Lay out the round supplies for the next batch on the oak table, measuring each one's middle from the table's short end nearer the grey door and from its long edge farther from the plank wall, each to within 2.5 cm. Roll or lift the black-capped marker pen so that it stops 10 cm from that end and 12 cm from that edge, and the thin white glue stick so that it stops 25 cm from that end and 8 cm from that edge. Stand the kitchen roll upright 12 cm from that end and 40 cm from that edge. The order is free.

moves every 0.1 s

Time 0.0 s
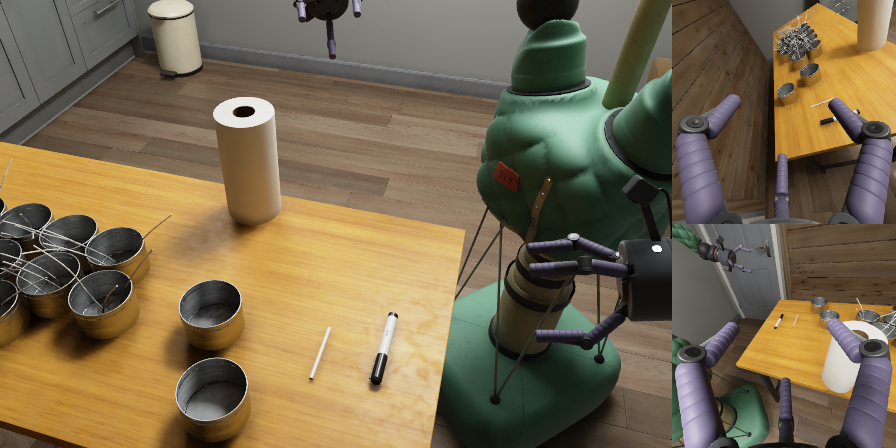C542 R501600500507522403411458484102e560526559 L556609351406529519520501598102e650528387

R501499501 L501499501500500500494
L497503503501498498500
L489510508502496494488
R501498500 L480519513504492489500
L472526519506490485488
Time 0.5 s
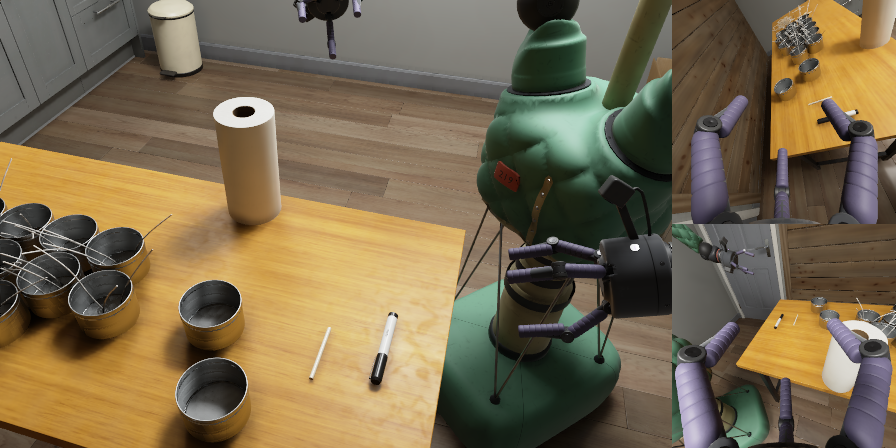C542 R501600500507522403411458484102e560526560 L552613353408536515515497599088e649527388

L468531521507487482500
L468532522507487481494
L468531522506486480500
L470530521504485480493
L469531521503485480500
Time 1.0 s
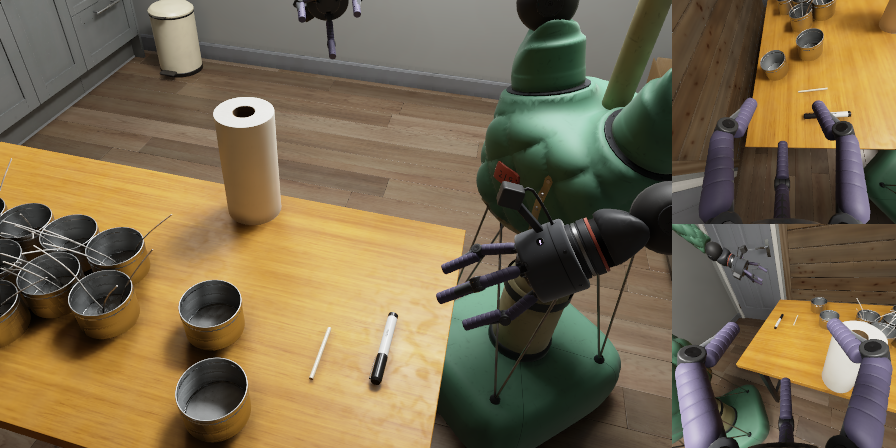C542 R501600499507522403411458484102e560526559 L538626361419558503494488599071e640526391

L468532522502485480493
L466534522500484480500
L466534522499484480494
L466534523497483481500
L467533523496483482494
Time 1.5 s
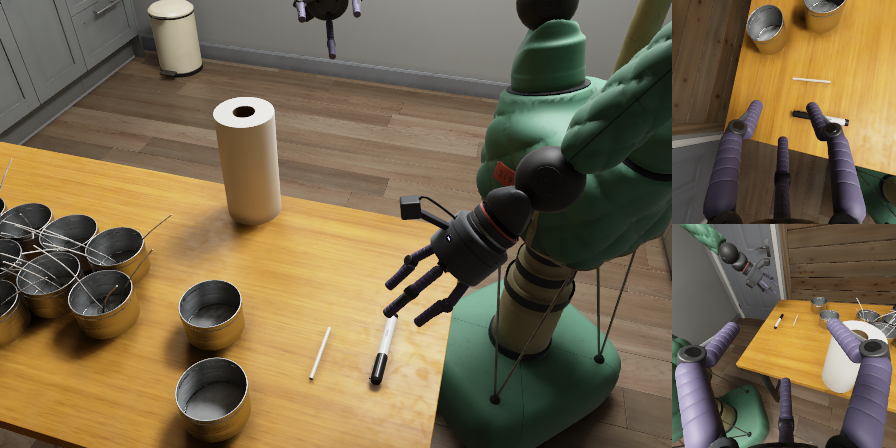C542 R501600500507522403411458484102e560526559 L524640370439578487470493595056e623530394

L467532522494482484500
L468531522493482485494
L468530521491481486500
L468530520490481487494
L468530520489480489500
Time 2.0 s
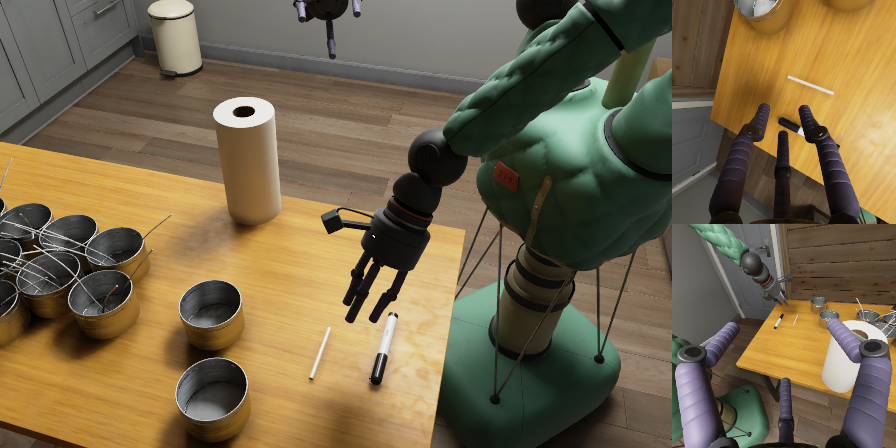C542 R501600500507522403411458484102e560526559 L511654379463586465447511584040e602542404

L468530520489479491495
L470531518488480493500
L473531514488481494500
L479532507491485496500
L484533499494491498500
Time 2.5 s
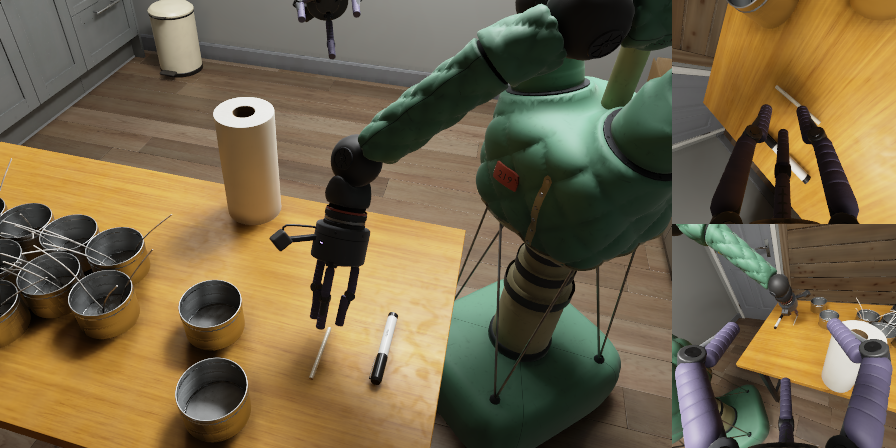C542 R501600500507522403411458484102e560526559 L499667385483582446429528565034e580560416

L491527495
hold
hold
L501500499
hold
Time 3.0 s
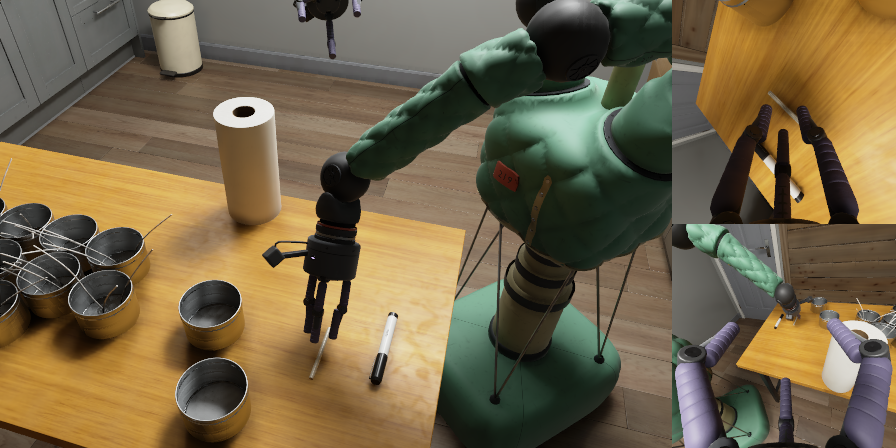C542 R501600500507522403411458484102e560525559 L497673384484581444428529563034e576568417

hold
hold
hold
L502497500
L502496499
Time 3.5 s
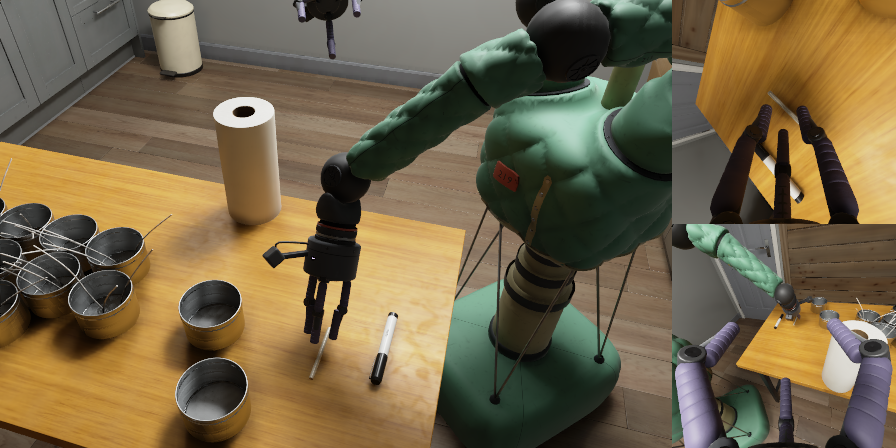C542 R501600500507522403411458484102e560526559 L497673384484581444428529563034e576568417

hold
hold
hold
hold
L501500499
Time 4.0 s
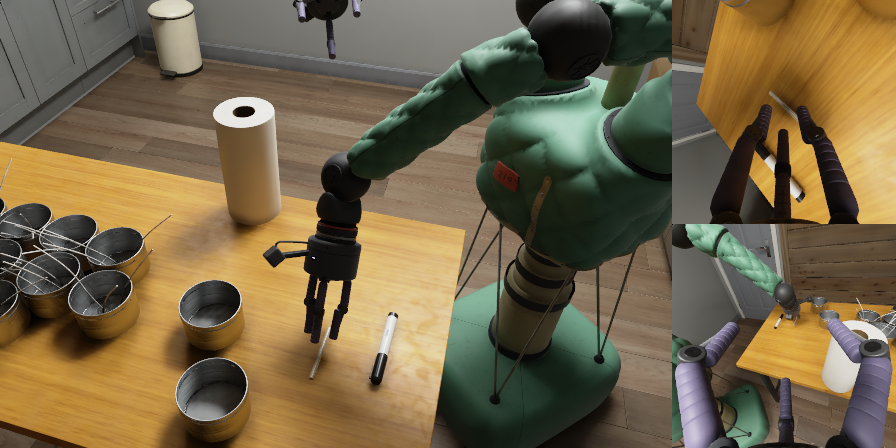C542 R501600500507522403411458484102e560526559 L497672383484581444428529563034e576568417

L501502497
L501504496
L501504495500499500500
L501504496
L501504496
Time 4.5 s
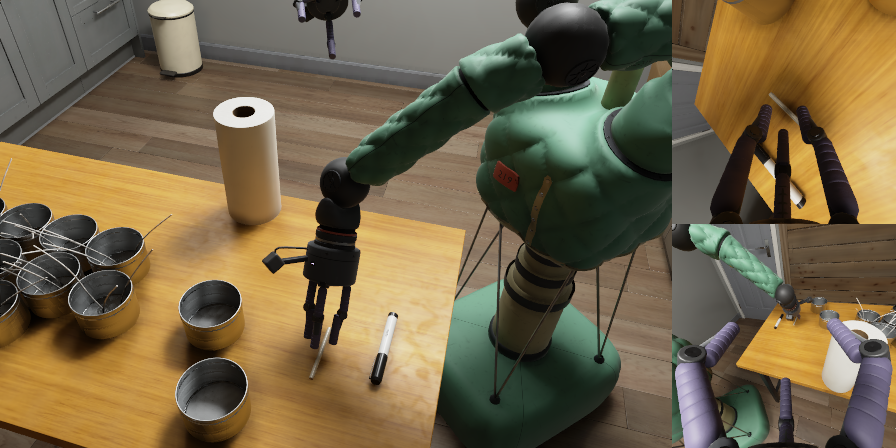C542 R501600500507522403411458484102e560526559 L497674382484581444428529563034e576569416

L501505497
L501505498
L501505499
L502505500
L502506500
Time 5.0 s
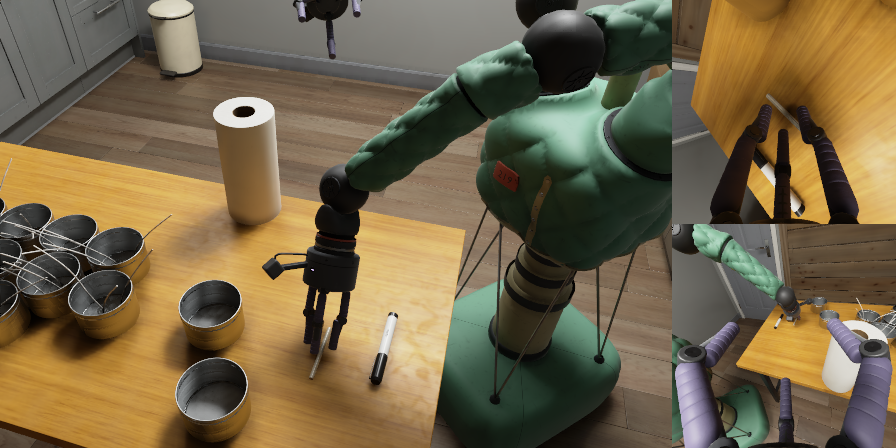C542 R501600500507522403411458484102e560526559 L497677381484581444428529562034e575571416

L502506500
L501506500
L501506500
L501505499
L501498500
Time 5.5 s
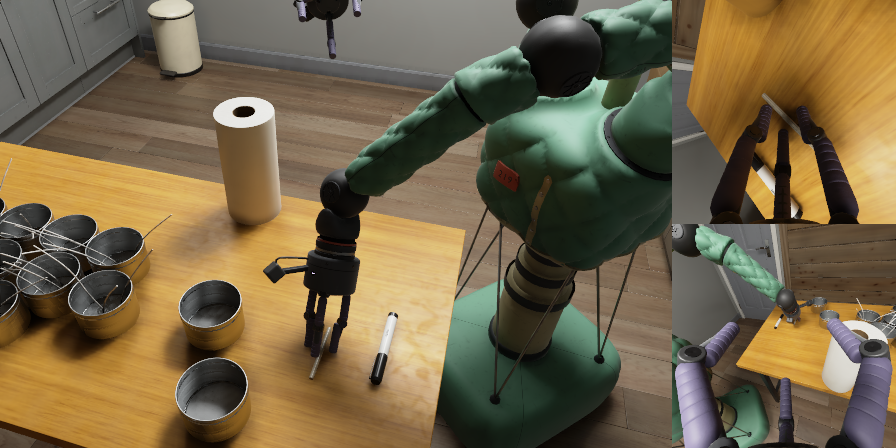C542 R501600500507522403411458484102e560526559 L497679382484581444428529562034e575573416

hold
hold
hold
hold
hold
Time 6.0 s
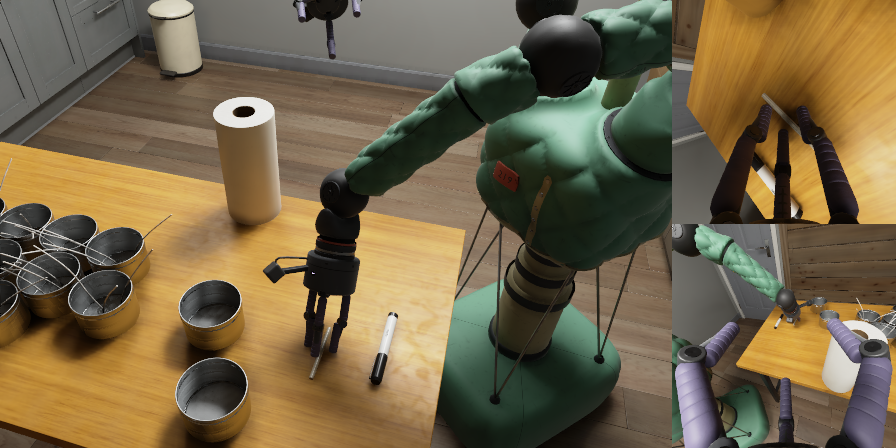C542 R501600500507522403411458484102e560526559 L497679382484581444428529563034e575573416

L501502499500500500486
L501505499500500500466
hold
hold
hold
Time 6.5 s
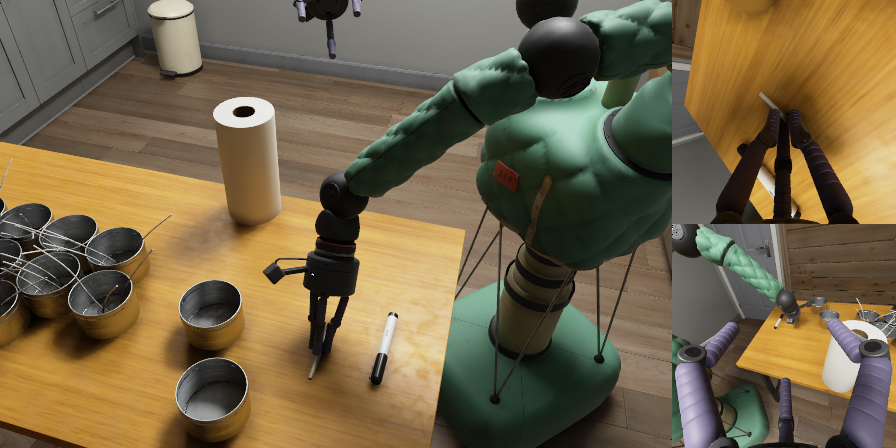C542 R501600500507522403411458484102e560526559 L497680382484581444428529563010e574574416

hold
hold
L502500500
L502492500
L502483500
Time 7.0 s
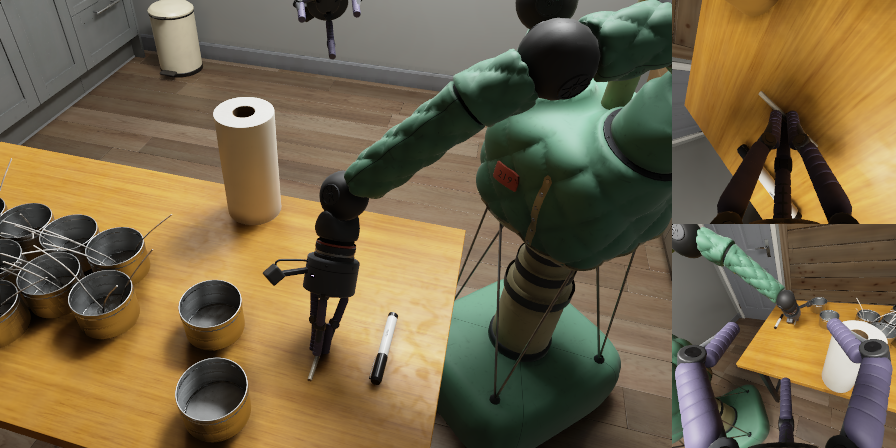C542 R501600500507522403411458484102e560526559 L497679382485581444428530563009e574574416

L502473500
L501468499
L502476500
L501485499
hold
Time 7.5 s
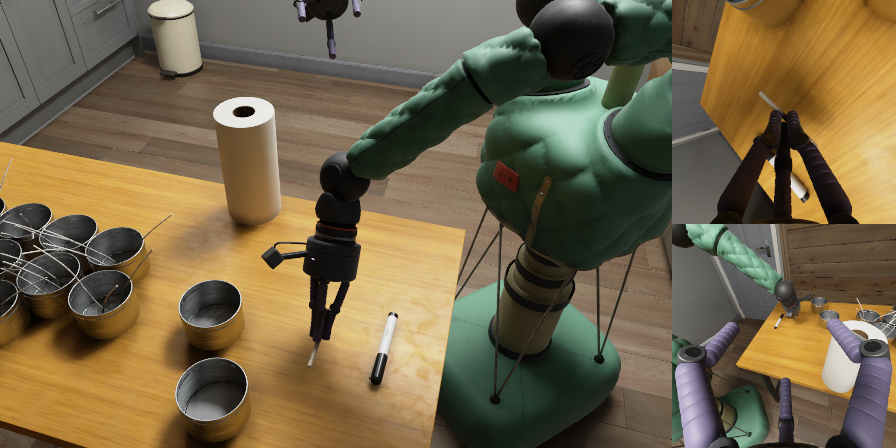C542 R501600500507522403411458484102e560526559 L497671381485581444428529563009e576567416

hold
hold
L503498513500503500500
L504498527500506501500
L506497545500511500500
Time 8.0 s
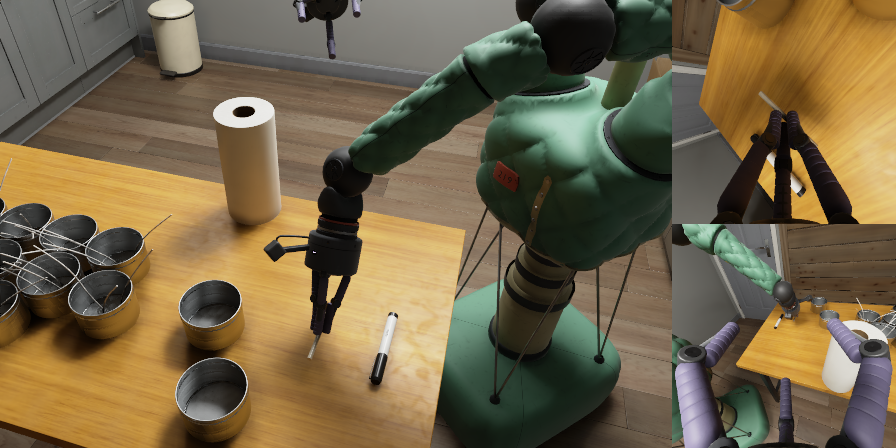C542 R501600500507522403411458484102e560526559 L498670386482581444430529565009e577566417

L507497557500513500500
L507497564501516500500
L508498568501516500500
L508498569501517500500
L509497570501516500500
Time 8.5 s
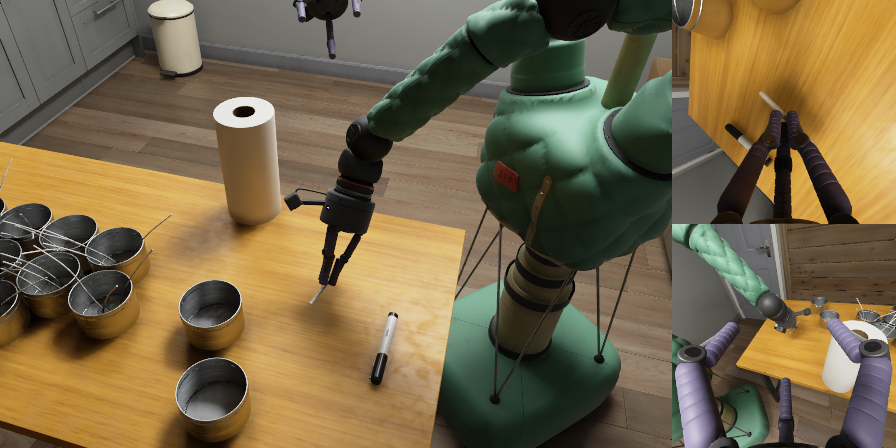C542 R501600500507522403411458484102e560526559 L500670412471581450446529579009e579559427

L509497569501516500500
L508497569500517500500
L509498569500517500500
L508498568500517500500
L508503563501515500500
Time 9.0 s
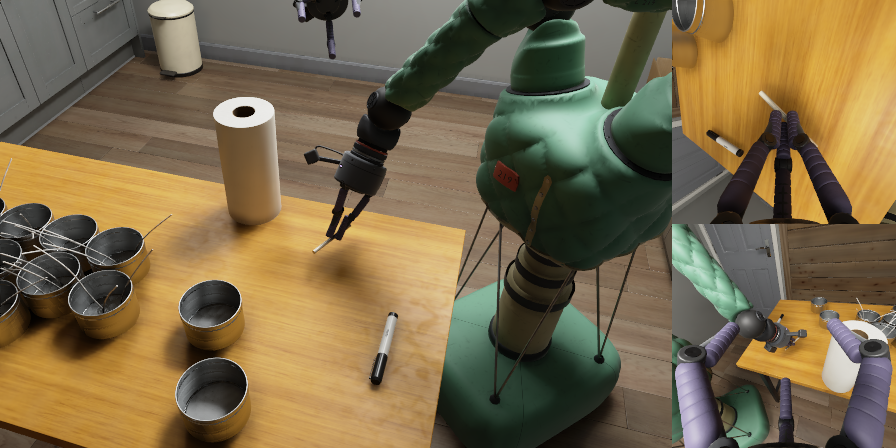C542 R501600500507522403411458484102e560526559 L503669440460581458465529589009e581554440

L507510553501514500500
L505519537
L503525522
L502523510
L501518504500501501515
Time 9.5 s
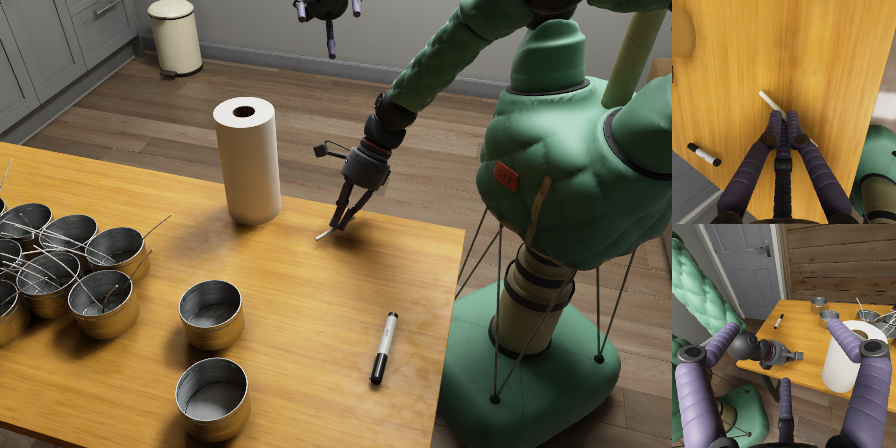C542 R501600500507522403411458484102e560526559 L505677453456582462475529592009e580559448

L501509501
hold
hold
hold
hold
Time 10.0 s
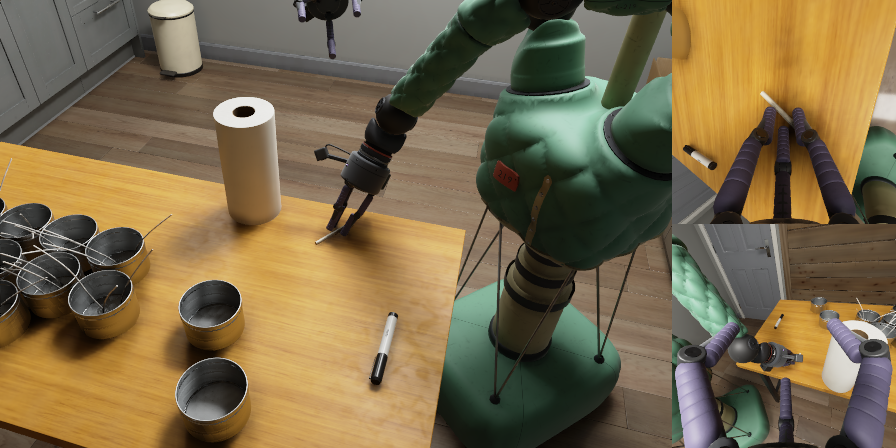C542 R501600500507522403411458484102e560525559 L505679453455581462475529592024e579561449

hold
hold
L502486498500497500500
L503473495500493500504
L507464480500489500500
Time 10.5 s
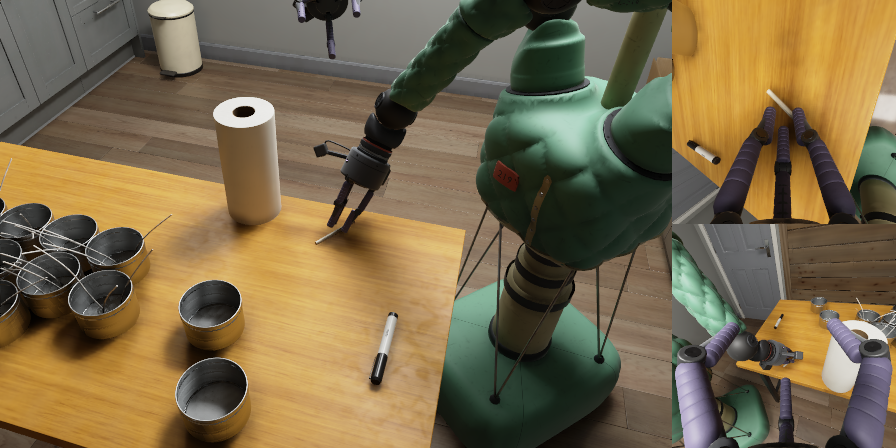C542 R501600500507522403411458484102e560526559 L505675452457581461471529591024e580559449

L513467463500486500507
L518477446500484500500
L521485437500483500503
L522491433500484500500
L523492432500484500504
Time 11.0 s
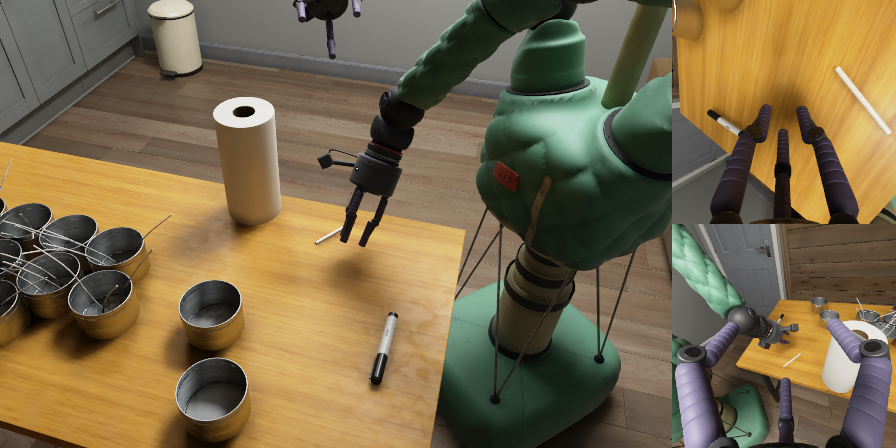C542 R501600500507522403411458484102e560526559 L512667430466581453452529583036e584551438

L523493432499484500500
L523493432499484500503
L523494432499485500500
L522494432499485500503
L521498435500485500500
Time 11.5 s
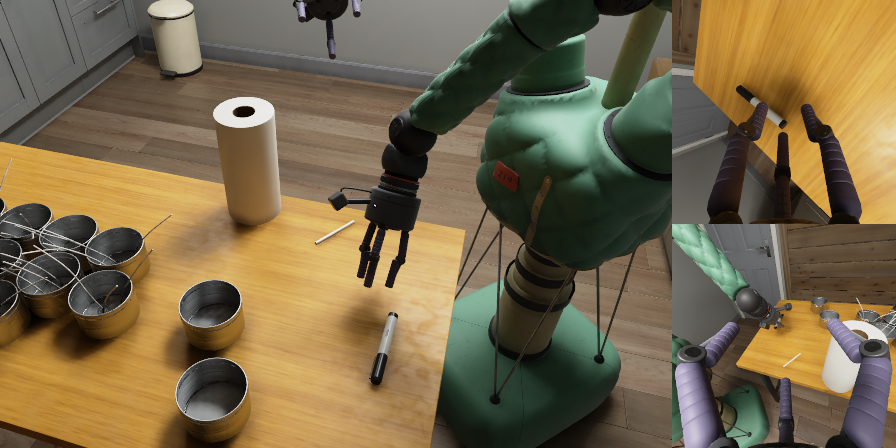C542 R501600500507522403411458484102e560526559 L520665403477581446436529571045e590549423

L518503440500486500500
L512512452500490500500
L506519465
L502516480
L501509491
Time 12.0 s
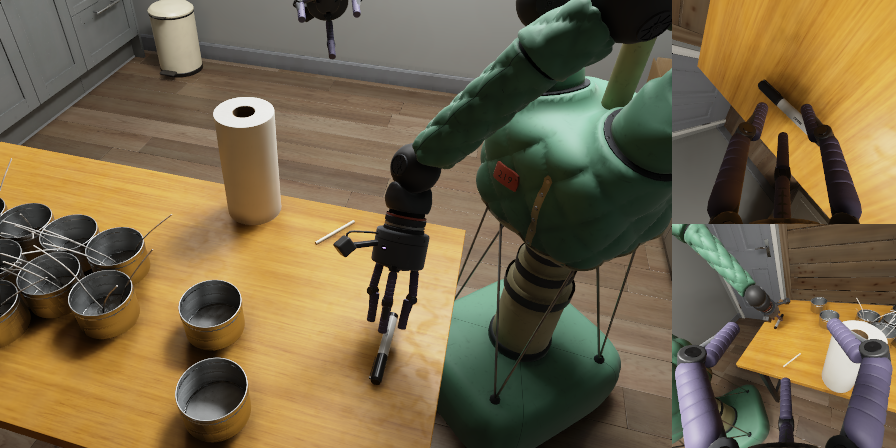C542 R501600500507522403411458484102e560526559 L524671387483581444429529564045e590554414

hold
hold
hold
hold
L501505493
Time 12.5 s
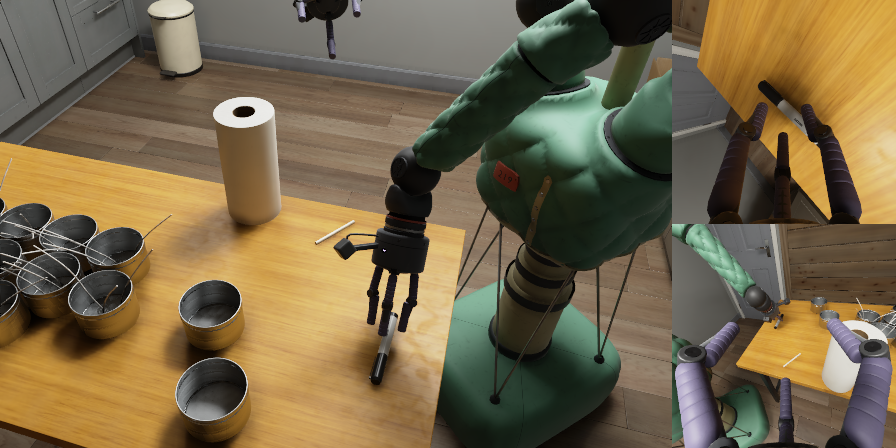C542 R501600500507522403411458484102e560526559 L524671386483581444429529564045e590555413

L501511487500499500500
L501518485
L501519489
L501514494
hold
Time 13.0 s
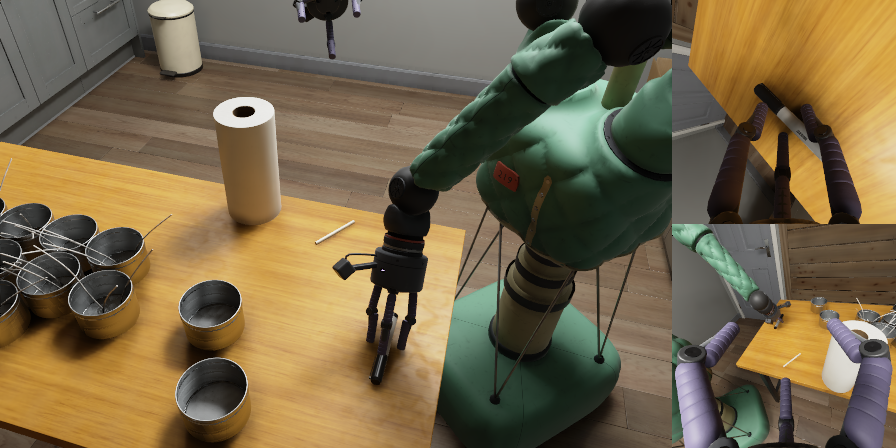C542 R501600500507522403411458484102e560526559 L523678382484581444428529563045e589560411

hold
L501499499500500501460
L501499500500500501460
L501499500500500500460
hold
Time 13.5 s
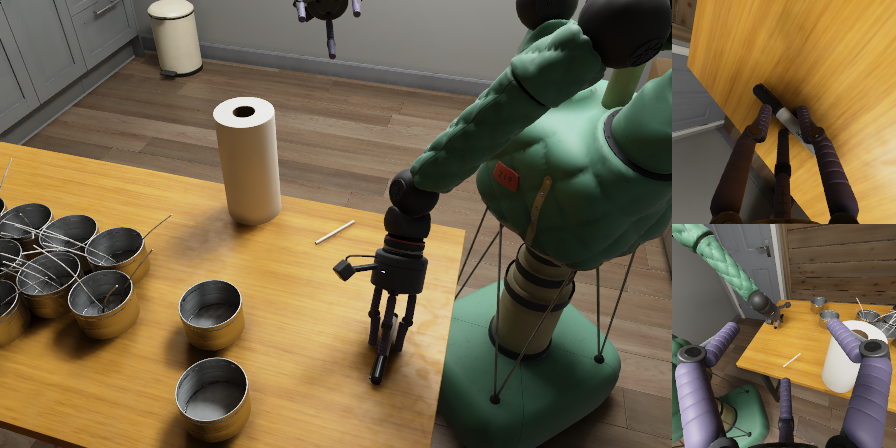C542 R501600500507522403411458484102e560526559 L523678382483581444428529563027e589560411

L501498500500500500465
hold
L502497499
L502490499
L502481499
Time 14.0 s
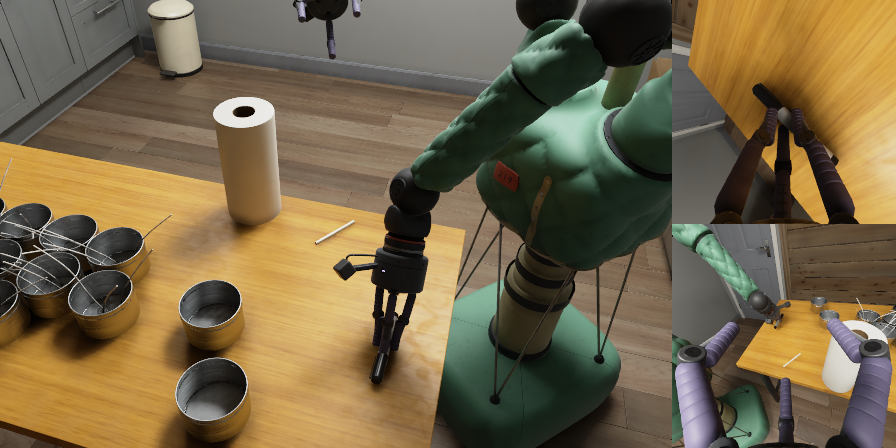C542 R501600500507522403411458484102e560526559 L524677382483581444428529563020e589560411

L501472500
L501469500
L501476500
hold
hold
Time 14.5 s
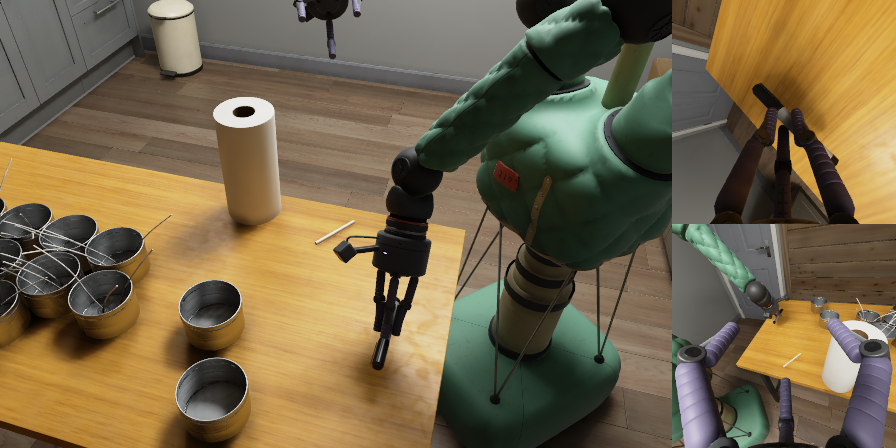C542 R501600500507522403411458484102e560526559 L524668382483581444428529563020e592553411

hold
hold
L504498513500503500500
L508498527500507500500
L512498546500511500500
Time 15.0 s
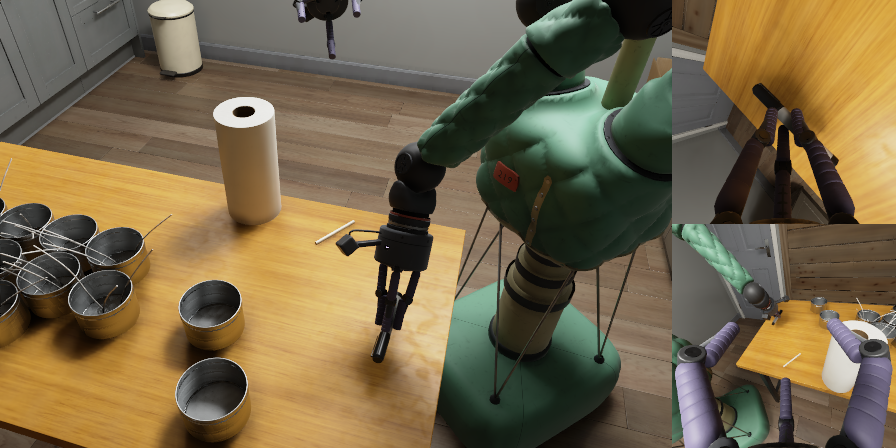C542 R501600500507522403411458484102e560526559 L525668387481581444431529566020e592552413

L515497558500514500500
L516498566500516500500
L517498569500517500500
L517498570500517500500
L518499569500517500500
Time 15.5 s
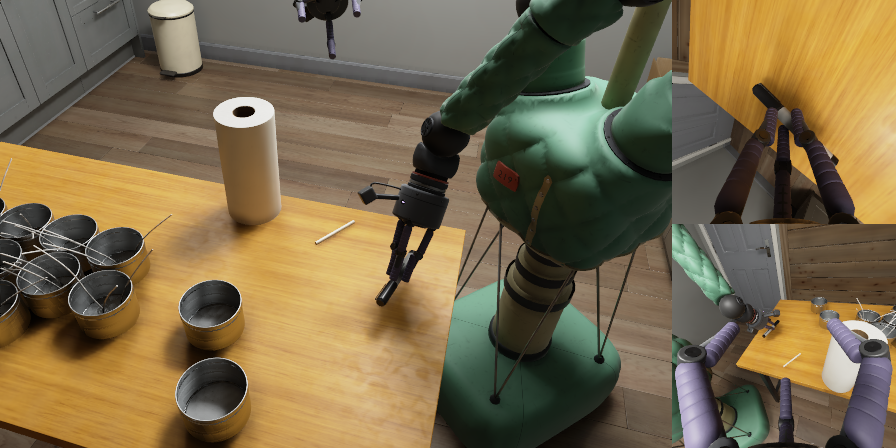C542 R501600500507522403411458484102e560526559 L531668413469581449447529579020e595547424

L516503564501516500500
L514510555501514500500
L510519539501510500500
L507525524
L504524511
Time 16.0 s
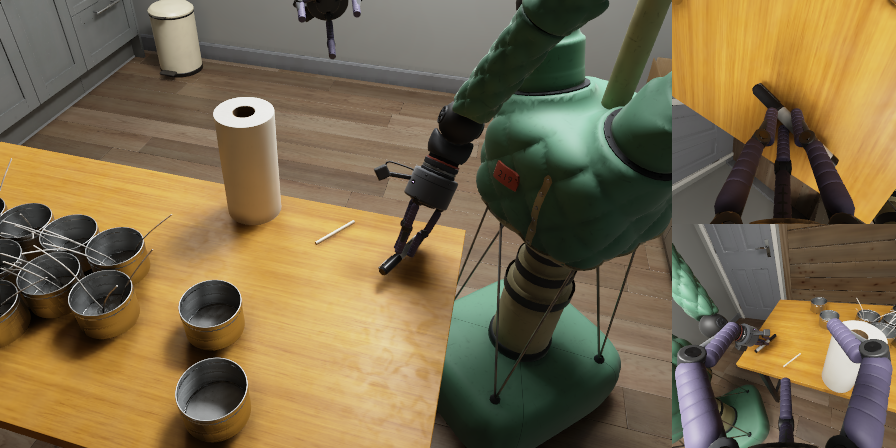C542 R501600500507522403411458484102e560526559 L535674432462581455460529587020e595548434

L502518504500501501518
L502511501
hold
hold
hold
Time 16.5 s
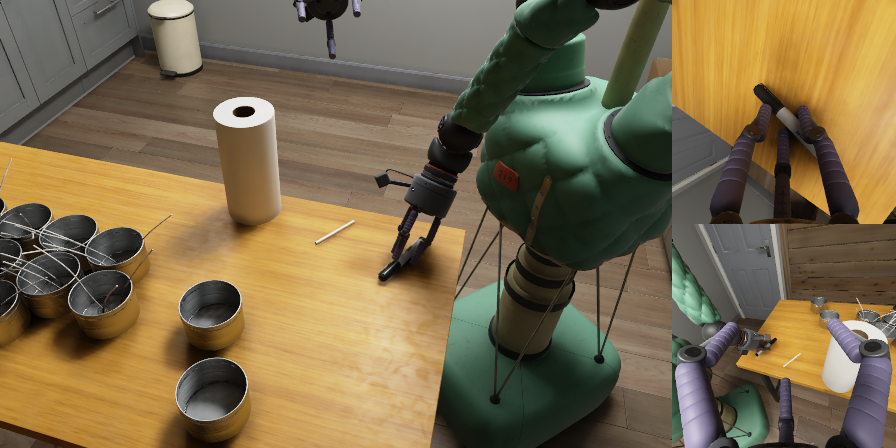C542 R501600500507522403411458484102e560526559 L535678432461581455460529587038e593552435

hold
hold
hold
hold
hold
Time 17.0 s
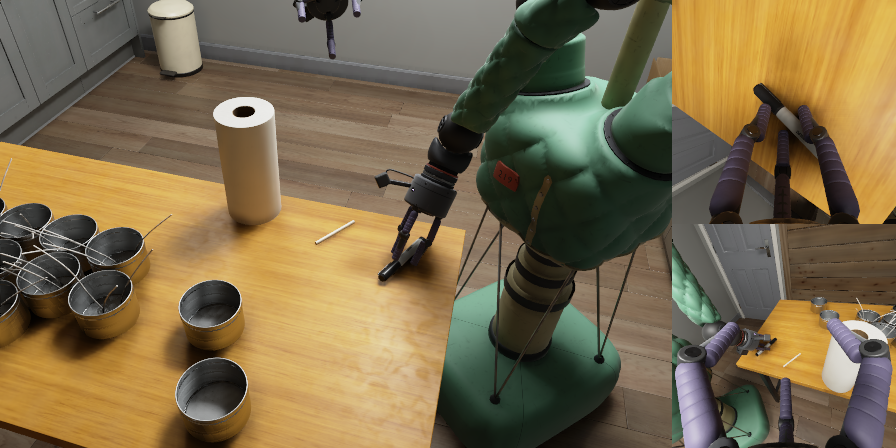C542 R501600500507522403411458484102e560526559 L535678432461581455460529587038e593552435

R497500498505500501496 L502484499500498500500
R492502495510499501494 L504469496500496500506
R486504493516498502500 L511457483500494500500
R482506491520498502493 L521456467500493500512
R480507491523499503500 L531462453500492500500
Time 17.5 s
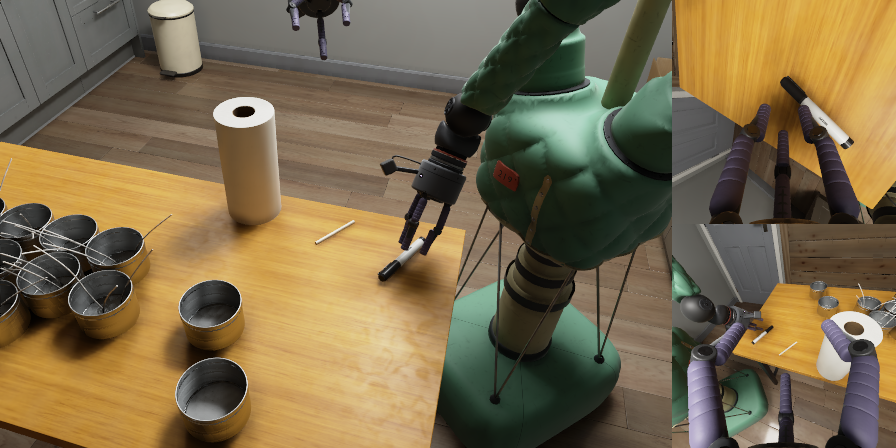C542 R496602498509538408412460475093e560524557 L539666426464581453455529584042e599543432

R479506491524501503500 L536467444500492500519
R479506492524503504497 L538471441500491500500
R479505493524505505494 L539472440500491499506
R477506492523506507500 L539473440500491499500
R475506492522507508497 L539472440500492499506
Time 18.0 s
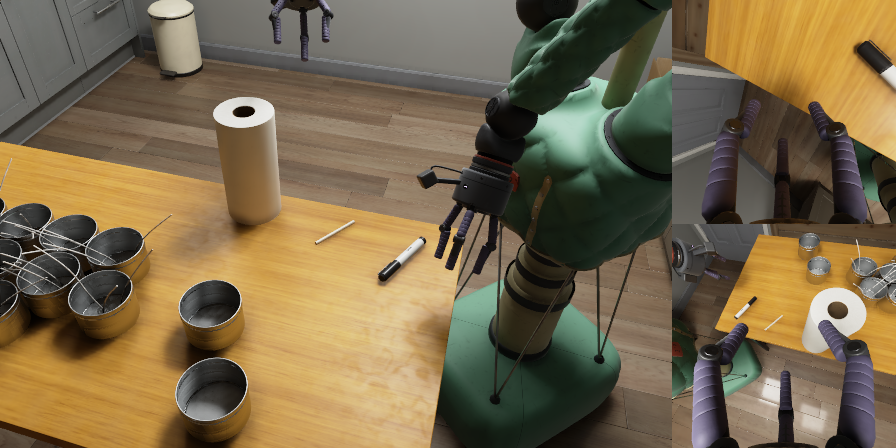C542 R487605494502567425412465467085e561521553 L554655403470581450446529579065e616533419

R474506491521509509500 L539473440500492500500
R473506490520510510497 L539472440499492500506
R472506490519511512500 L539473440499492500500
R471506489518512514496 L538473442499492500504
R469507489516513515500 L535475447500492500500
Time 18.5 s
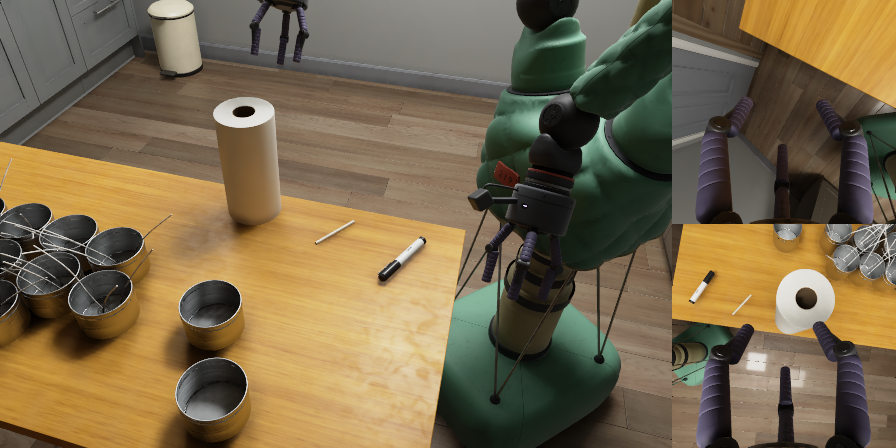C542 R475609491482583447413461469076e561519548 L569644379475581447437528573080e635526411

R467507488514513516496 L529479456500493500500
R467509487511513516500 L520486471
R468511486508511515500
R472516485505508511500
R477520486
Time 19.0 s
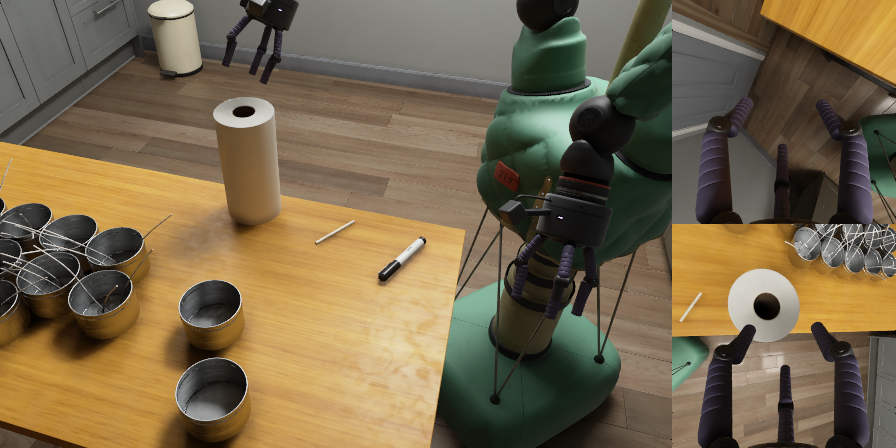C542 R462614485459583463418449476072e557521542 L575640370478581446434528570080e643523410

R486517490
hold
R499502499
hold
hold
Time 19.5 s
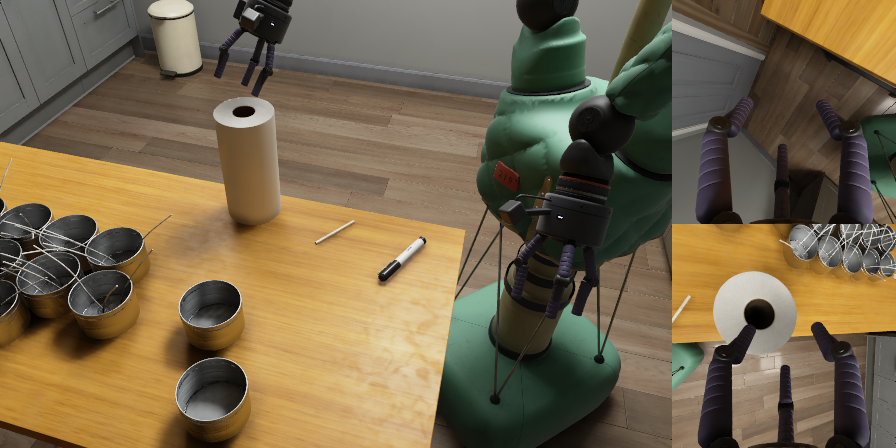C542 R459617483458583464418448476072e553524539 L575640370478581446434529569080e643523410

hold
hold
hold
R502497501
hold
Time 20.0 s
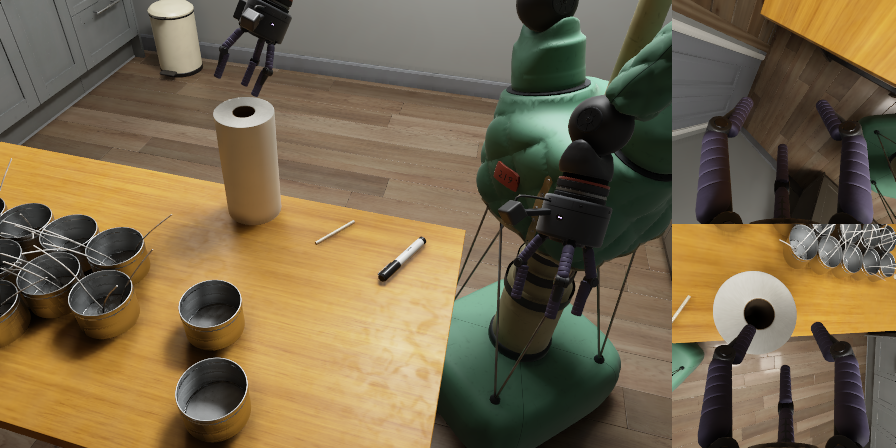C542 R459617483458583464418448477072e553524539 L575640370478581446434529569080e643523410

hold
hold
hold
R497504498
R493511495
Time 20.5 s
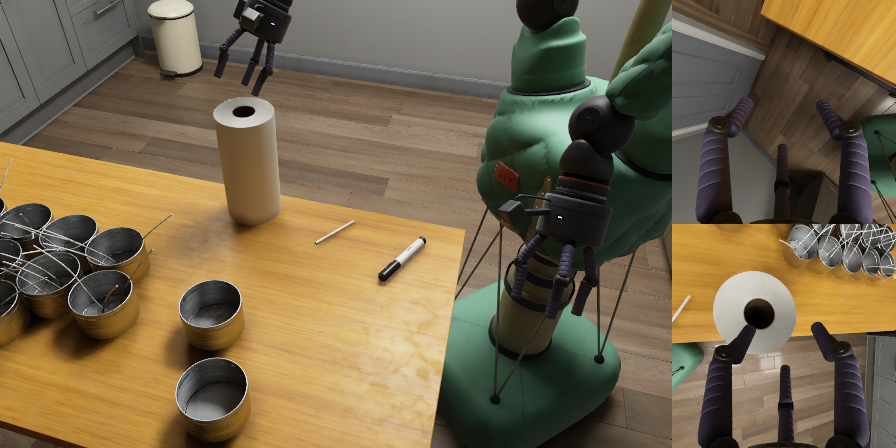C542 R459618483458583464418448477072e553523539 L575640370478581446434529569080e643523410

R490516493
R490518493 L500499500
R491517493
R492516493
R492515493
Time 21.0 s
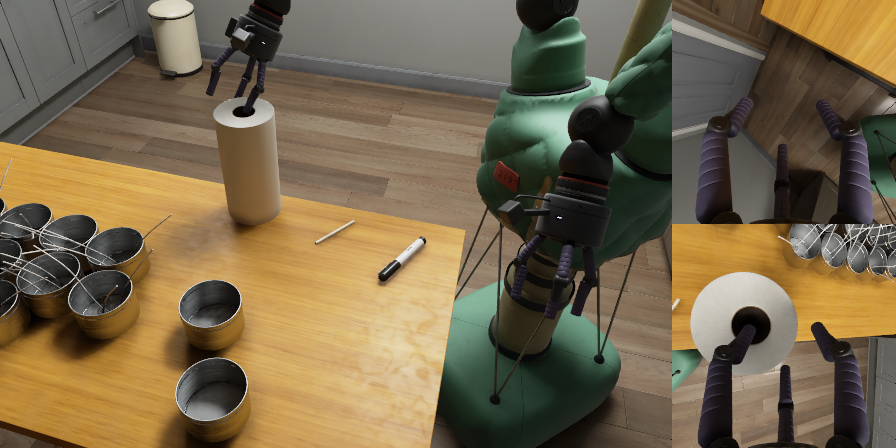C542 R454625480458583464418448476072e548528536 L574640370478581446434529569080e643523410

R493514494
R496510496
hold
hold
R500498500500500501466
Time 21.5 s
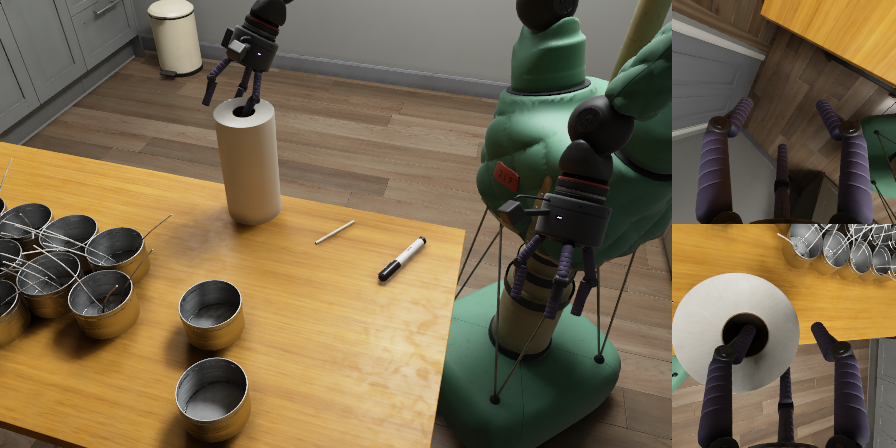C542 R453629479458583464418448476072e544531535 L574640370478581446434529569080e643523410

hold
hold
R501498500500500500500
hold
hold
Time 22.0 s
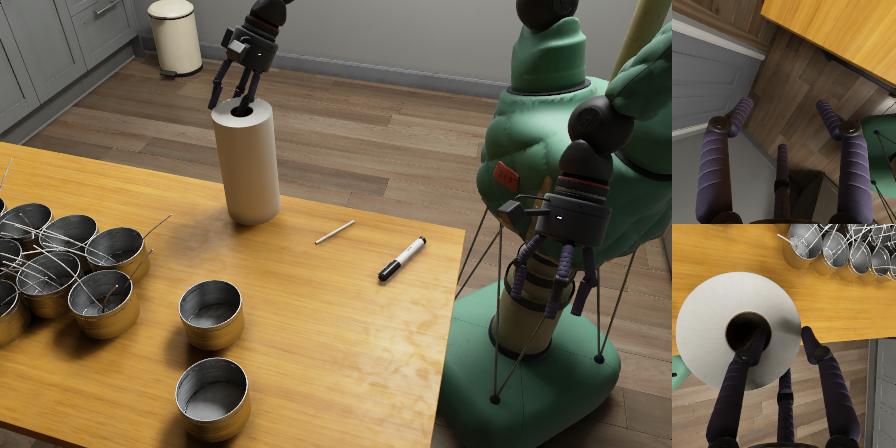C542 R453629479457583464418448476045e544531535 L574640370478581446434529569080e643523410

hold
hold
hold
R501498500500500500493
hold
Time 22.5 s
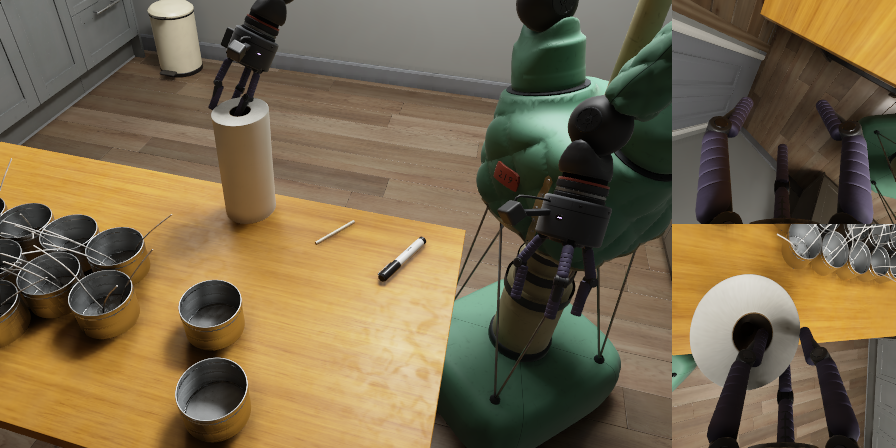C542 R453629479457583464418448476042e545531535 L574640370478581446434529569080e643523410

hold
R501497500
R501490501
R501481501
R501471501499500500507
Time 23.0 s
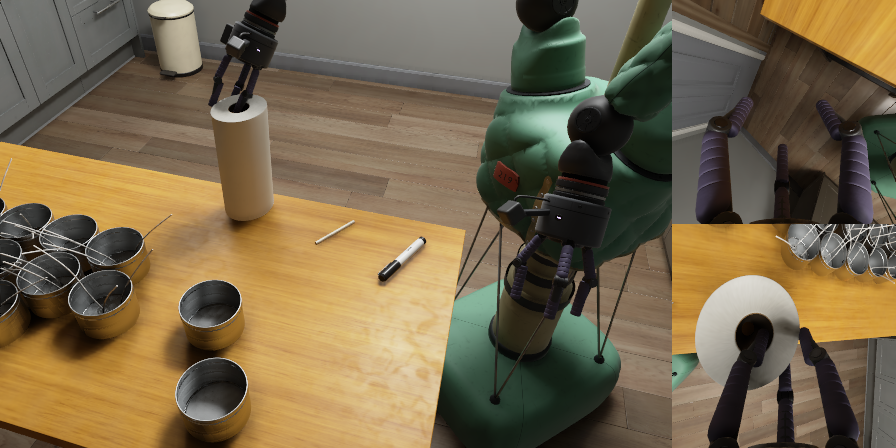C542 R453626479457583464418448476040e545530535 L574640370478581446434529569080e643523410

R502467500
R502474500
R501484500
hold
hold
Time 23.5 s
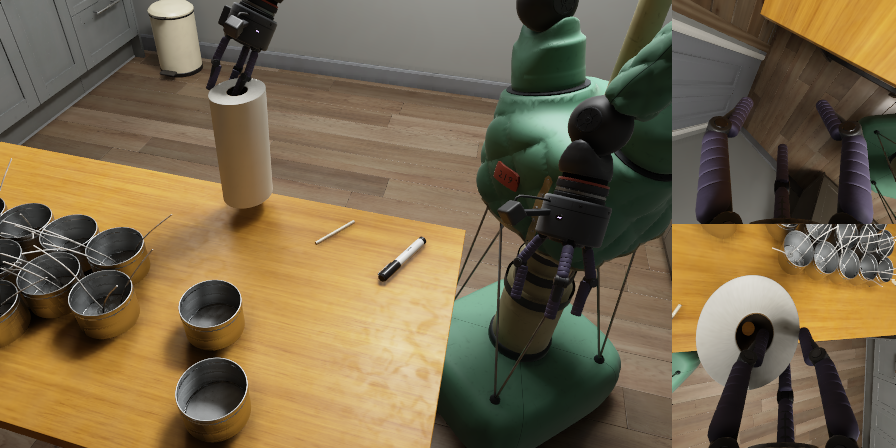C542 R453619479458583464418448477040e548527536 L574640370478581446434529569080e643523410

R501498500
hold
hold
hold
R506498489500498500500
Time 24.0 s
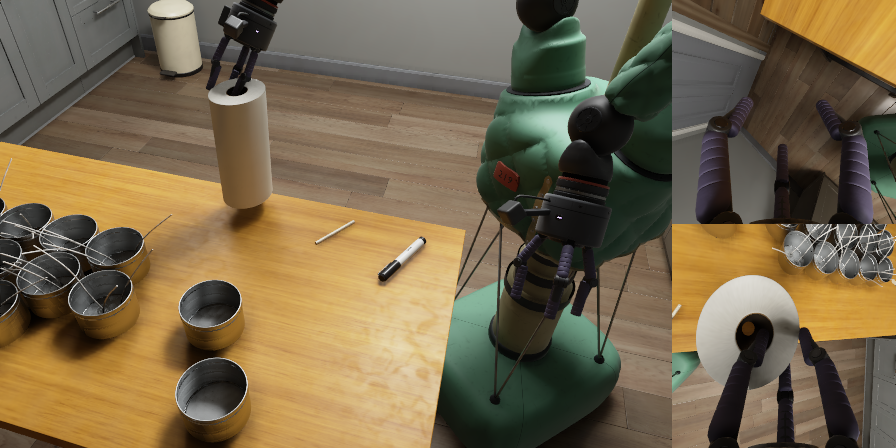C542 R453619479457583464418448477040e548527536 L574640370478581446434529569080e643523410

R512498476500496500500
R520498459500494500500
R525497447500492500500
R529497439500491500500
R531497436499490500500
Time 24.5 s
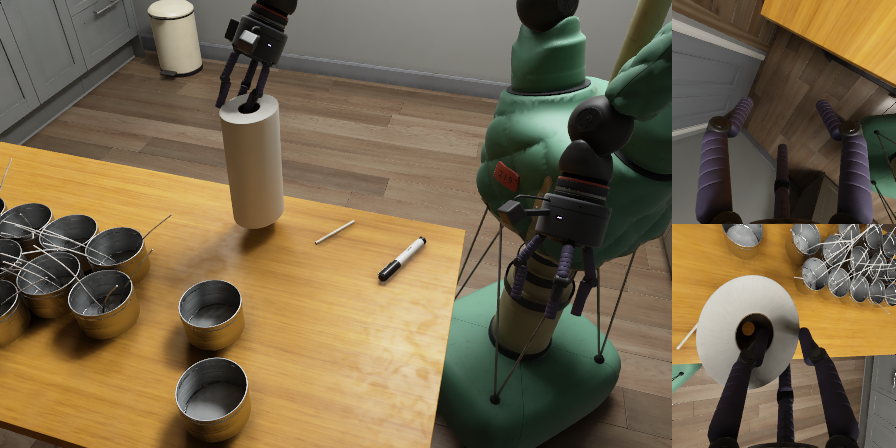C542 R461619461461583460421448469040e548527530 L574640370478581446434529569080e643523410

R532498435499490500500
R532497434499489500500
R532498434500489500500
R532498434500489500500
R532498434499490500500
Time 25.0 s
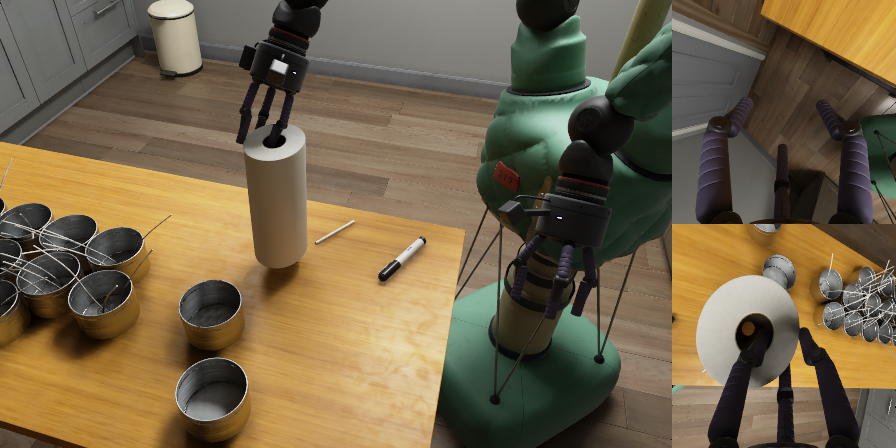C542 R473619434467583455426448457040e549528518 L574640370478581446434529569080e643523410

R532498434499490500500
R531497434499490500500
R531497435499490500500
R531497435499490500500
R532497435499489500500
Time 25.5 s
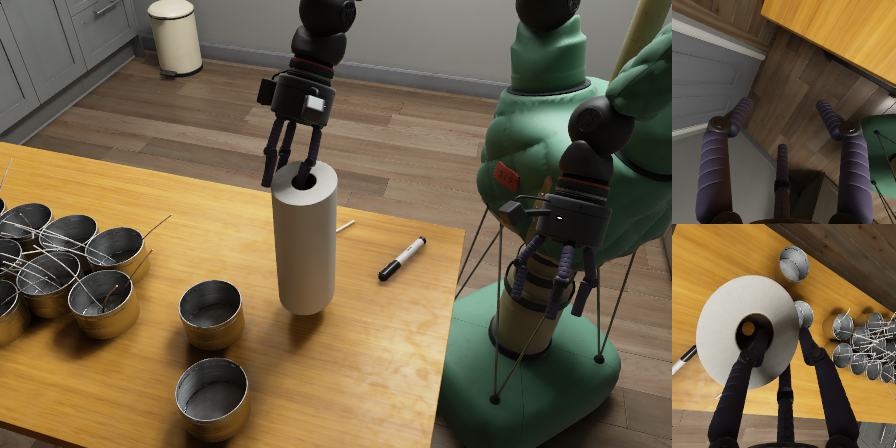C542 R485618407474583451433448448040e549531503 L574640369478581446434529569080e643523410

R532497435499489500500
R532497435500489500500
R531497435499490500500
R531499436499490500500
R528504442499491500500
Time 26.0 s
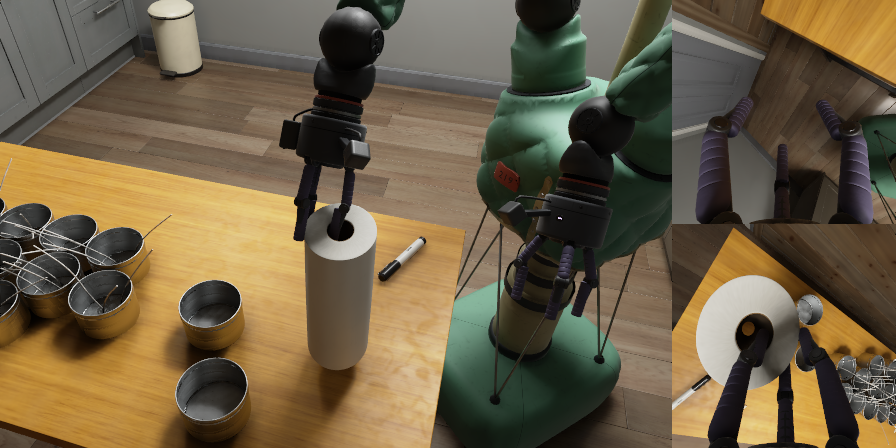C542 R497618380481583448441448438040e551538485 L575640369478581446434529569080e643523410

R524509451499491500500
R518518466
R511523480
R505523492
R502518498500500500530
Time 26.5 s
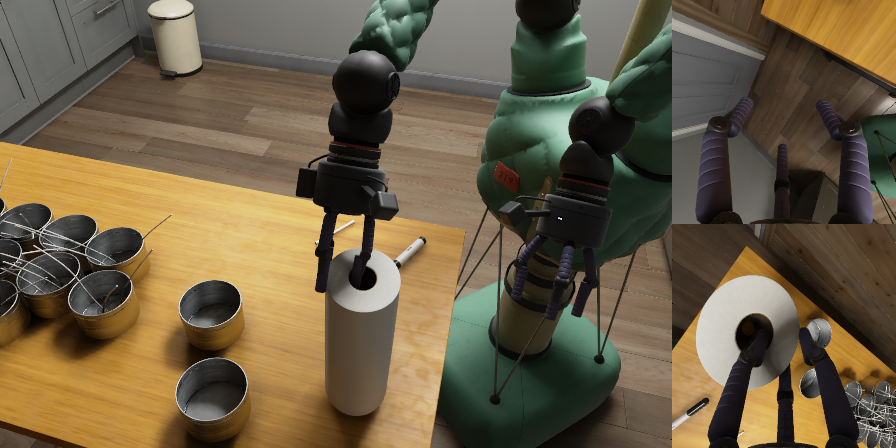C542 R503627368485583446445448435040e552547474 L575640369478581446434528569080e643523410

R501510501
hold
hold
hold
hold
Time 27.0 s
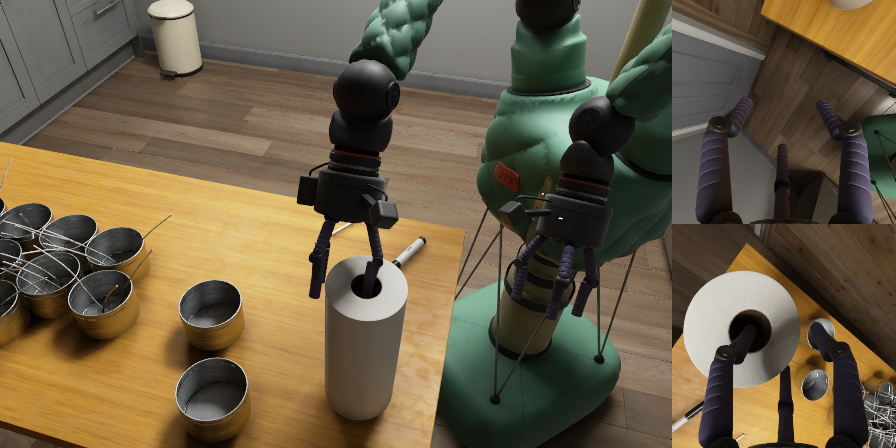C542 R503629368485583446445448435070e552548473 L575640369478581446434528569080e643523410

hold
hold
hold
hold
R500498502
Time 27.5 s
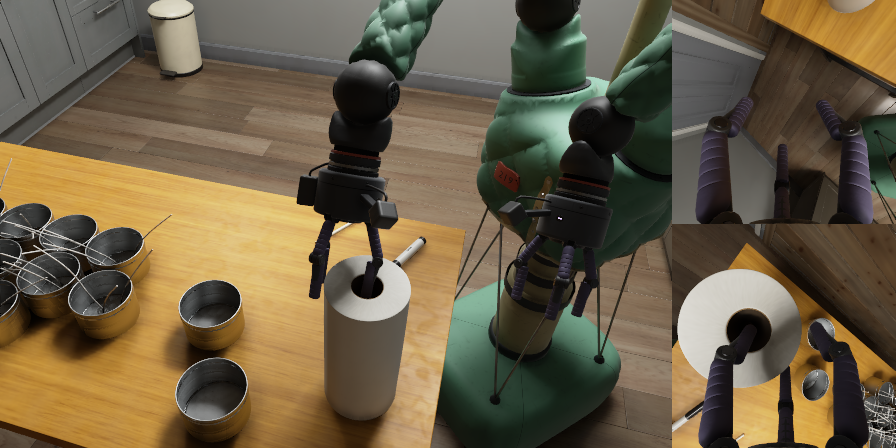C542 R503629368485583446445448435070e552548473 L575640369478581446434528569080e643523410

hold
R500498503
hold
R500498502
hold
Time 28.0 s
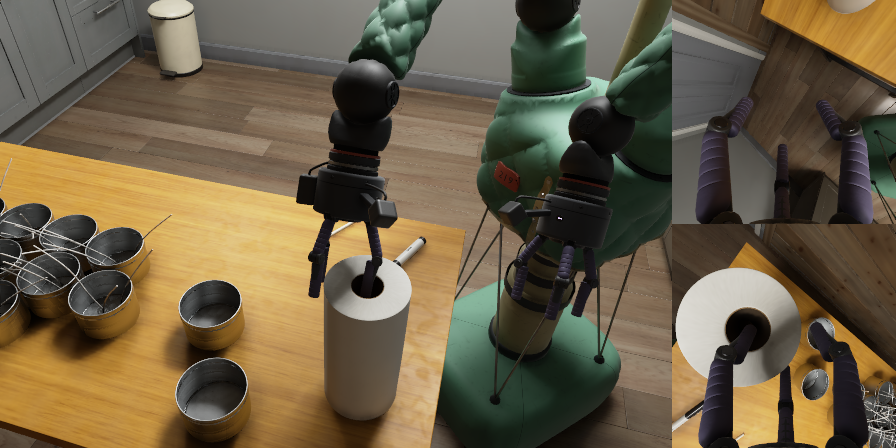C542 R503629368485583446445448435070e552548474 L575640369478581446434528569080e643523410

hold
R502489507
R504480513
R506470520
R508466525500500500505
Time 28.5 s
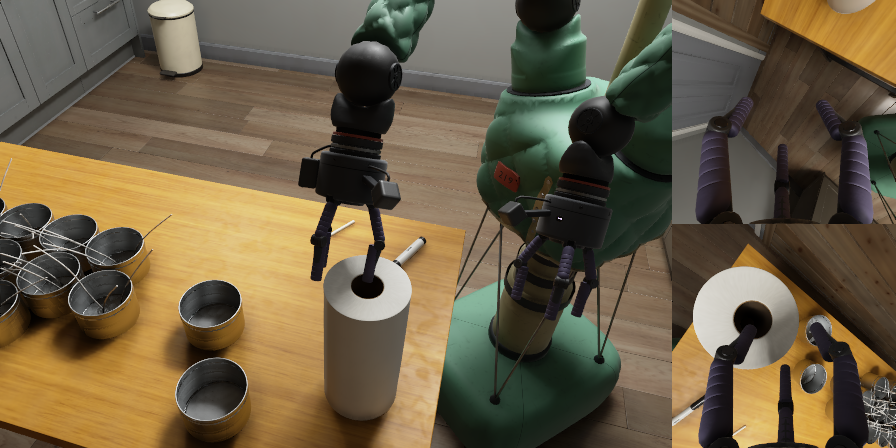C542 R504623372484583446445448435070e552544477 L575640369478581446434528569080e643523410

R513466530
R518468535500500500511
R525471541
R528474544500499500513
R528478542
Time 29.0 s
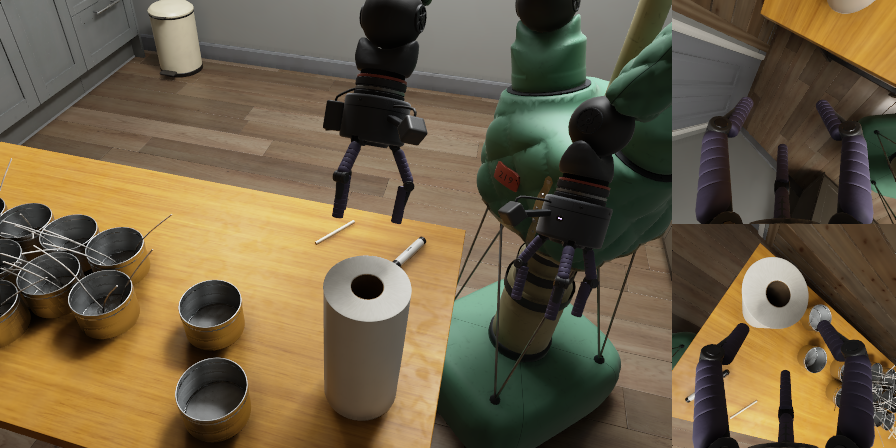C542 R512611386484583446445447435085e558530490 L575640369478581446434528569080e643523410

R523482536
R515488524
hold
hold
hold
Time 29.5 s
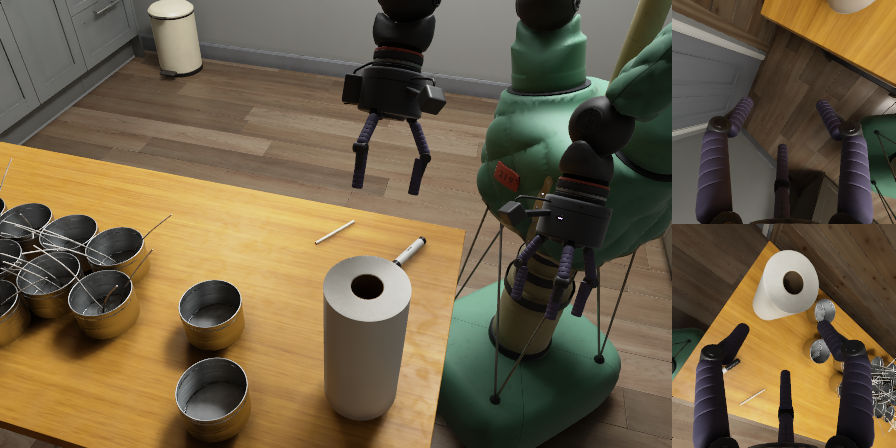C542 R517608394485583446445447435085e562523499 L574640369478581446434528569080e643523410

R501498501
hold
hold
hold
hold
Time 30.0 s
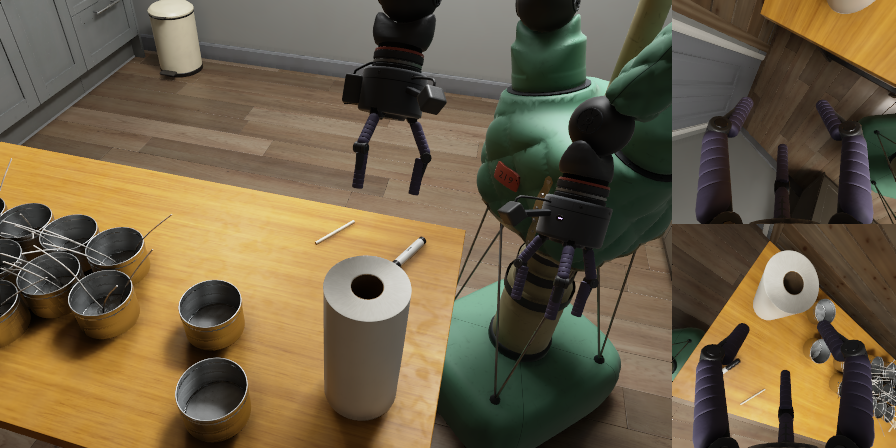C542 R517608394485583446445448435085e562523499 L575640369478581446434528569080e643523410

hold
hold
hold
hold
hold
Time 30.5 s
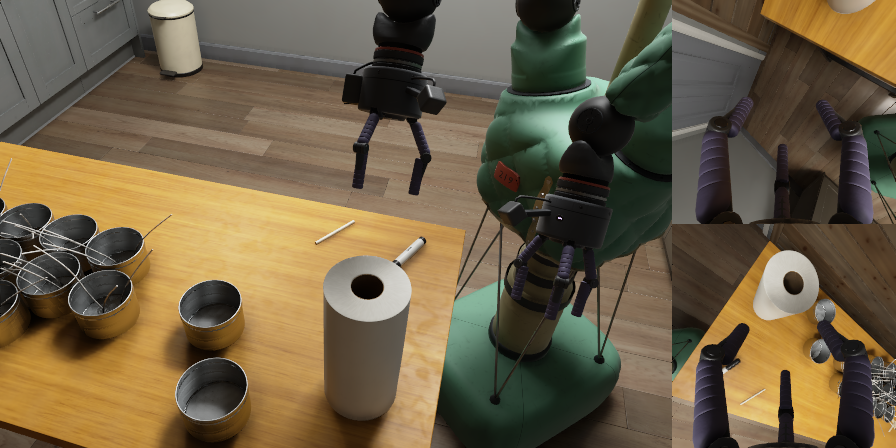C542 R517608394485583446445448435085e562523499 L575640369478581446434528569080e643523410

hold
hold
hold
hold
hold
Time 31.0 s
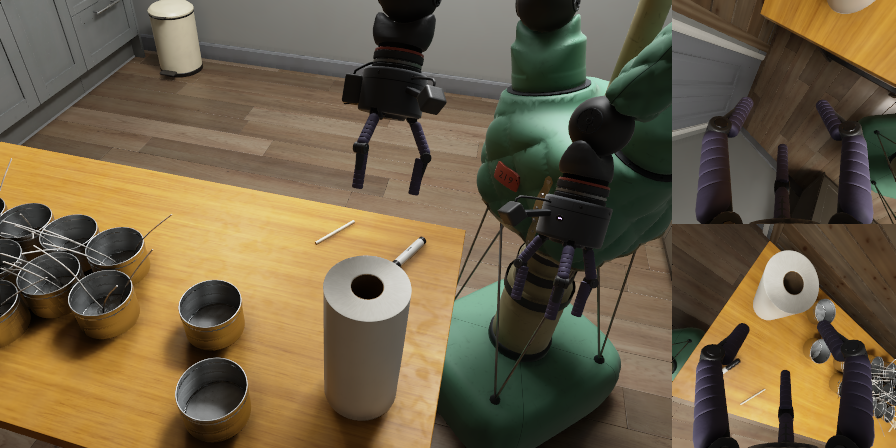C542 R517608394485583446445448435085e562523499 L575640369478581446434528569080e643523410

done
